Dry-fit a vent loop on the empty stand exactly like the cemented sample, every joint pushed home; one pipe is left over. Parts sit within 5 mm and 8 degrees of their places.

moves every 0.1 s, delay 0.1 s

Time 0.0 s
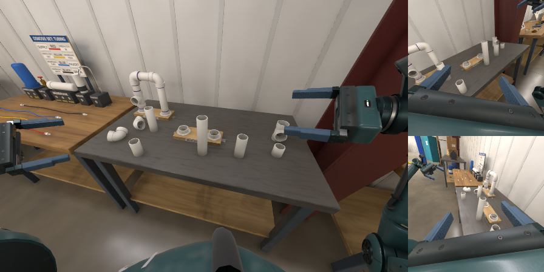C538 R553539324419523554545465582110e601595265 L408560323577523560549540422110e388594235

hold
B500501500
B501503499
B503507499
B504510498
B505513498
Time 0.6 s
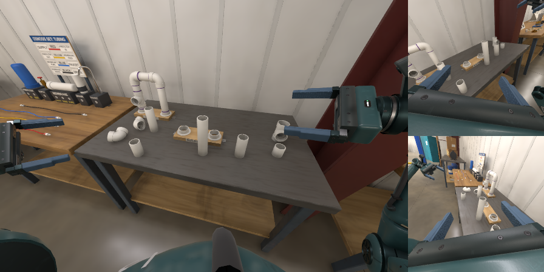C538 R553539324419523554545465582110e601595265 L408560323577523560549540422110e387594236

B506516497
B507520497
B509522496
B510525496
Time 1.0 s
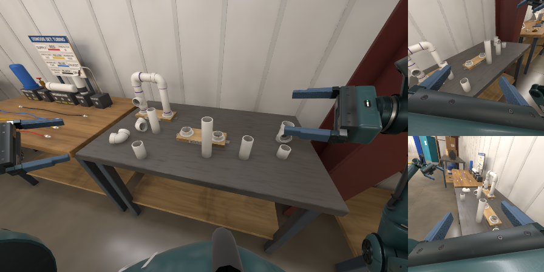C538 R553539324419523554545465582110e600595265 L408560323577523560549540422110e387594236

B510527495
B511529495
B512531495
B513533494
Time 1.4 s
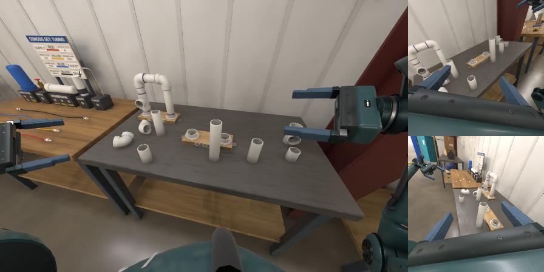C538 R553539324419523554545465582110e600595265 L408560323577523560549540422110e386594237

B513535494
B514536494
B514537494
B515538493
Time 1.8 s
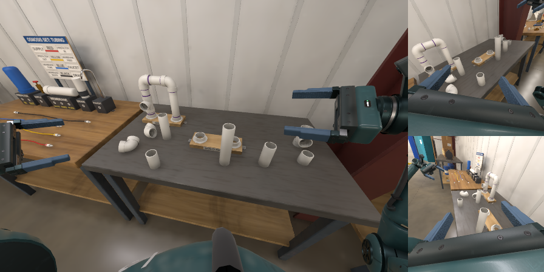C538 R553539324419523554545465582110e601595265 L408560323577523560549540422110e388594235

B515539493
B515539493
B515539494
B515538494
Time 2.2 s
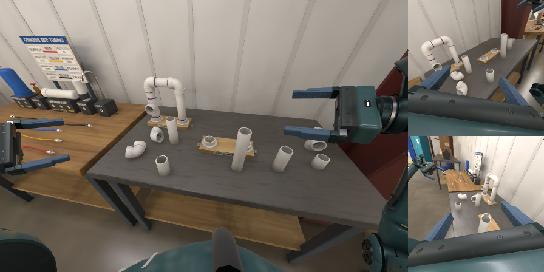C538 R553539324419523554545465582110e599595266 L408560323577523560549540422110e386594237

B514537493
B514536493
B513535494
B513534495
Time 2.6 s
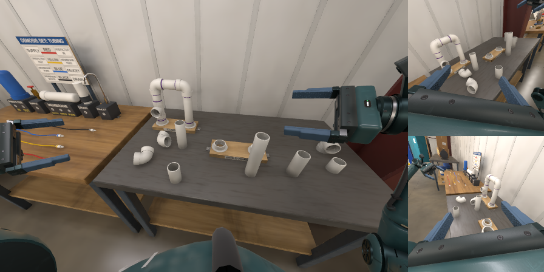C538 R553539324419523554545465582110e600595265 L408560323577523560549540422110e386594237

B512532495
B512530495
B511528495
B510526495
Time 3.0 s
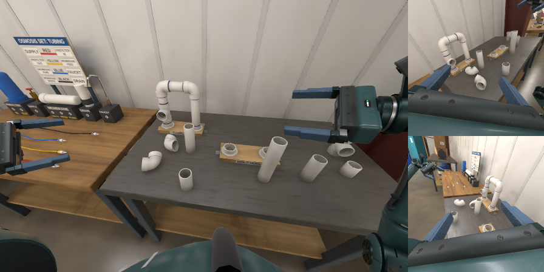C538 R553539324419523554545465582110e600595265 L408560323577523560549540422110e386594236

B509523496
B508520496
B506517497
B505514498
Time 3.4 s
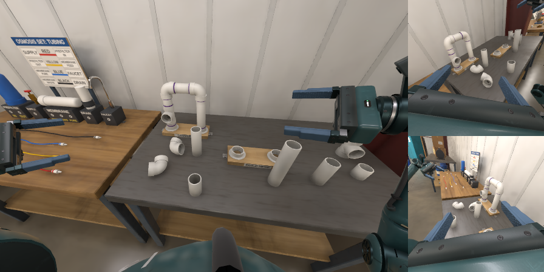C538 R553539324419523554545465582110e601595265 L408560323577523560549540422110e387594236

B504511498
B503508498
B502505499
hold
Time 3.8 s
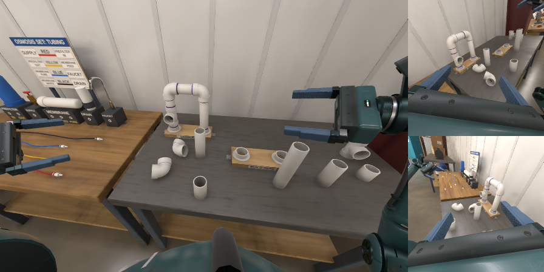C538 R553539324419523554545465582110e601595265 L408560323577523560549540422110e388594235

hold
hold
hold
hold
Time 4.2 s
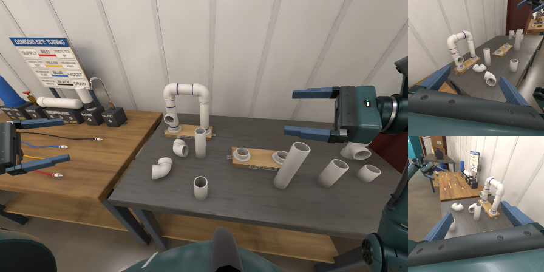C538 R553539324419523554545465582110e601595265 L408560323577523560549540422110e388594235

hold
Le493491490
Le488483482
Le487480481
Le489480483
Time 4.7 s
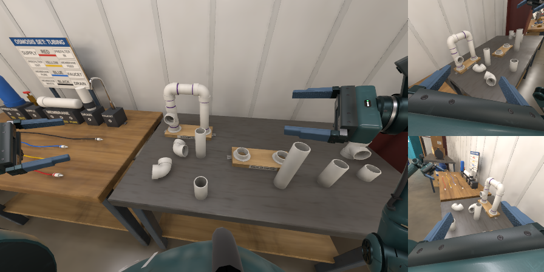C538 R553538324419523554545465582110e601595265 L408560323577523560549540422110e384588229

Le490480485
Le490479486
Le493485490
hold
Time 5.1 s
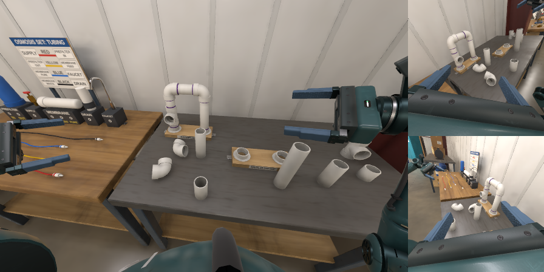C538 R553539324419523554545465582110e601595265 L408560323577523560549540422110e380580224

hold
R509504505498504501466 L502498503503496503466
R519508510496509501500 L504497506505493506500
R528512514494513502500 L506497508506490508500
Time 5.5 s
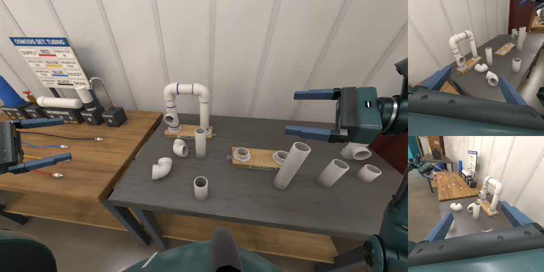C538 R557540326422524558550468580099e602596263 L409559324573524565551545426098e380580223

R532514517493515502500 L507497510508488510500
R534515517493516502500 L507496510509488510500
R534515516493517502500e503504489 L507496510510488510500e503499490
R535516516492517502500 L508496509512490510500
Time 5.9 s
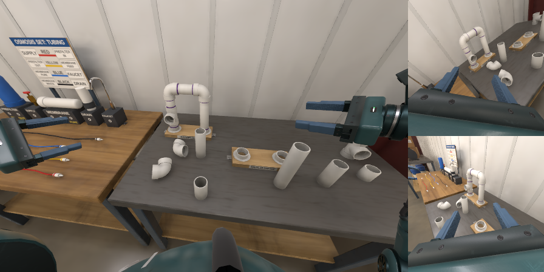C538 R571547333437528572569478569076e605597257 L412558329556524580555562443076e382581219

R535516515492516503500 L509495509513492510500
R535517514493516502500 L510494509514493510500
R535517513493516502500 L510495508514493509500
R536517512493517502500e502501494 L510495507515494509500
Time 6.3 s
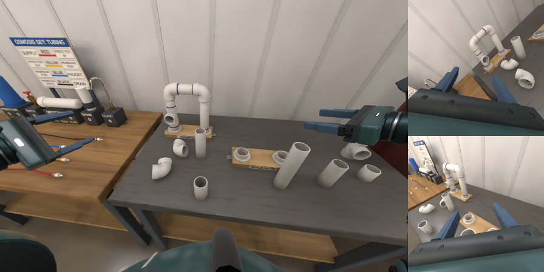C538 R587554339454535582585488552076e607598252 L416555333543513589550579464076e383582217

R536517511493517502500 L510494507515495510500
R535518510492516502500 L511494507515496509500
R536518509492516502500 L512495506516498508500
R536519508493517502500 L512495505517499508500
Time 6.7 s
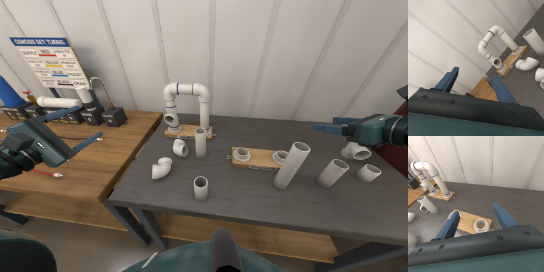C538 R603562343474544586595496530076e609597250 L421553336537496593539591488076e386587218

R535519507493517502500e501500498 L512495505517500508500e501502503
R533518505493515502500 L512495504516500507500e493492503
R532517504494514502500 L511496504514500507500e477467503
R533518502493515502500 L512496504515501507500e468451508
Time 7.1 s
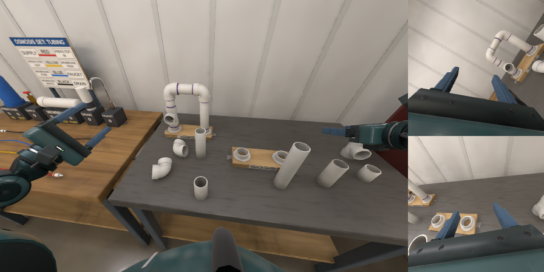C538 R618570346493552585600502507076e609597249 L426551338538478590529595511076e382581219

R534519501493516502500 L515495503516502507500e475461516
R535520500493516502500 L513496503517501507500
R535520499493516502500 L514495501518502507500
R535521497492517502500 L515496501517503506500
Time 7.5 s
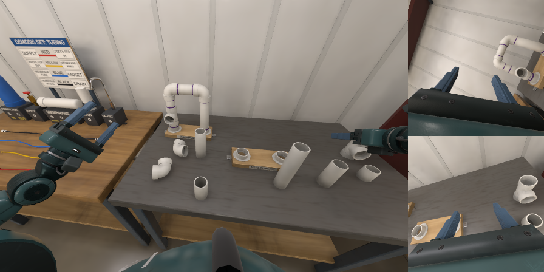C538 R633579346511561579598505483076e610596249 L433549339544460581519592535076e374570227

R534521495492516502500 L515497501517503506500
R534521493493516502500e501499503 L515497501517504507500
R534522492493517502500e504497501 L515498500517505507500
R532522490492516502500e512490494 L515499499517505506500
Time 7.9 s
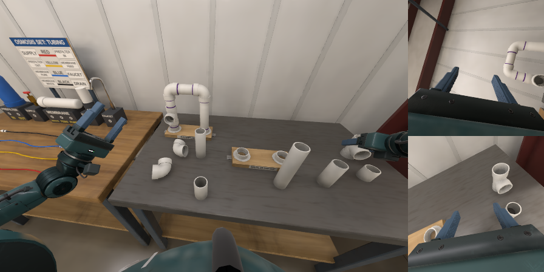C538 R647587343525569568592505461076e611595249 L438548339551447568514583554076e372567236

R532522488492516502500e518485489 L516499499517504506500
R531522486493516503500e518483488 L516499498516504506500
R529522485493516503500e517482489 L515500498516505507500
R524519486494514502500e515484491 L515501498516505507500
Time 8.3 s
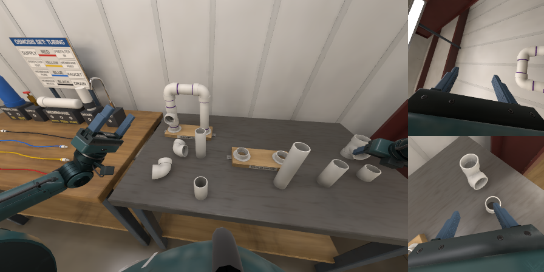C538 R662598337538578550577503437076e620587245 L446548338562437546511565575076e373568250

R520516488495511501500e511487494 L516502497516505506500
R513510491497507501500e508490496 L516502497516505506500
R506504496498503500500e506492496 L515503496516505507500
R501501499499501500500e503496498 L514504496516506507500
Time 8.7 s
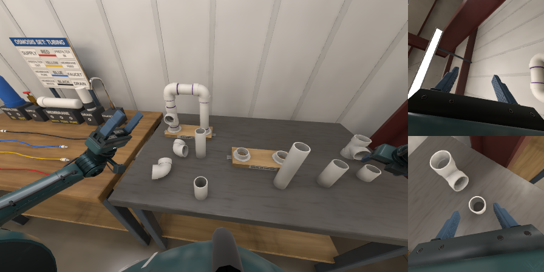C538 R668603333542581541570500428076e624582242 L453548337571434525512545588076e377576258

Re501498499 L514504496516506507500
L515505495516506508500
L514505495516506508500
L514505495516506507500
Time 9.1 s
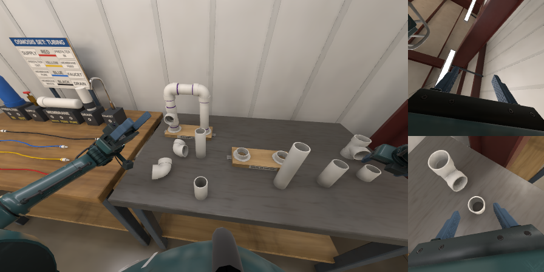C538 R668603333542581540569500428076e624582242 L459550335579439501517524596076e382579267

L514506495516506507500
L513507494516506507500
L513507494515506507500
L509505496511504505500
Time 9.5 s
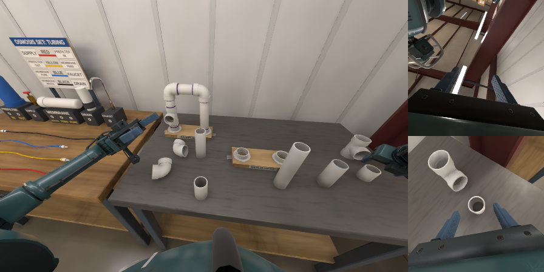C538 R668603333542581540569500428076e624582242 L465553332584450480525502597076e387581275

hold
hold
L505504497507503503500
L511508495513505507500
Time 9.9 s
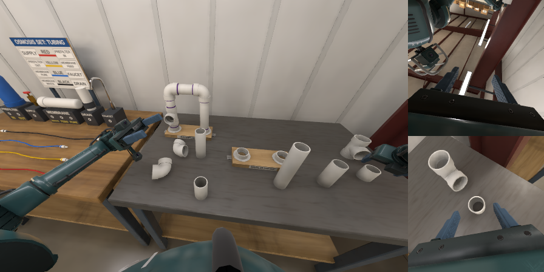C538 R668603333542581541569500428076e624582242 L467554331585455473527495596076e389581278

L513509494515506508500
L512509493516506508500
L511510494516506508500
L511510494516506509500
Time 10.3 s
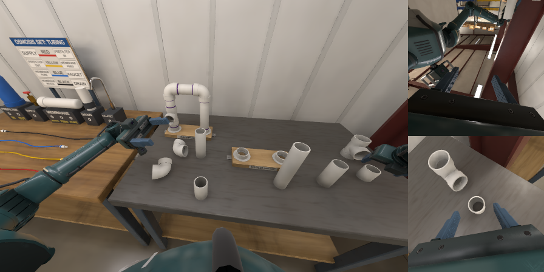C538 R668603333542581541569500428076e624582242 L472559328586474457538476590076e393579284

L511511494516505509500
L511511494516505508500
L510511494516506508500
L509511494515506509500
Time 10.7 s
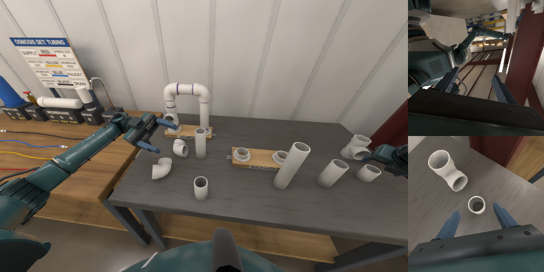C538 R668603333542581541569500428076e624582242 L477563326584496446549461578076e396577290

L509512494515505509500
L509512495516505508500
L509512495516505508500
L509512495516505509500
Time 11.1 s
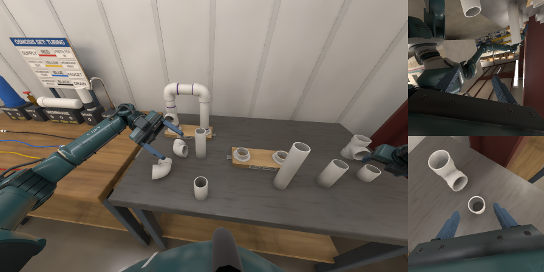C538 R668603333542581541569500428076e624582242 L480568323579518441559452565076e397575293

L508512495516505509500
L507512495516504509500
L507512496516503509500
L507513496516503509500
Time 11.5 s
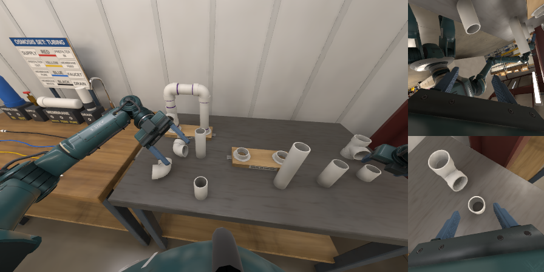C538 R668603333542581541569500428076e624582242 L484574321570545445571447546076e399571297

L508513496516503509500
L507512497516503508500
L507512497516503508500
L506512496516503509500
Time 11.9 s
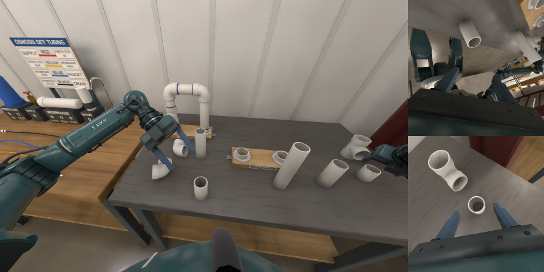C538 R668603333542581541569500428076e624582242 L487580319560566455580447529076e400568298

L506512496516503509500
L506512497516503509500
L506512497516503509500
L505511498516503509500
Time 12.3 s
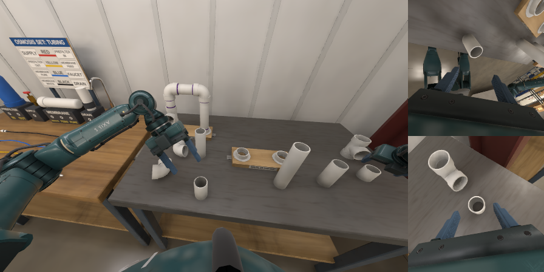C538 R668603333542581541569500428076e624582242 L490585318548583471588454512076e401566301

L505511498516503509500
L505511497516502508500
L505511497517501507500
L505511498517501507500
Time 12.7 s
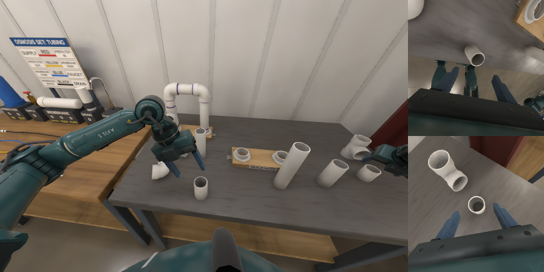C538 R668603333542581541569500428076e624582242 L492590317536593492593463499076e404564303

L506510498517501508500
L506510498517501508500
L505510498517501507500
L504510498517501507500
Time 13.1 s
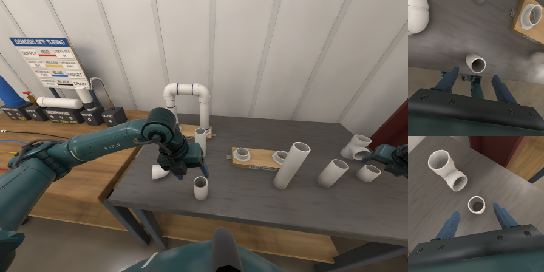C538 R668603333542581541569500428076e624582242 L494595316525595516596476489076e408564306

L504509498517501507500
L505509498517501507500
L505509497517500507500
L505508497516500507500e522499510
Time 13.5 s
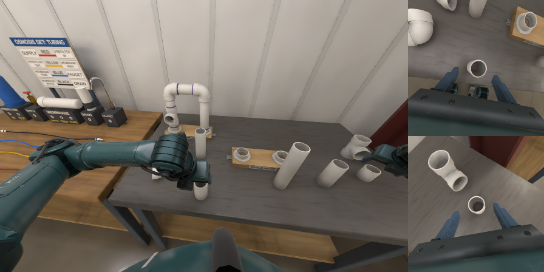C538 R668603333542581540569500428076e624582242 L496599315516590540598490484076e416565309

L504507498514501506500e519489511
L503505498511501504500e516487509
L501503499506500503500e510488507
L500501500502500501500
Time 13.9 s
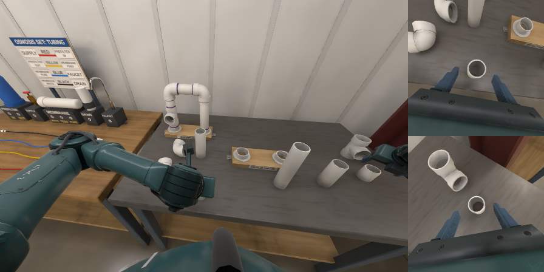C538 R668603333542581541569500428076e624582242 L498602314510583555598500482076e423560313

hold
L500500499500500500500
hold
hold
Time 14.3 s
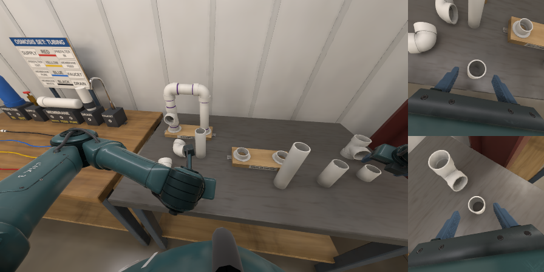C538 R668603333542581541569500428076e624582242 L498601314510583555598500482076e424560314

R503506503
R507512507
R508518508
R508520507
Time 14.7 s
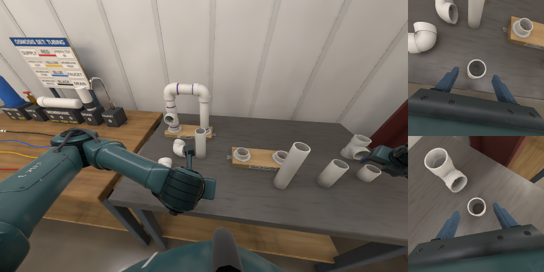C538 R671607335542581540569500428076e623583245 L498601314510583555598500482076e424560313

R506520506
R506516506
R505512505e501497502
R503508503501500499460e504495499
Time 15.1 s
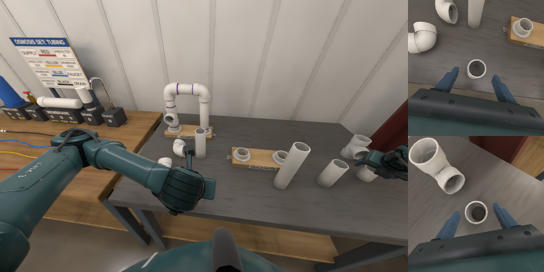C538 R673615338542581540569500428076e622583247 L498602314510583555598500482076e423560313

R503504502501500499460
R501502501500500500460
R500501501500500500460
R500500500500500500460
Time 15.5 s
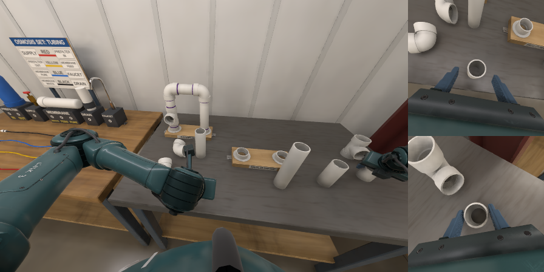C538 R674616339543581541569500428048e622582247 L498602314510583555598500482076e424560313

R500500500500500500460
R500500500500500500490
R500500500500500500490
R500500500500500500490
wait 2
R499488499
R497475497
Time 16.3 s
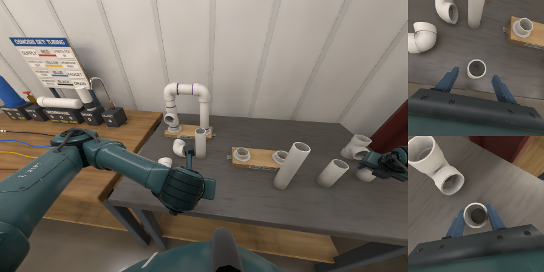C538 R674614338543581541569500428047e623582247 L498602314510583555598500482076e423560313

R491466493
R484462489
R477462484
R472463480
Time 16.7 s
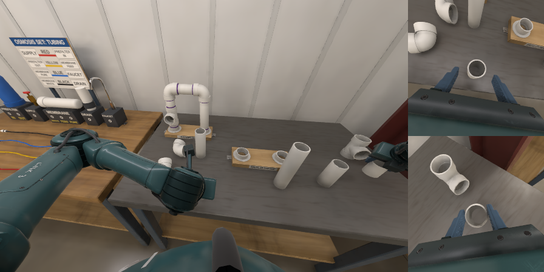C538 R667598334543580541569500428047e626578241 L498602314510583555598500482076e423560313

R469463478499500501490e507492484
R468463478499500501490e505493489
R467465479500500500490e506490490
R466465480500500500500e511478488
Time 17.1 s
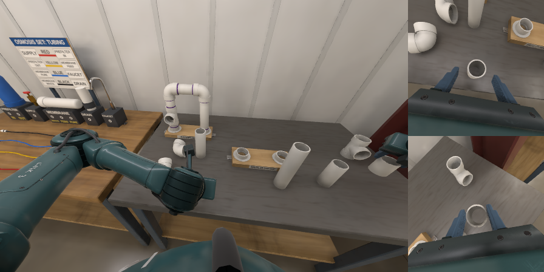C538 R653582324543580541569500428047e629574235 L498602314510583555598500482076e423560313

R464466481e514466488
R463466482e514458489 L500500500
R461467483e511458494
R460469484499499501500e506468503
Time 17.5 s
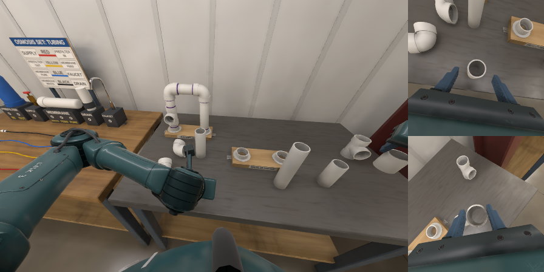C538 R637567317543580541569500428047e635558231 L498602314510583555598500482076e424560314

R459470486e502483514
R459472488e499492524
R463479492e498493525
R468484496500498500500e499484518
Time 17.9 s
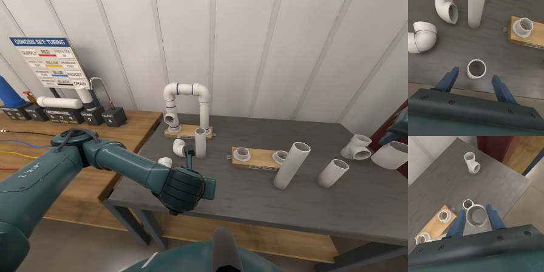C538 R619555311543581541570500428047e635552239 L498602314510583555598500482076e424560313

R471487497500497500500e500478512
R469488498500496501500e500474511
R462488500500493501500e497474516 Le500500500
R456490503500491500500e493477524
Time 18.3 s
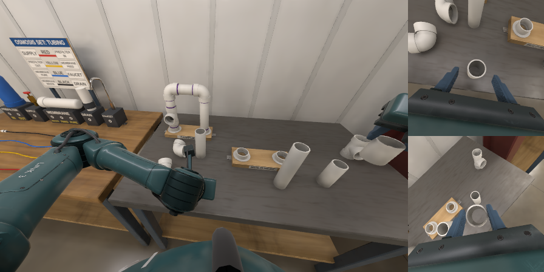C538 R605550311539581544575500434047e635542245 L498602314510583555598500482076e423560314

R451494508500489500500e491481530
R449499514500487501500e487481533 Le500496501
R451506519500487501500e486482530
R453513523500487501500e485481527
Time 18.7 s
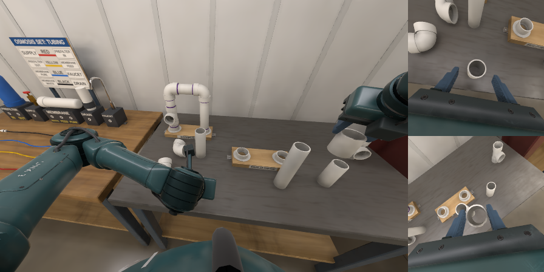C538 R583550317531581550585500448047e629533259 L498602314510583555598500482076e424559314

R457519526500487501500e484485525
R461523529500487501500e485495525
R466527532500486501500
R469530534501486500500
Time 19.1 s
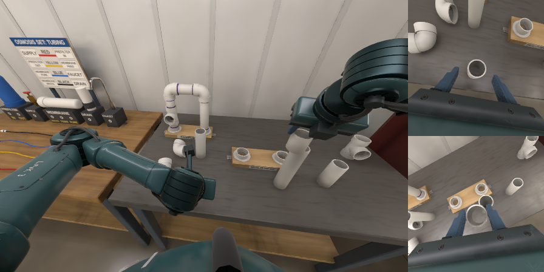C538 R566559329520581555594500465047e622530270 L498602314510583555598500482076e424559314

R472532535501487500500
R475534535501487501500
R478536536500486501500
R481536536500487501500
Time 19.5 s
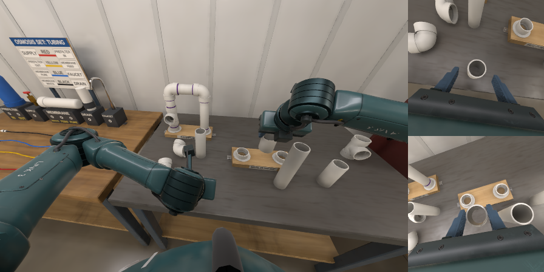C538 R555574345509581558599500485047e616538279 L498602314510583555598500482076e424559314

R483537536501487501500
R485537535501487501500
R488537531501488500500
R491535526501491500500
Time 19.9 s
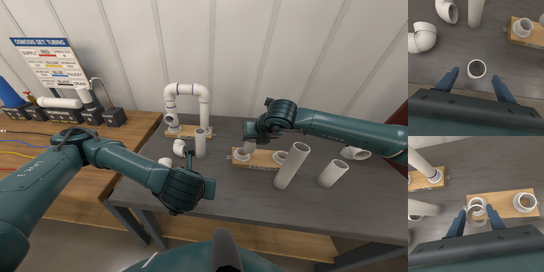C538 R548590359498581558600500503047e611546285 L498602314510583555598500482076e424559314

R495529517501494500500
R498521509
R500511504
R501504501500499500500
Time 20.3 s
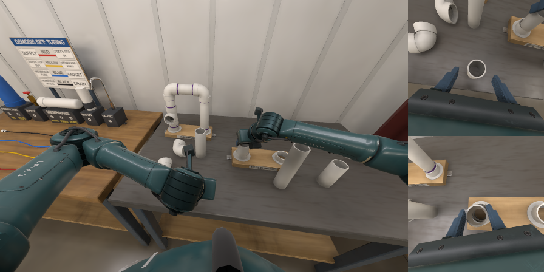C538 R546600364495581559600500509047e608551286 L498602314510583555598500482076e424559314

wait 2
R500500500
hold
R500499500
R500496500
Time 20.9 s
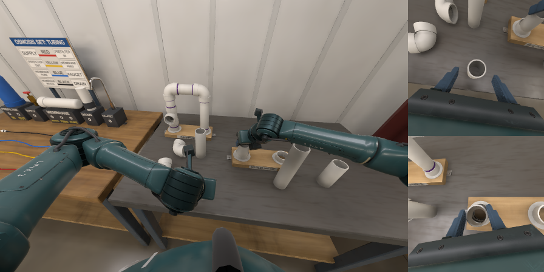C538 R546600364495581559600500510047e609551286 L498602314510583555598500482076e424559314

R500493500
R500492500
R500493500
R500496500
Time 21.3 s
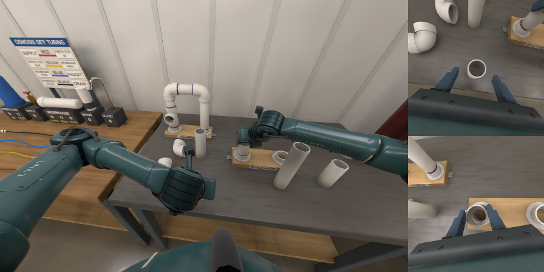C538 R546597364495581559600500510047e609550286 L498602314510583555598500482076e424559314

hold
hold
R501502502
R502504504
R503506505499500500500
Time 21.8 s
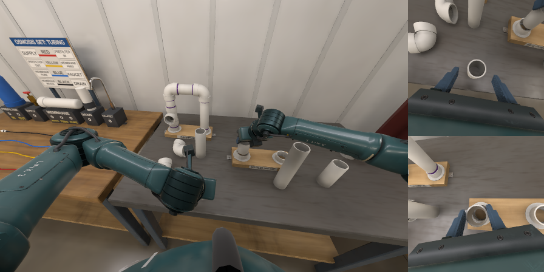C538 R547597365495581559600500510047e609550286 L498602314510583555598500482076e424559314

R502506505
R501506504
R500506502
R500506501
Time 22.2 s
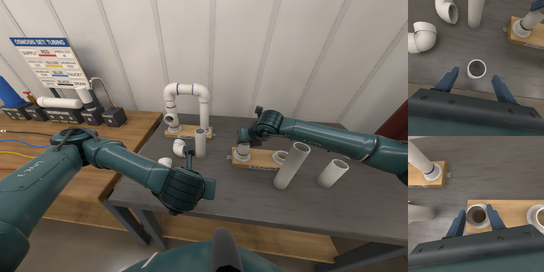C538 R548600367495581558600500510047e608551287 L498602314510583555598500482076e424559314

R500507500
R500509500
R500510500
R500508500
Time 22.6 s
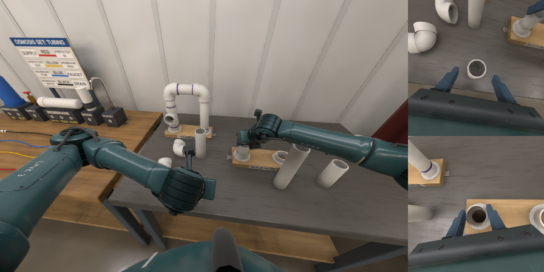C538 R548603367495581558600500510047e608553287 L498602314510583555598500482076e424559314

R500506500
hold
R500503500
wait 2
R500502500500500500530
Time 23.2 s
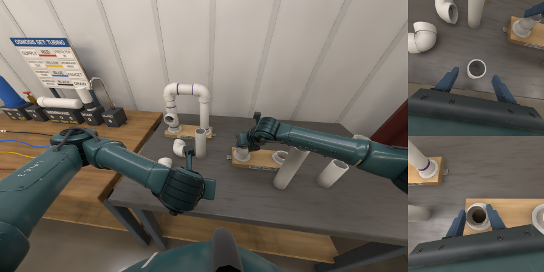C538 R547605367495581558600500510047e607554287 L498602314510583555598500482076e424559314

R501500500
hold
R500497499
R500487495
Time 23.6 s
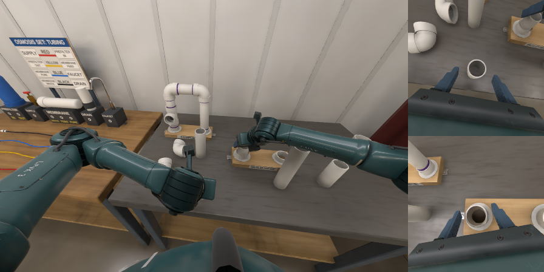C538 R548604367495581558600499510077e608554287 L498602314510583555598500482076e424559314

R502476491500501500507
R507469489e510482494
R515467489499502500500
R527471492498505500500
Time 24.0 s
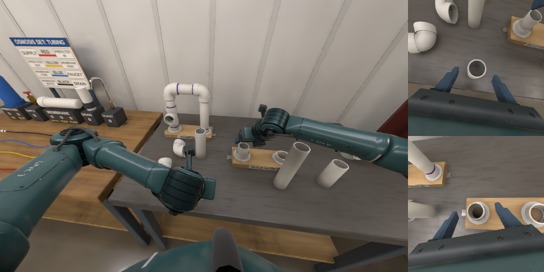C538 R551592362496581558600500508084e612547284 L498602314510583555598500482076e424559314

R539478496498508500500
R548484500498509500500
R553488502499510499500
R555489503500511499500
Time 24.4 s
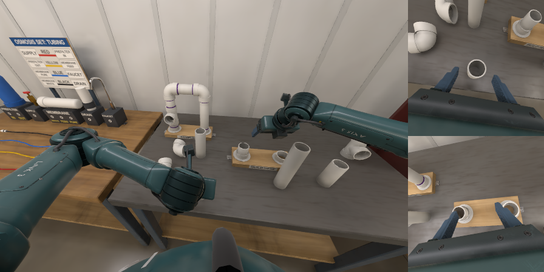C538 R571584362503583556600499495084e620544276 L498602314510583555598500482076e424559314

R555491502500511500500
R555493502500511500500e513496482
R555494502501511499500e512496482
R555495502502510499500e510498483
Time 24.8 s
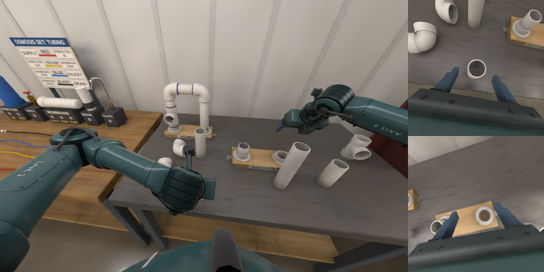C538 R595580362513582555598499478084e626542267 L498602314510583555598500482076e424559314

R556497502502510499500e509499484
R556498503503510499500e507500486
R556499503503510498500e506501488
R555501502503510498500e505501490
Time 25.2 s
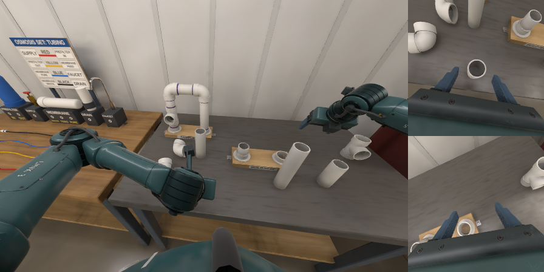C538 R620579363523580556593499464084e629542261 L498602314510583555598500482076e423559314

R555502502504511498500
R556503502504510498500
R555505502504509498500
R555506502505510497500
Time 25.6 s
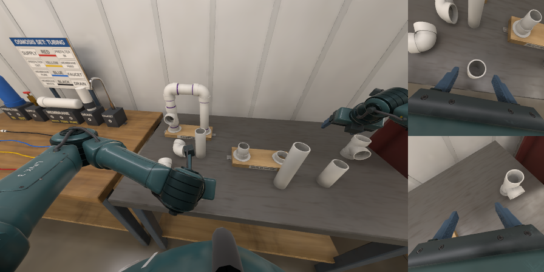C538 R645581364533576556586499450084e630543258 L498602314510583555598500482076e424559314

R555507502505510497500
R554508502505509497500
R552509502505508496500
R544509502504507497500
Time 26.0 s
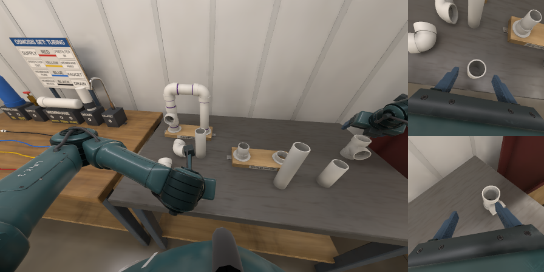C538 R669585364544570556579499438084e629546260 L498602314510583555598500482076e424559314

R533507502503506498500
R519504501502504498500
R507502501
hold
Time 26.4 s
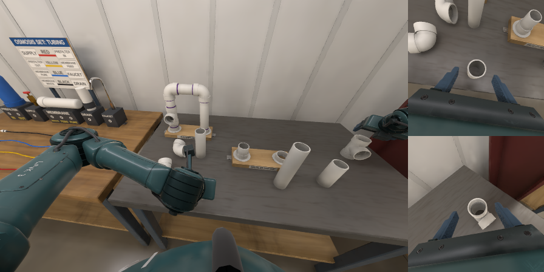C538 R679587364549568555575499434084e628547263 L498602314510583555598500482076e424559314

hold
hold
hold
R502507503
R504515506
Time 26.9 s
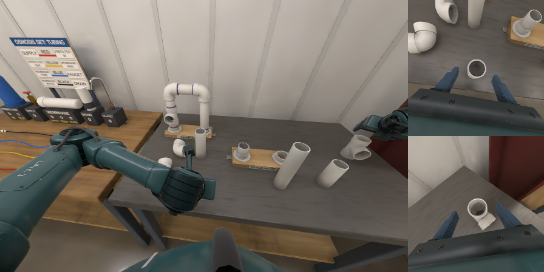C538 R678587364549568555575499434084e627548264 L498602314510583555598500482076e424559314

R506521508
R507522508
R507520508501499500500
R507517509
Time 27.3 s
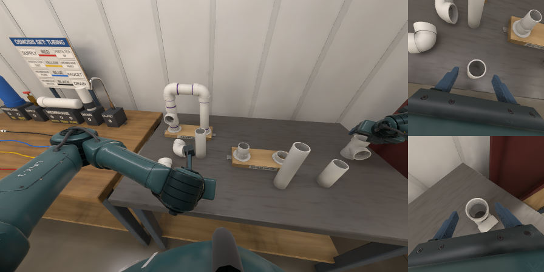C538 R681596368549568555575499434084e623552270 L498602314510583555598500482076e424559314

R506512508
R504507505500500500460
R503503503500500500460
R502502501500500500460 L500500500
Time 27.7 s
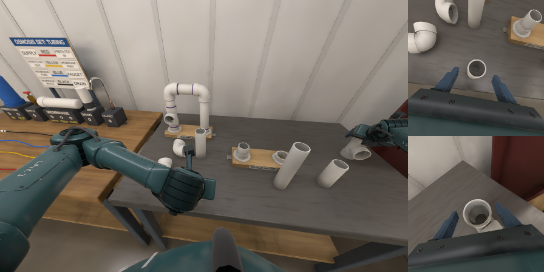C538 R683600371548567556575500434084e618554276 L498602314510583555598500482076e424559314

R500501501500500500460
R500500500500500500460
R500499500500500500460
R500499500500500500490
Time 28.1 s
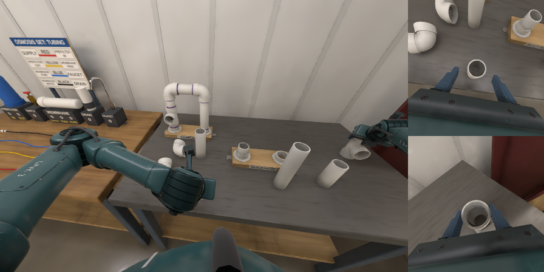C538 R684601371548568556576500434057e617554277 L498602314510583555598500482076e423559314

R500499500500500500490
R500499500500500500490
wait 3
R498489500
R494478500
R485475499
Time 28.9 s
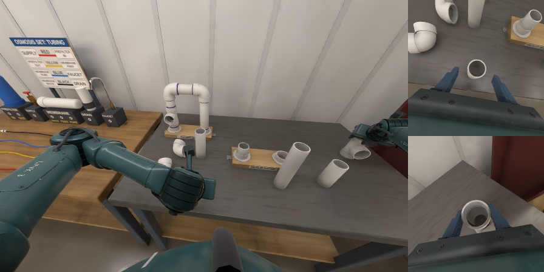C538 R683598371548568556576500434057e619552275 L498602314510583555598500482076e423559314

R473478498
R460484497500499500500e518487478
R451489497
R447492497
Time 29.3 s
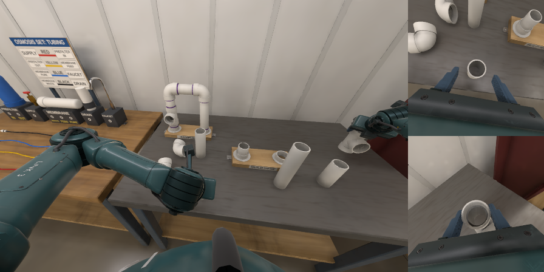C538 R669588370548567556576500435057e626546266 L498601314510583555598500482076e423559314

R447492498500499500500
R448493498500498500500
R447492498
R447492498499499501500
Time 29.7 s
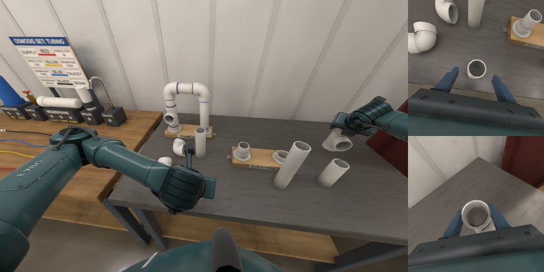C538 R646585369548567557577500436057e628545263 L498601314510583555598500482076e424559314

R446492498
R447492498500499500500e494496510
R447493498500498500500e492494514
R447493498
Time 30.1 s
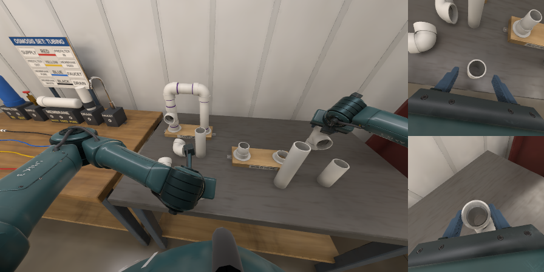C538 R623582368546567558578500437057e625544268 L498602314510583555598500482076e423559314

R447493498
R447491498500499500500
R447492498500498500500
R447492498
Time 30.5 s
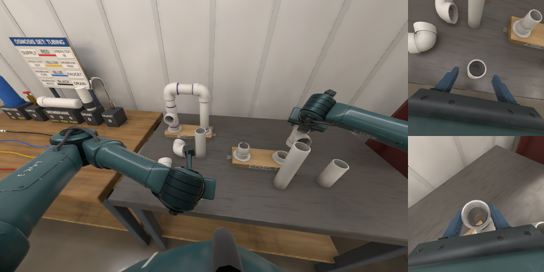C538 R599579368545567559579500439057e619543277 L498602314510583555598500482076e424559314

R448492498500499500500
R447492497e475495525
R448492497500499500500e473494524
R448492498e469494524
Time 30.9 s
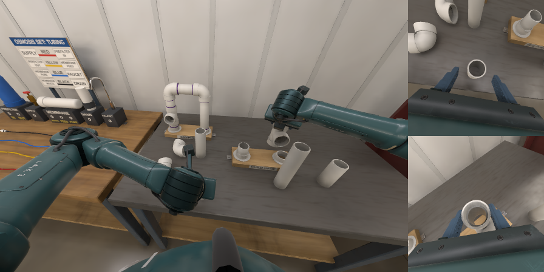C538 R579576367545567559580500440057e611542285 L498602314510583555598500482076e424559314

R449493498500499500500e469496522
R454497498500499500500e470499519
R460500498500499501500e473499515
R474506499
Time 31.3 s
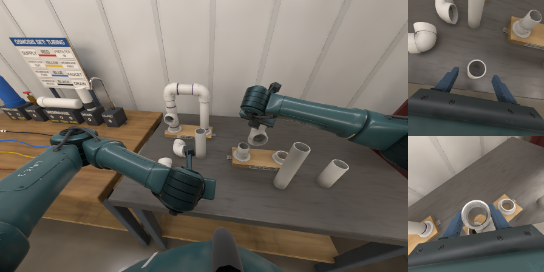C538 R555574366543567560581500441057e594541296 L498602314510583555598500482076e424559314

R486510500500499500500
R494508500
hold
hold
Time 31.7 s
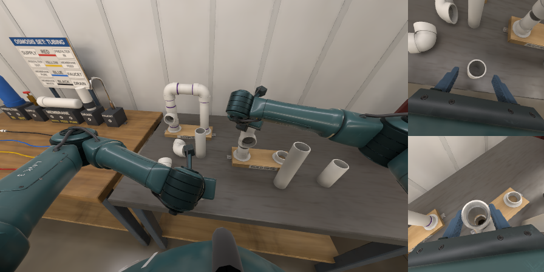C538 R549576366543567560581500442057e592542298 L498601314510583555598500482076e423559314

hold
R500503500 L501506504500501500500
R500505501 L503513509
R501507502 L503518510
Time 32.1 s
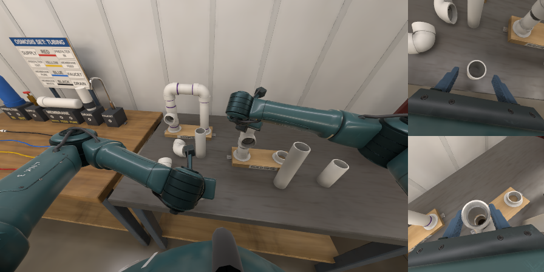C538 R549578366543567560581500442057e592543298 L498604316511583555598500481076e423560313

R501507502 L502521510
R501507501 L502520509500501500500
R500506501 L501517507
R500507500 L501512506
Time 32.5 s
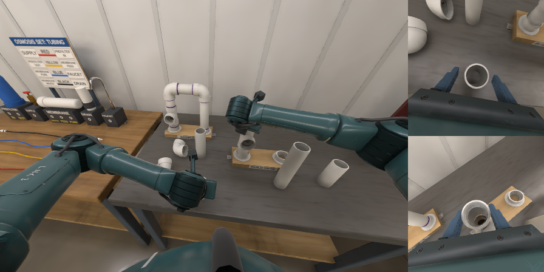C538 R549581367543567560581500442057e592544298 L499613320511583555598500480076e422564312

R500508500 L501508505500500500460
R500508500 L501505503500500500460
R500508500 L500503501500500500460
R500508500 L500501500500500500460
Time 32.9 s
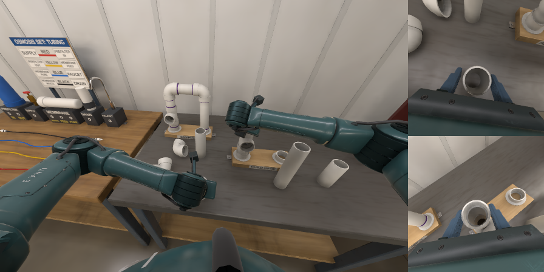C538 R549584367543567560581500442057e592546298 L499615321511583555598500480054e422565312

R500506500 L500500500500500500460
R500506500 L500500501500500500490
L500500501500500500490
L500500501500500500490
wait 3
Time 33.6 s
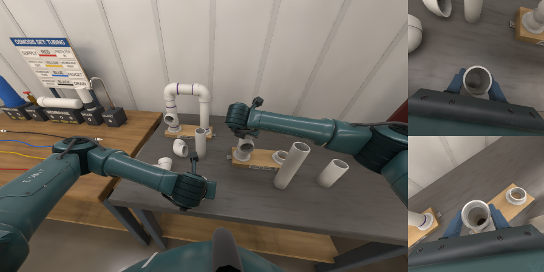C538 R549585367543567561581500442057e592546298 L499615321511583555598500480047e422565312

R500504500500500500527
R500501500
hold
R499497499 L500498500
R497489495 L501488500
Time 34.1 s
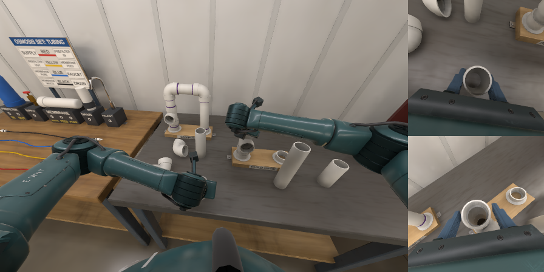C538 R549585366543567560581500442079e591546298 L499615321511583555598500480047e421564312

R494480490 L502476501
R494474485499499500500e502477499 L505466504499502500500e503479506
R498473481498497501492e508473496 L509460508500505500500e504474507
R509479477497495501500e521482489 L514457512500507500500e505473507
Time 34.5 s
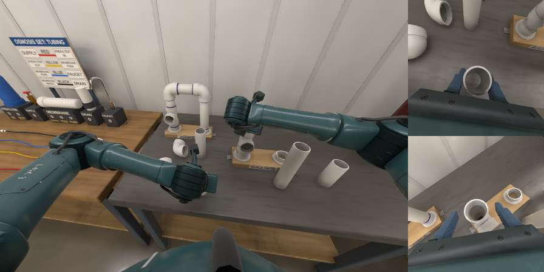C538 R547576361542568561582500443083e593538297 L501604323512583554598500478047e423557314

R520488473495492502500 L519457516500508500500
R528494471494490503500 L522458519500509500500
R532497469493489503500 L523461520500509500500
R534498468492488503500 L525463523500508500500
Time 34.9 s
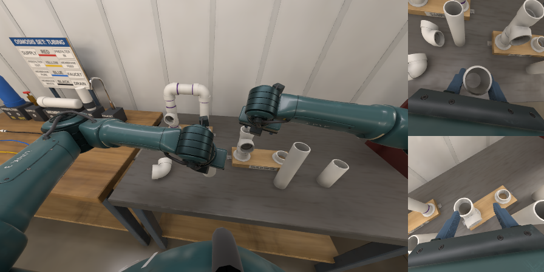C538 R556571349532573560589499454076e610536285 L509585330519583552594500466047e427546316

R535499467492488503500 L528466525500509500500
R534499467493488503500 L531470527501509500500
R532499469493489502500 L532474528501509499500
R527500474494491502500 L533479530500509499500
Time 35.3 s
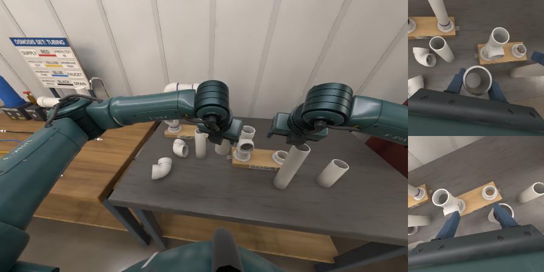C538 R571570335517581557596499472076e627538264 L522571341525583549589500454047e436539318

R521500480495493502500 L534484531500509499500
R513500488497496501500 L536488533501509500500
R505500495 L536493533501508500500
L532500530501507499500
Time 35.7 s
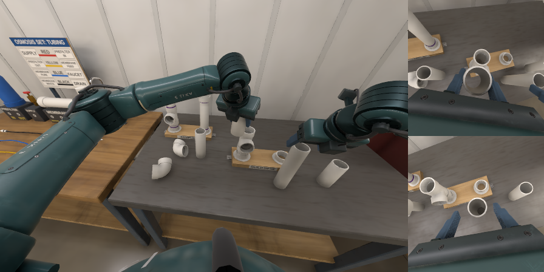C538 R579570327511584553598500480076e632539254 L538564355532583545581500442047e450536318

L527505526501506499500
L518510517501504500500
L510512508501503500500
R500500500500499500500 L503509504
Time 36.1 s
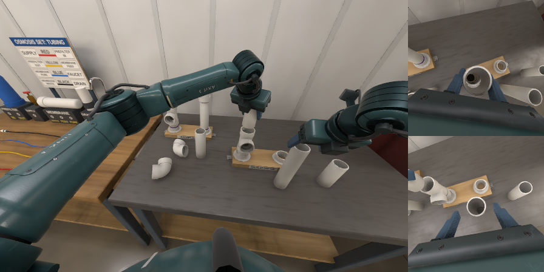C538 R579570327511584553598500480076e632538254 L548567364536583543576500435047e459538317

hold
R501500500500500500500 L500501500
hold
L500501500
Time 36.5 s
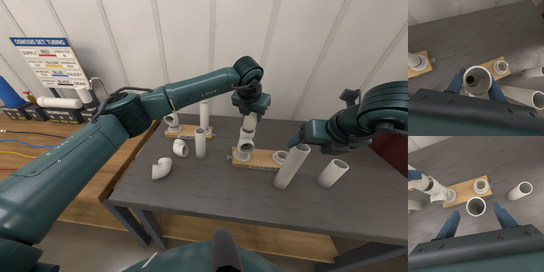C538 R579570327511584553598500481076e632539254 L549568365537583543576500435047e459539317

hold
R500502501
R500510503 L500503501
R500518506 L500506501
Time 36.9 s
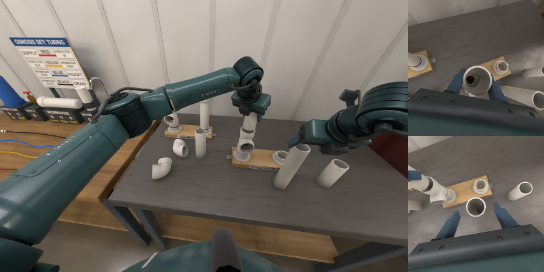C538 R579572328511584553598500481076e632539254 L549569365537583543576500435047e459539317

R501524509e500503501 L500508502
R502524509e499503502 L500508502
R502519508e500506502 L500509501
R501513506500501500460 L500509500
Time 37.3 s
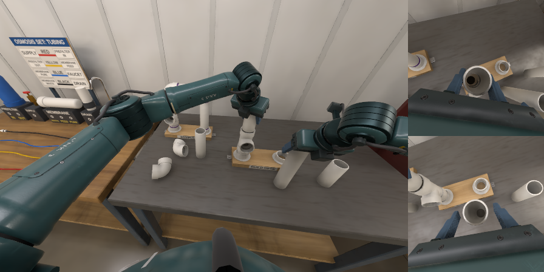C538 R580582331511584553598500481076e632541255 L549572366536583543576500435047e459541317

R501507504501501500460 L500509500
R501503502500500500460 L500510500
R501500501500500500460 L500509500
R500499500500500500460 L500507500
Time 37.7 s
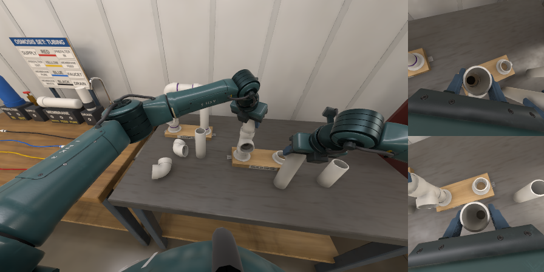C538 R580584333511584553598500480048e631542255 L549577366537583543576500435047e459543318

R499500500500500500460 L500504500
R500500500500500500490
R500500500500500500490
R500500500500500500490
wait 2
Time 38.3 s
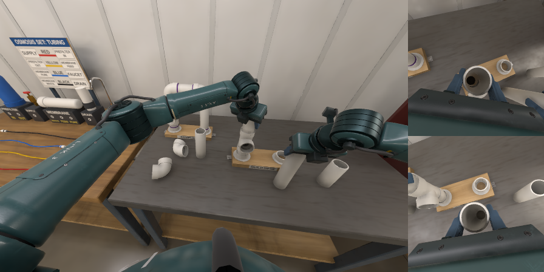C538 R580584333511584553598500480047e631542256 L549577366537582543576500435047e459543318

hold
R500489501 L500503500500500501529
R501478502 L500501500
R504471508 L500499500
R506469514500501500500 L499496499
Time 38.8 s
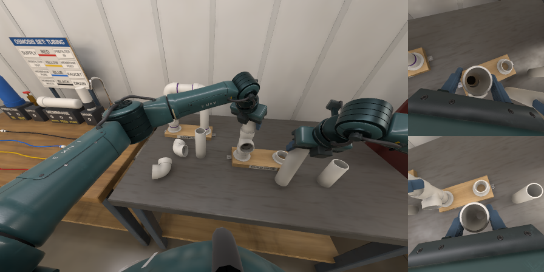C538 R581576334511584553598500480047e631540256 L549577366536583543576501435070e459543318

R510471523 L497487497
R514475531501502500500 L494477493
R517481537501502500500 L489469491499498499500
R518488539501502500500 L485467492497496498500
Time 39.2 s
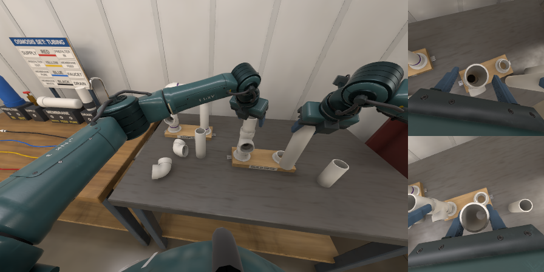C538 R587565347512584552597500477047e628537263 L546568363536583543577500436076e456539318

R516497535501502500500e492496514 L481473495495493497500
R513503529 L476480498492490497500
R508508519 L472487501490488496500
R504512509 L471491502488486495500
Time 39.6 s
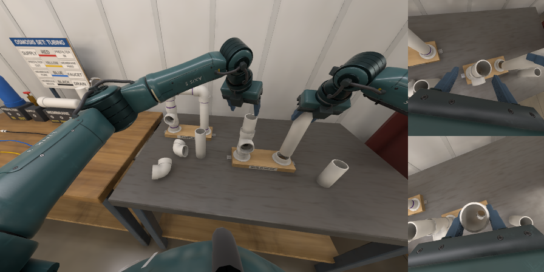C538 R592566359513584553597500476047e624537269 L536559362535585539585489448076e449535318

R502509503500501500500 L471494502488486495500
L470496502489486495500
L469499502488486495500
L469501503488486495500
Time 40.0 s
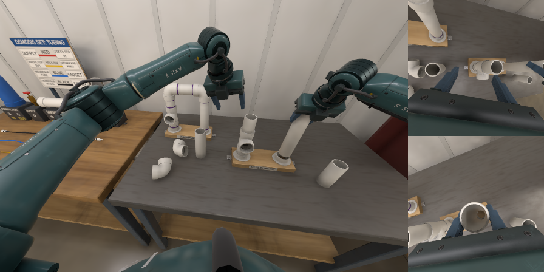C538 R593568360513584553597500475047e624537269 L523557363534589530592474470076e440536318

L470503503489486495500
L470506502489486495500
L471509502488486495500
L472511502488486495500
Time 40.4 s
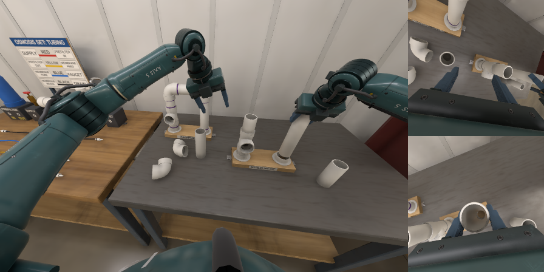C538 R593568360513584553597500475047e624537269 L510559364536591522593464496076e431539317

L473514502488486495500
L474516502489486495500
L476518502489486495500
L477519502489486495500
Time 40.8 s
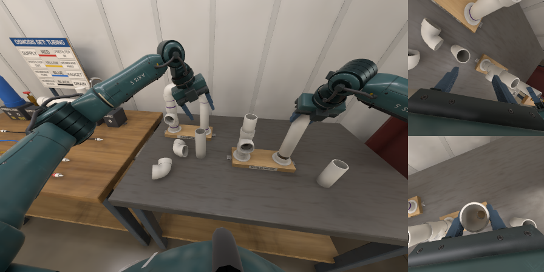C538 R593568360513584553597500475047e624537269 L498566365539591514588458523076e422545315

L478520502489486495500
L479521502488486495500
L481522501488487495500
L482524501489486495500
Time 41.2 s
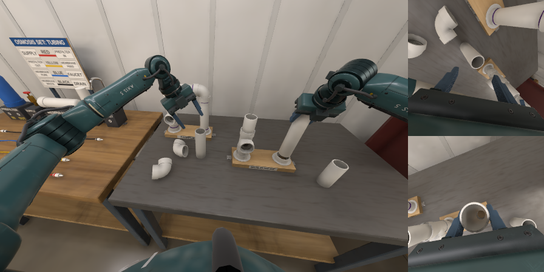C538 R593568360513584553597500475047e624537269 L489575366544590507577458548076e415551312

L483525501489486495500
L483525502489486495500
L484525502489486495500
L485526501489486494500
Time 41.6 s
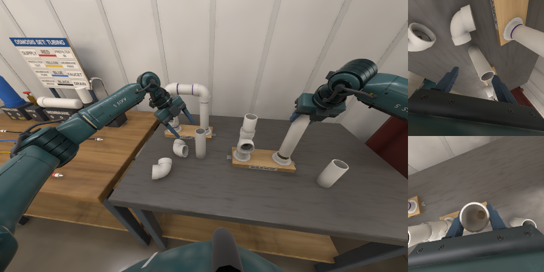C538 R593568360513584553597500475047e624537269 L482586367550587502561463570076e410558308

L486527501488486494500
L487527501488486495500
L488527501489486495500
L488526501489487495500
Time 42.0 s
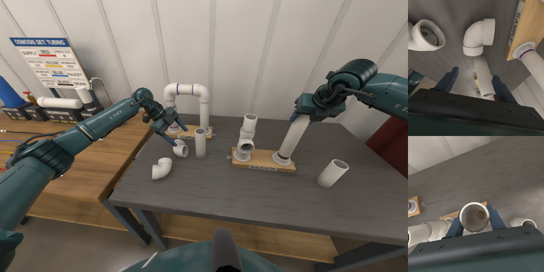C538 R593568360513584553597500475047e624537269 L476598367557582499541473587076e406564304

L490522501491489496500
L493517501493491497500
L496510501496495498500
L498504501499498499500
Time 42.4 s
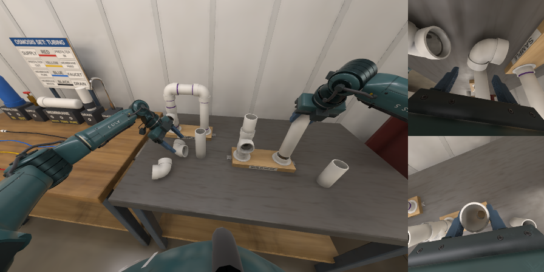C538 R593568360514584553597500475047e624537269 L473606368561579498528481594076e405567302

L500501500500499500500
hold
hold
hold
R500503501
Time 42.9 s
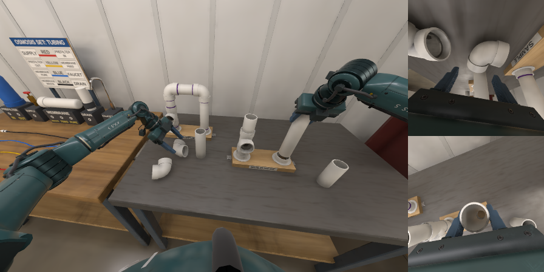C538 R593568360514584553597500475047e624537269 L473606368561579498527481594076e405568302

R500506502
R500508502
R500508502
R500508501
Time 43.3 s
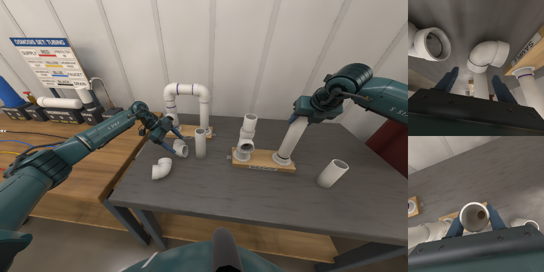C538 R593571361514584553597500475047e624538269 L473606368561579498527481594076e405568302

R500508500
R500509499
R500510500
R500509500500500500500
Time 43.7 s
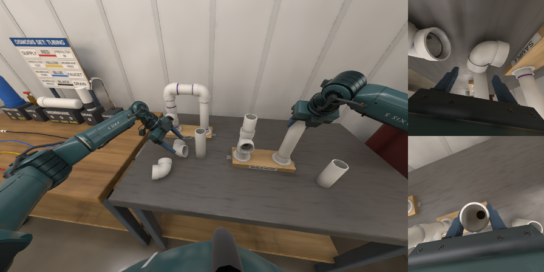C538 R593575361514584553597500475047e624540269 L473606368561579498527481594076e405568302

R500507500
R500504500
hold
hold
R500502500500500500529 L500500500
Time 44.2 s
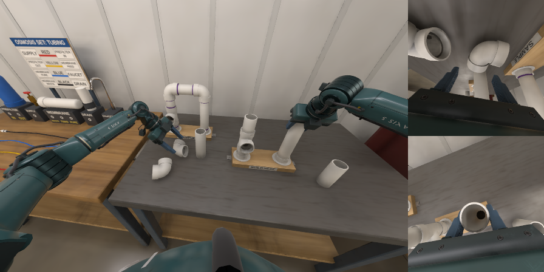C538 R593577361514584553597500475047e625541269 L473606368561579498527481594076e405568302

R500500500
hold
R499497499
R499488496
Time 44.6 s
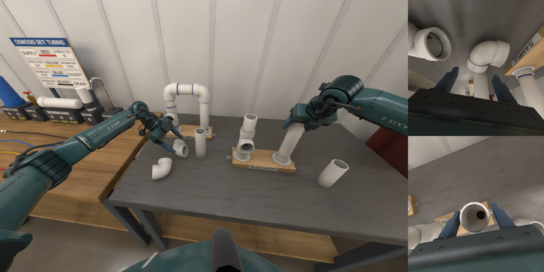C538 R593577361514584553597500475073e625541269 L473606368561579498527481594076e405568302

R499477492
R501468487
R505464483500502500500
R514468479500504500500
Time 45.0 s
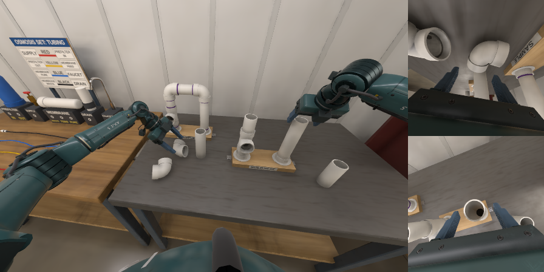C538 R593563355514584553597500474076e626537266 L472606368561579498527481594076e405568302

R524476476500505500500
R532489473499506500500
R535503471499507500500
R534518473500507499500
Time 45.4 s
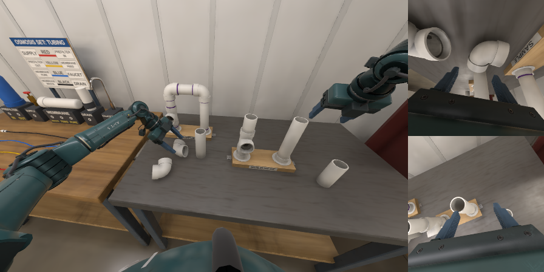C538 R606558344519584551594500465076e632536254 L472606368561579498527481594076e405568302

R530530476500507499500
R525538479500507500500
R522543482500508500500
R519546485500508500500
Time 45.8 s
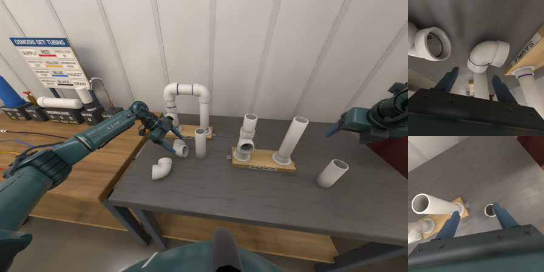C538 R618574334525584549589499455076e635541240 L472606368561579498527481594076e405568302

R515546487500507500500
R511540490500506500500
R508531493500504500500
R505518496500502500500
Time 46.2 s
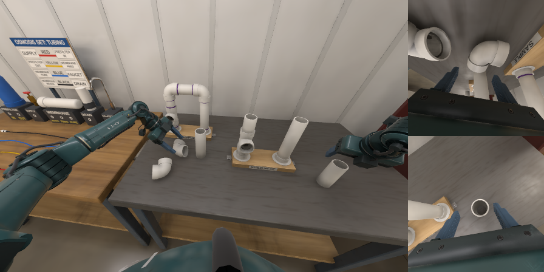C538 R623591330530584546585499447076e636544235 L472606368561579498527481594076e405568302

R502506498500501500500
hold
R500500500
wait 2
R501510502 L505508502
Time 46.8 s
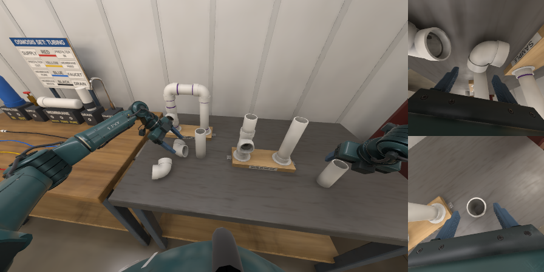C538 R624593329530584546584499446076e636544234 L472606368561579498527481594076e405568302

R503520505 L510517504500501500500
R505525507 L513523504
R505525507e500500508 L513523502
R505519506e499500507 L511519500
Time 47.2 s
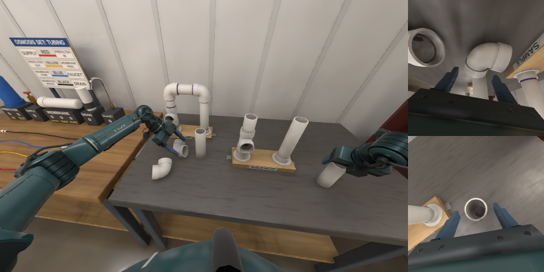C538 R625602331530584546584499446076e636545237 L477614369561579497528481594076e409571304

R504512506500500500460 L508514500500500500460
R502507503500500500460 L504507500500500500460
R501503501500500500460 L502503500500500500460
R500501500500500500460 L501501500500500500460
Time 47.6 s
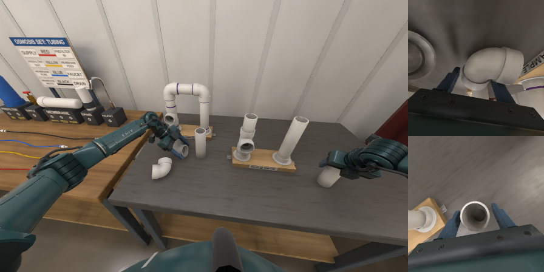C538 R627606333530584546584499446065e636546239 L480618369561579497528481594067e411572304

R500500500500500500460 L500500500500500500460
R500500500500500500460 L500500500500500500490
R500500500500500500490 L500500500500500500490
R500500500500500500490 L500500500500500500490
R500500500500500500490
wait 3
R498489500500500501500 L500489500
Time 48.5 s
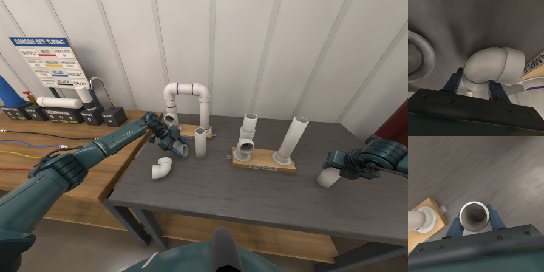C538 R627606333530584546584499446047e636546239 L480618369561579497528481594057e411572304

R495477499500501501500 L499478499501500501500
R486470496501502503500 L498474496505502502500
R476470493502503506500 L497477493509504503500
R465473490502503509500 L495481491512505504500
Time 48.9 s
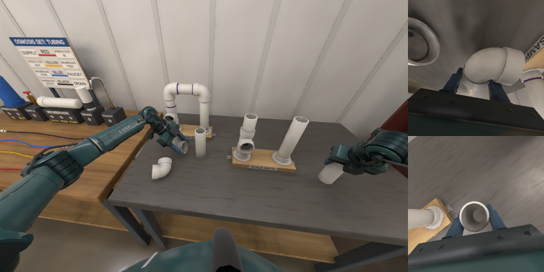C538 R622596332528584546583503445047e636544237 L479610368560580500530477593057e407569303

R457476489503504511500 L494485489515506505500
R453478490503505511500 L494488488516507505500
R452478492502505512500 L493489488516508505500
R451477495502505512500 L493488489516508506500
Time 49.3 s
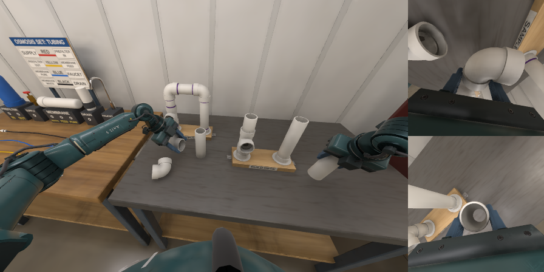C538 R603586328517586549578519440047e636543240 L477603363554583513541460582057e398566298

R451477497503505512500e495494520 L494487489516507506500
R451477499503505512500e495492522 L494485490516507506500
R451478500503504512500 L494485491516507505500
R451478503503504511500 L494484493516507505500
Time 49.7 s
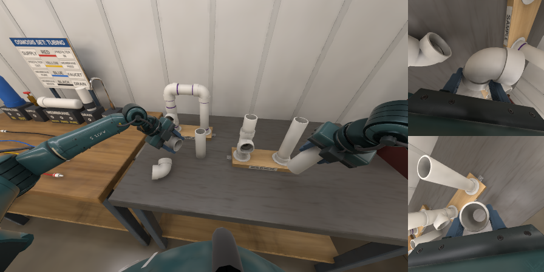C538 R582576327505585552568535436047e633540250 L474598358549582528554446565057e391563292

R452477505503505511500 L494483495515507506500
R452476507503505512500 L495481497516507506500
R452477509503505512500e483490534 L495480498516507505500
R452477512503505512500e479488535 L496480500516507505500
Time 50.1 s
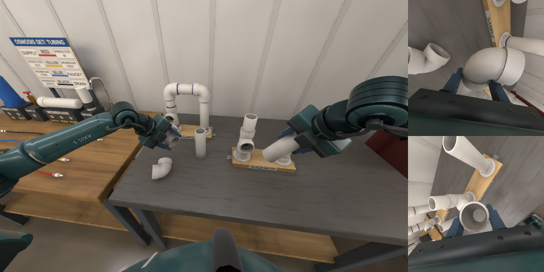C538 R560566329494583556556549433047e626537265 L472590356546578543565438544057e386560288

R452476514503504512500 L496480503516507506500
R454477515504504512500 L497480506516506506500
R454477517504505512500 L498480508517506505500
R454477519504505512500 L498481510517507505500
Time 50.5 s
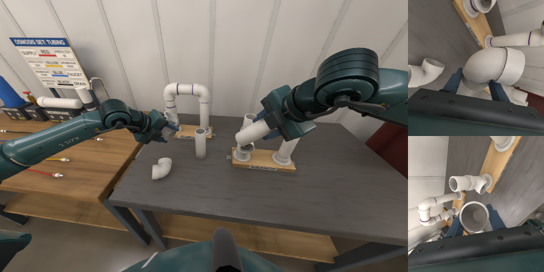C538 R539556336484578561541561432047e615533280 L470581358545569557573435521057e384558286

R455478521503505512500e470491526 L498482512516507506500
R456477523503505512500e470490523 L499482513516507506500
R457477524504504512500 L500483514516507505500
R457478525504504512500 L500483515516507505500
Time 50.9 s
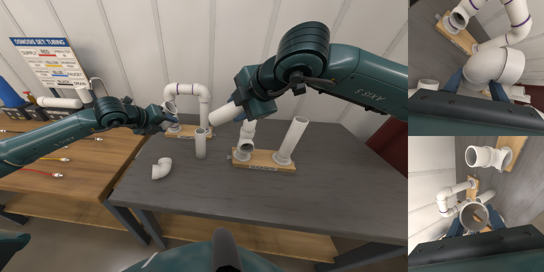C538 R519545345475571566524570433047e600529292 L470573363546558567580440497057e383557285

R459479526504505511500 L500484515516507506500
R462483525503504510500 L501485515516507506500e500497501
R466489523503503508500 L501486515516506505500e501499501
R474497518502502505500 L501488514514505504500e501500501
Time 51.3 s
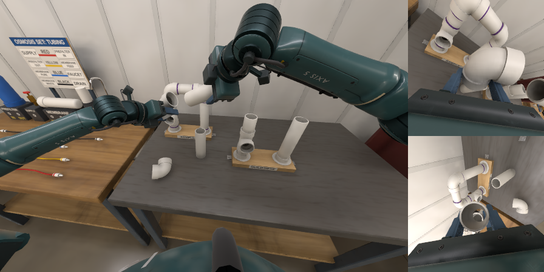C538 R502537356469564570508575435047e585527299 L470566370549544575583451474057e383556286

R482502512 L501491510510504503500
R491503506501500501500 L501495506506503502500
R497501502 L501498502
hold
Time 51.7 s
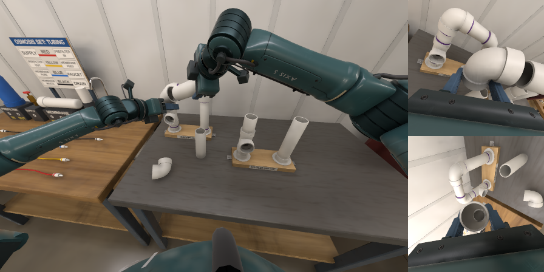C538 R495538361467562572505577436047e581528300 L470563374552536577583458464057e384556286

R500500500
hold
hold
R498500502
R495501504
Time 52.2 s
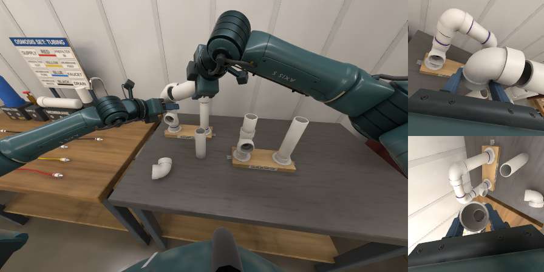C538 R494538361467562572505577436047e580528301 L470563374552536577583458464057e383556286

R493502505
R493502505
R494502505
R495502504
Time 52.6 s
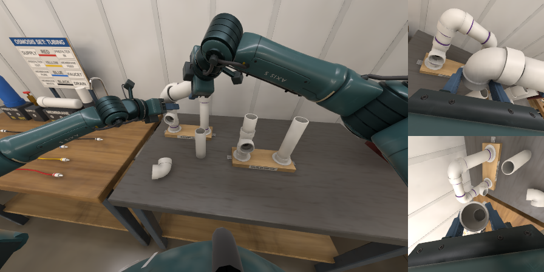C538 R491539364467562572505577436047e577529302 L470563374552536577583458464057e383556286

R494503503
R493503504
R492504504
R492504504
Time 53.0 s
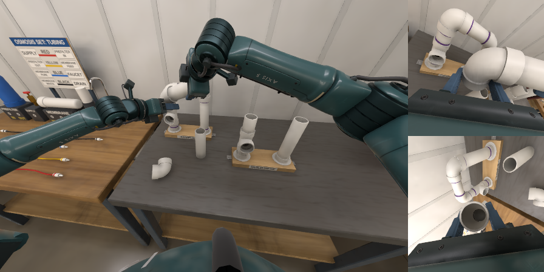C538 R488541365467562572505577436047e574529302 L470563374552536577583458464057e383556286

R494503504
R495502503
R496502501500500500500
hold
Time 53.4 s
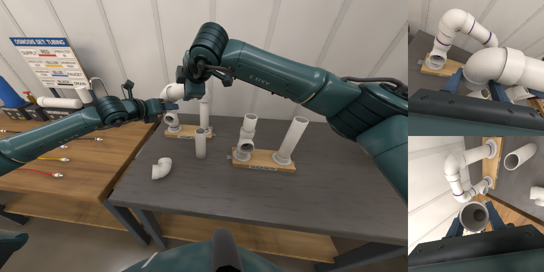C538 R487542366468562571505576436047e572530303 L470564374552537577583458464057e383556286

hold
hold
R499501500500500500529
R500500500
hold
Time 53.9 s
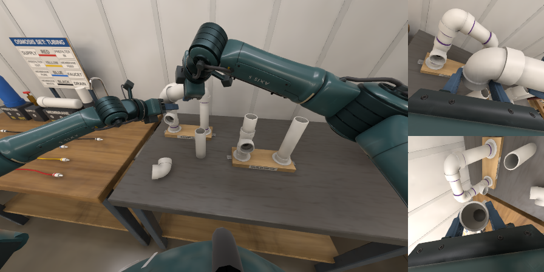C538 R486542366468562571505576436057e572530303 L470563374552536577583458464057e384556286

R502498499
R507493492
R514486485
R519480478e521488493
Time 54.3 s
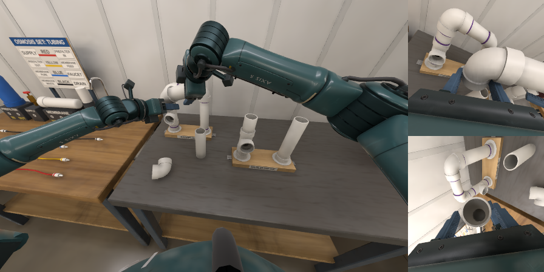C538 R489540364468562571505577436076e575528302 L471563374552536577583458464057e384556286

R521480473e524487491
R518490471
R512504470
R504521470498499500500
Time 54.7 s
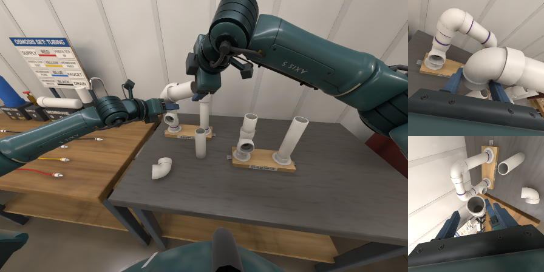C538 R497534352467562572505577436076e585525299 L470563374552536577583458464057e383556286

R497535470497499501500
R492543472495498502500
R487546475493496504500e504523502
R483547478490494505500e500529503
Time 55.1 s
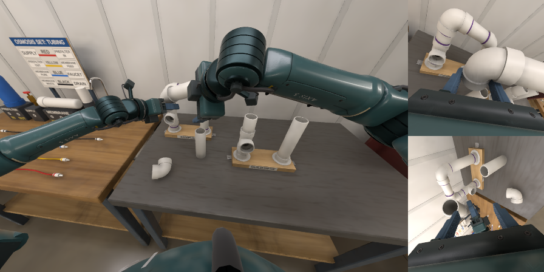C538 R495549340464564567505573432076e587534299 L470563374552536577583458464057e383556286

R480547481488493506500e494544504 Le500498500
R476546485487492506500e490545503
R474547489486492506500
R472544494487493507500
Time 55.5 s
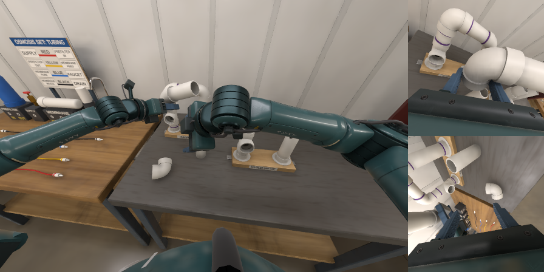C538 R485570333452571550507560421076e583551300 L470563374552537577583458464057e383556286

R470543498487493507500
R468542501487492507500
R466540505487492507500
R466538508487493507500e473521498
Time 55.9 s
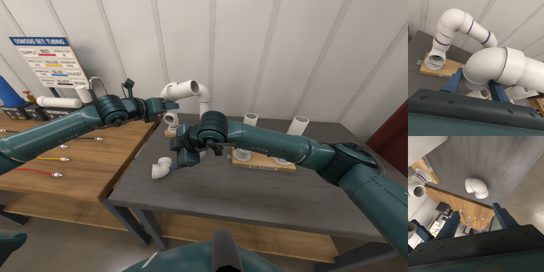C538 R471589332439574529511544411076e575565300 L470563374552536577583458464057e383556286

R467535510488493506500
R471529510490494505500
R477522509492496505500
R487511506496498503500
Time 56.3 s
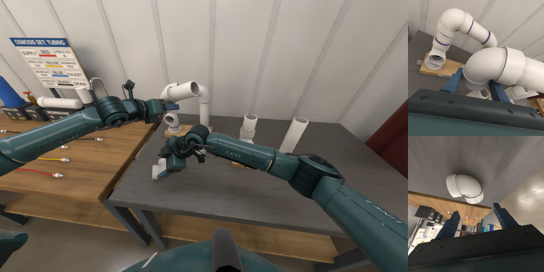C538 R458604336431572510517529406076e562572299 L470564374552536577583458464057e383556286

R496504503499499501500
hold
hold
hold
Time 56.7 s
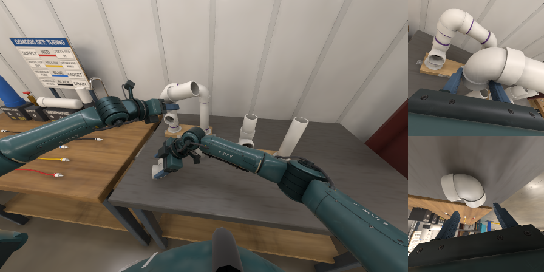C538 R456606338430571507518527405076e561573298 L470564374552536577583458464057e383556286

R495509502
R490518504
R487522504
R487521504
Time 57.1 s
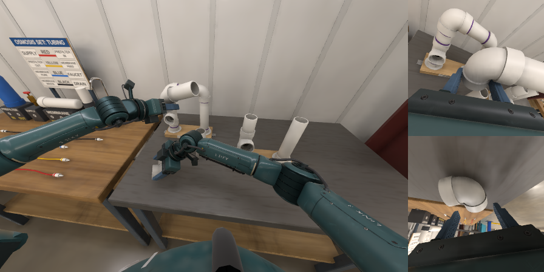C538 R452612339430571507518527405076e556575297 L470564374552536577583458464057e383556286

R489517503
R491512502501501500460
R494506501501501500460
R498502500500500500460
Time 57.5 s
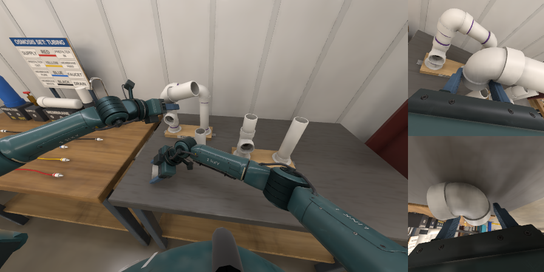C538 R448618340430571508517528405066e551577296 L470564374552536577583458464057e383556286

R500500500500500500460
R500500500500500500460
R500500500500500500490
R500500500500500500490
R500500500500500500490
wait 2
R501488499
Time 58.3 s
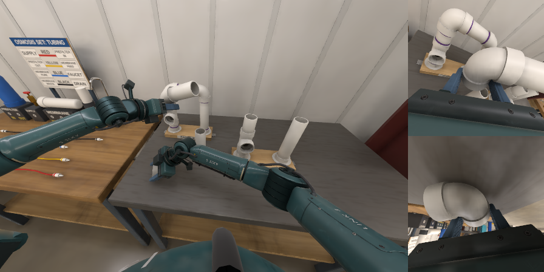C538 R448618340430571508517528405056e551577296 L470564374552536577583458464057e383556286

R504475499502499500500
R511467497506498500500
R520465494509497500500
R529465491513496500500
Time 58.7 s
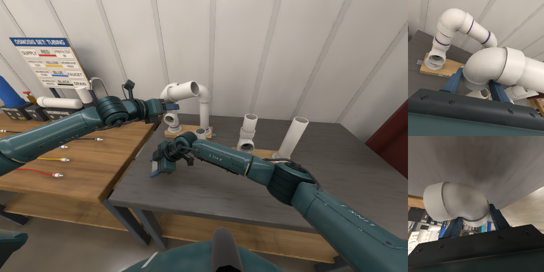C538 R452607339430570511519533408056e559572299 L470564374552536577583458464057e383556286

R535467489516495499500
R538469489517495498500
R540470490518496497500
R541472491518496495500
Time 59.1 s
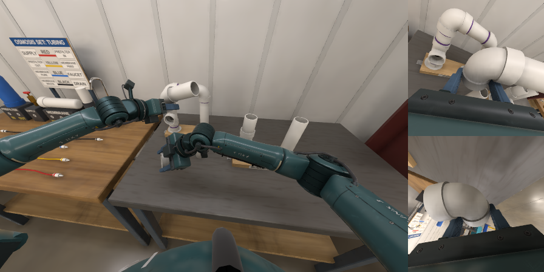C538 R467593334430568524525554420056e578567298 L470564374552536577583458464057e383556286

R543473492517497494500e540479493
R544474494517497493500
R546476494517497492500
R547477496516498491500
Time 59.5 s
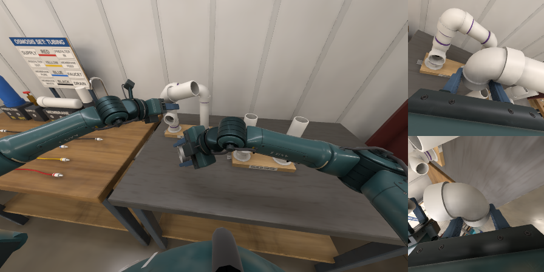C538 R486580331435566538535570438056e596558294 L470563374552536577583458464057e383556286

R548478497516499490500e535479481
R548479499516499488500e535476479
R550482500515499488500e535479474
R550483501513499487500e532482472
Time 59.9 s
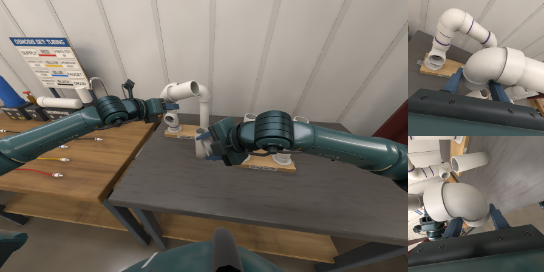C538 R507571329444564553547577457056e612549284 L470563374552536577583458464057e383556286

R551484503513500486500e530485470
R551486505513500486500e528486467
R552487506512500486500e527488464
R552488507511500485500e523490464
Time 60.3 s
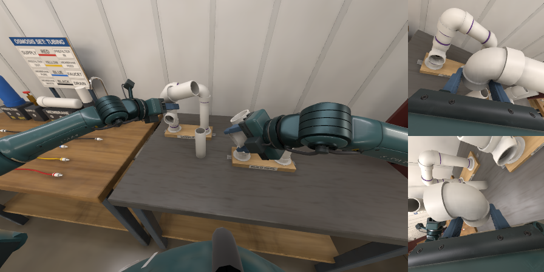C538 R529564330457563565563572472056e624543269 L470563374552536577583458464057e383556286

R553490508511500484500e519494464
R552491511510500484500e517496465
R552492512509501484500e513496468
R552493514509501483500
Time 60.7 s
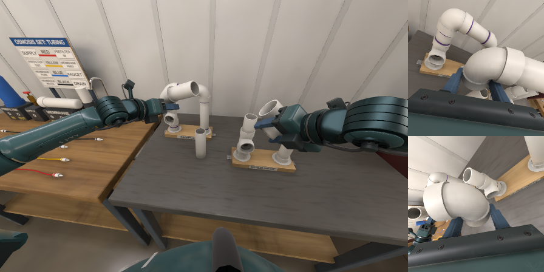C538 R553560334472560575579559482056e632541253 L470563374552536577583458464057e383556286

R551494516509501483500
R550495518508501483500
R550496520507501483500
R549497521506501483500
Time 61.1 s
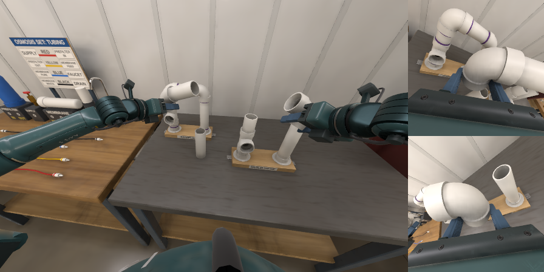C538 R575557341488556582592538487056e635541244 L470563374552536577583458464057e383556286

R548497523506501482500
R547498525506501482500
R543499525505501483500
R531502522504502486500
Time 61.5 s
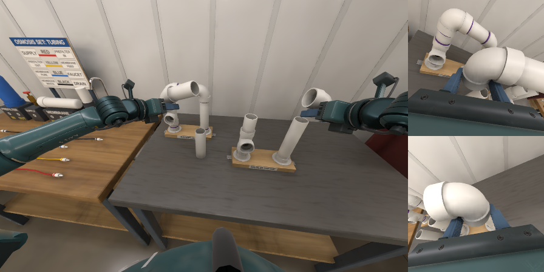C538 R597557352504550587598513488056e635542242 L470563374552536577583458464057e383556286

R517504518503501489500e499500509
R504506512502501493500e499500509
R494506506e498501508
R493504502501500500500e500500505
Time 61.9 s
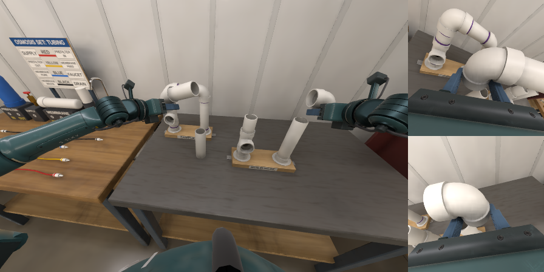C538 R603559358512546588599499486056e634542246 L470563374552536577583458464057e383556286

R497502500
hold
hold
hold
L514499498501498502500
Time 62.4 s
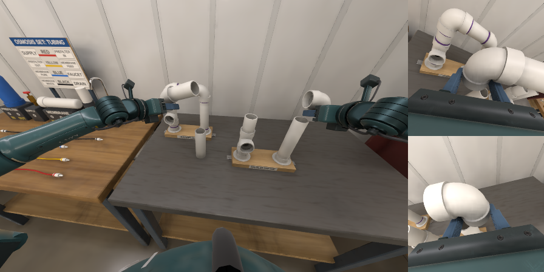C538 R602559359512545588599500487056e634542246 L470563374552536577583458464057e383556286

L529498497502496504500
L542497496502494505500
L548496495502493506500
L551495494502492506500e551507539
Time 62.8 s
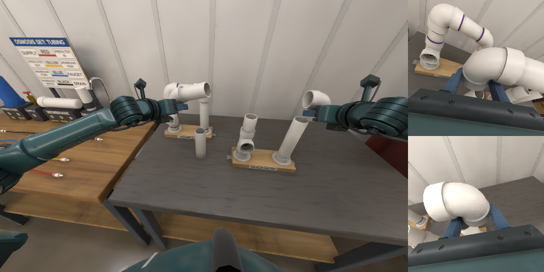C538 R602560359512545588599500486056e634542246 L481563373546538581587463467057e392560294

L552495494502492506500e554502536
L552495495503493506500e559499532
L552496494503493507500
L551496494502493507500e565490522
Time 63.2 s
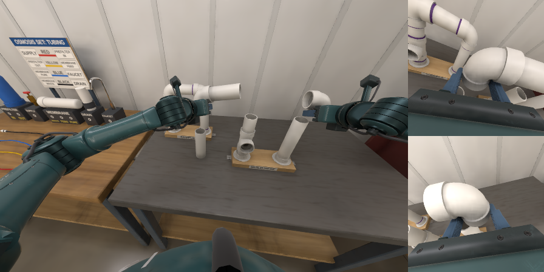C538 R602560359512545588599500486056e634542246 L507561370530539587594475478057e423561313

L552495493502493506500e562480517
L552495493502493506500e562471512
L551496493502493506500e561465506
L548498493502494506500e559464499
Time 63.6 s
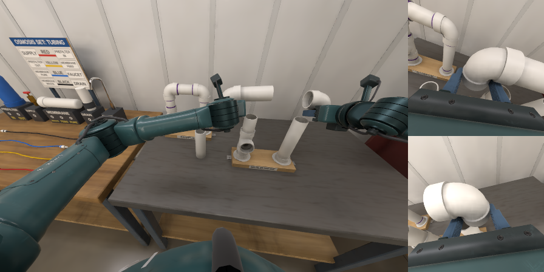C538 R602559359512545588599500486056e634542246 L530559368516538591598486489057e451549318

Re500501500 L542500494502495505500e551464493
L532504496501497503500e538473492
L521507498500499501500e525485493
L511504499e512489496
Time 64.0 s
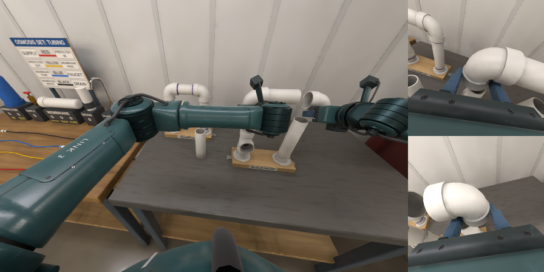C538 R602560359512545588599500487056e634543246 L546560366506536593600493496057e468538315

Le504494499
hold
hold
hold
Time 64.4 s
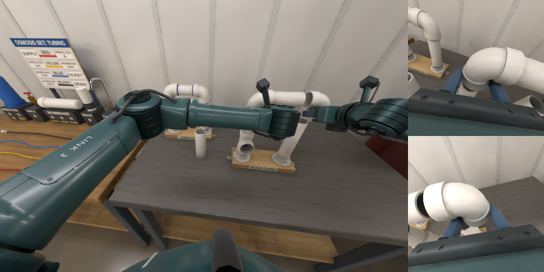C538 R602560359512545588599500487056e634543246 L548562366506537593600493496057e469537315

hold
R498499500500500499500
R495498501499500498500
R493498502499500497500
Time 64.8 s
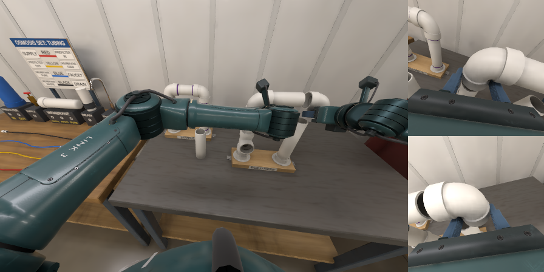C538 R601560359513546588599498487056e634543248 L548562366507537593600493496057e469537315

R492498502500500497500
R492499501 Le501494499
R493500500
R493501500 L500500500500500501500e501494499
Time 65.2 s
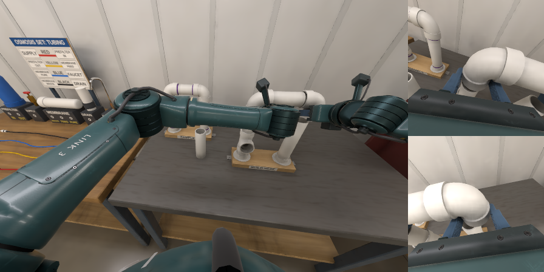C538 R598559360514545588599496487056e633542250 L548561366507537593600493496057e469535315

R494503501 L499501500500500502500e501492499
R495507501 L497504500501500503500e500492499
R495508500500500501500 L496505500501500505500e501491498
R495507500 L497504500500501505500e502491498
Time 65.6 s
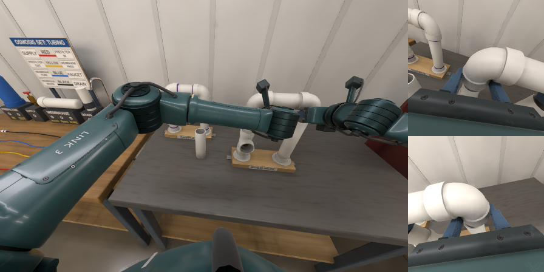C538 R595561360514545588599496487056e633543252 L547562366505536593600497496057e470532314

R497506500500500501500 L498503500500501503500e501494499
R498503500 L498502500500500502500e499498500
Le500500500
hold
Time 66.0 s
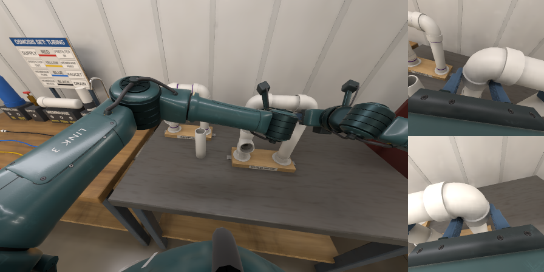C538 R594563360513545588599497487056e632544252 L546563366504536593600502495057e470530314

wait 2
R500502500 L500501500
R499504500 L501502500
R498505500 L502503500
R497507500 L502503500
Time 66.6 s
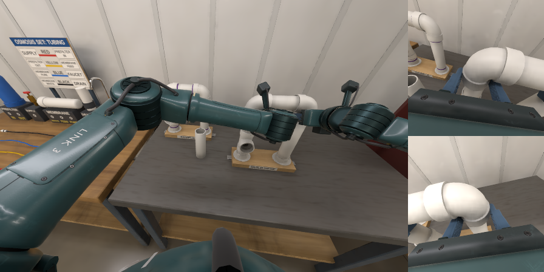C538 R594563360513544589599497486056e632544253 L546564366504536593600502495057e471530314

R498509500498500500500 L501504501
R499511500 L501505501
R499513500 L501505500
R499516500 L502507500
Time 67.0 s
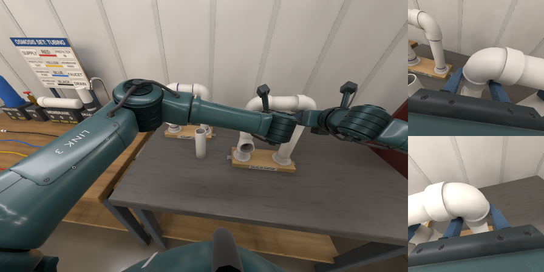C538 R593563360513543589599498486056e633545253 L547565366504536593600500495057e471531314

R499519500 L502509501
R499523500 L502512501
R499527500 L502514501
R499531500 L503516501
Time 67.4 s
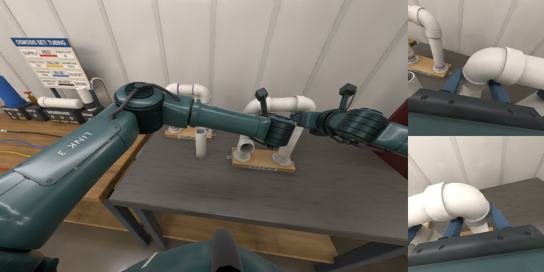C538 R593563361514540590599498486056e633546253 L547567367505534594600498495057e471533315

R499534500 L503516502
R499536500 L504515502
L504512502
R500536501
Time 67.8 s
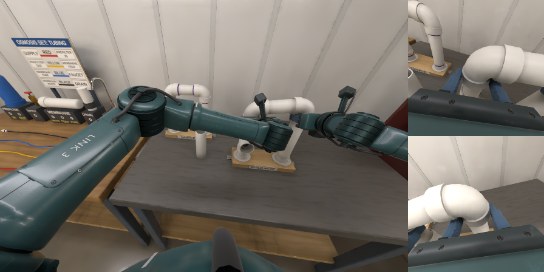C538 R593569360514543589599497486057e632547253 L547571366504535593600501495057e472535314

hold
hold
hold
R499508500495499502500 L501502500
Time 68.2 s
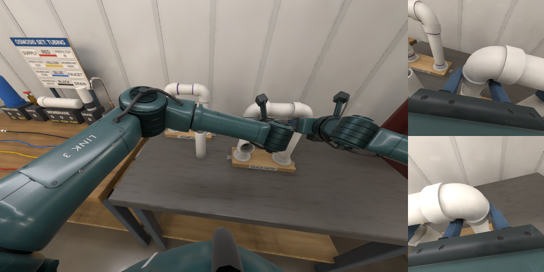C538 R593570360514544589599497486056e632547253 L547571366504536593600501495057e472535314

R499506499493499502500 L501501500499500502500
R500507500492500502500 L501502500
R499507500492500503500 L501503500498500502500
R498506499492500503500e498493506 L501504499
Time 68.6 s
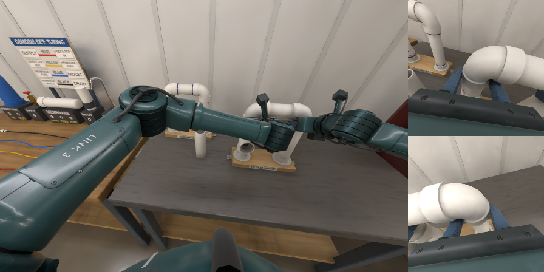C538 R593572360512554583599500486056e632545254 L547571366503537593600504495057e472534314

R498506500494500502500 L502504500499500501500
hold
hold
R499504500497499500518 L501502500499501501517
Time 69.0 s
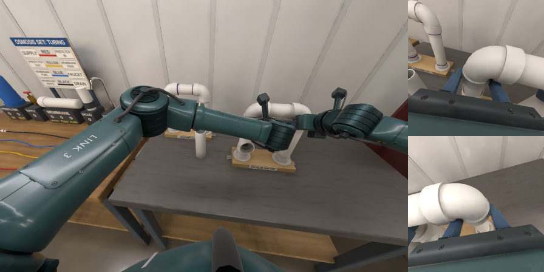C538 R593572360511557581599501486056e632544255 L547571366502537593600505496057e473534314

R500502500 L500500500
hold
R500497498 L499498499
R499493492 L500496492
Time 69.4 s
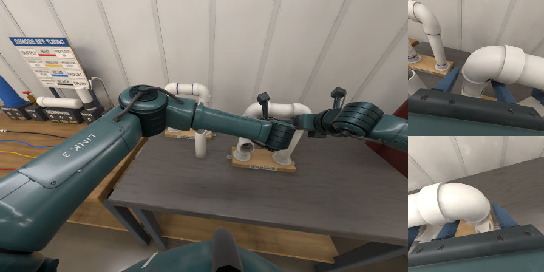C538 R592572359510559580599500487074e631543255 L547571365502538592600505495074e472534314

R499488485 L499493484
R502483478 L496489476
R506479474 L491486472
R514476472 L483482472e486475500
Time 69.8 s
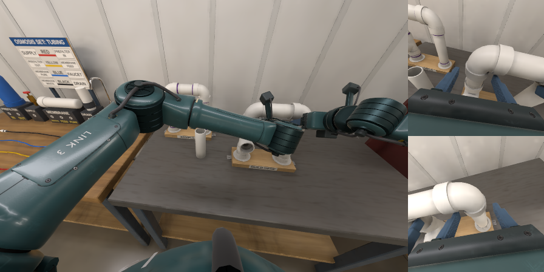C538 R593565350511559580599500487074e634541248 L545567356503538592600505495074e470530314

R522473471 L475479474e481465498
R528472471 L468478475500500500500e477460495
R530472472 L465478475e473465495
R526476477 L469481479e476475496
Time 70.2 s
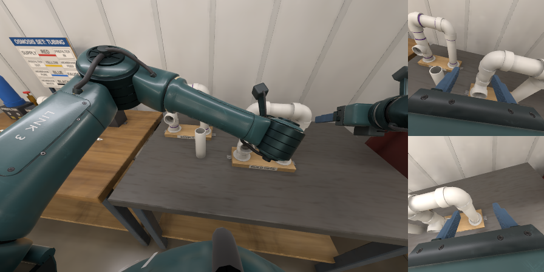C538 R605553337510559580599500487074e636540232 L532557344503538592600505494074e460515312

R520482482 L476485485e483475493
R512490490 L486492492e491481493
R505496496 L494497497
R501500500500501500500
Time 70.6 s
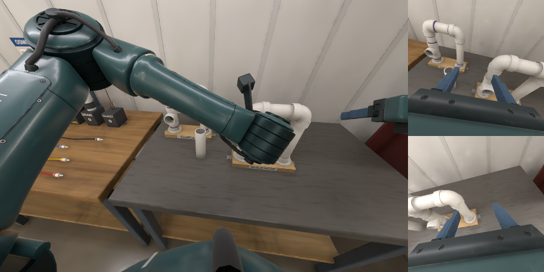C538 R610547332510559580599500487074e637540225 L525553340503538592600505495074e455508310

L500500500
hold
hold
hold
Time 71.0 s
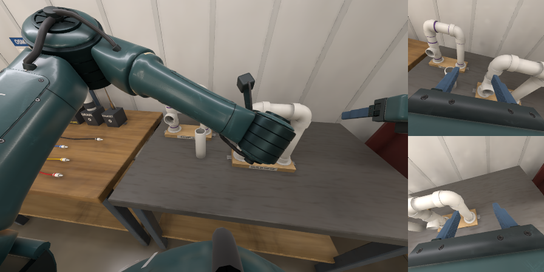C538 R610548332511559580599500486074e637540225 L525553340503538592600505495074e456508310

hold
hold
hold
hold
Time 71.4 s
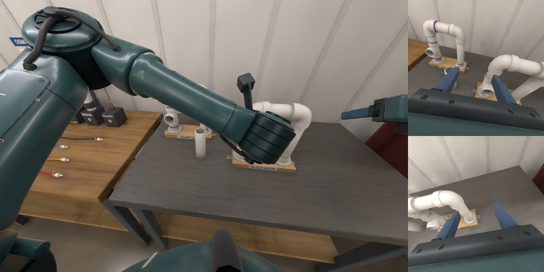C538 R610548332511559580599500486074e637540225 L525553340503538592600505495074e456508310

hold
hold
hold
hold
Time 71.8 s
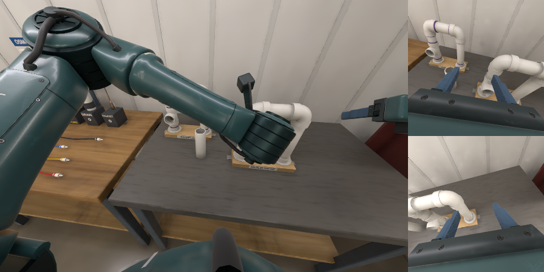C538 R610548332511559580599500486074e637540225 L525553340503538592600505495074e456508310

done
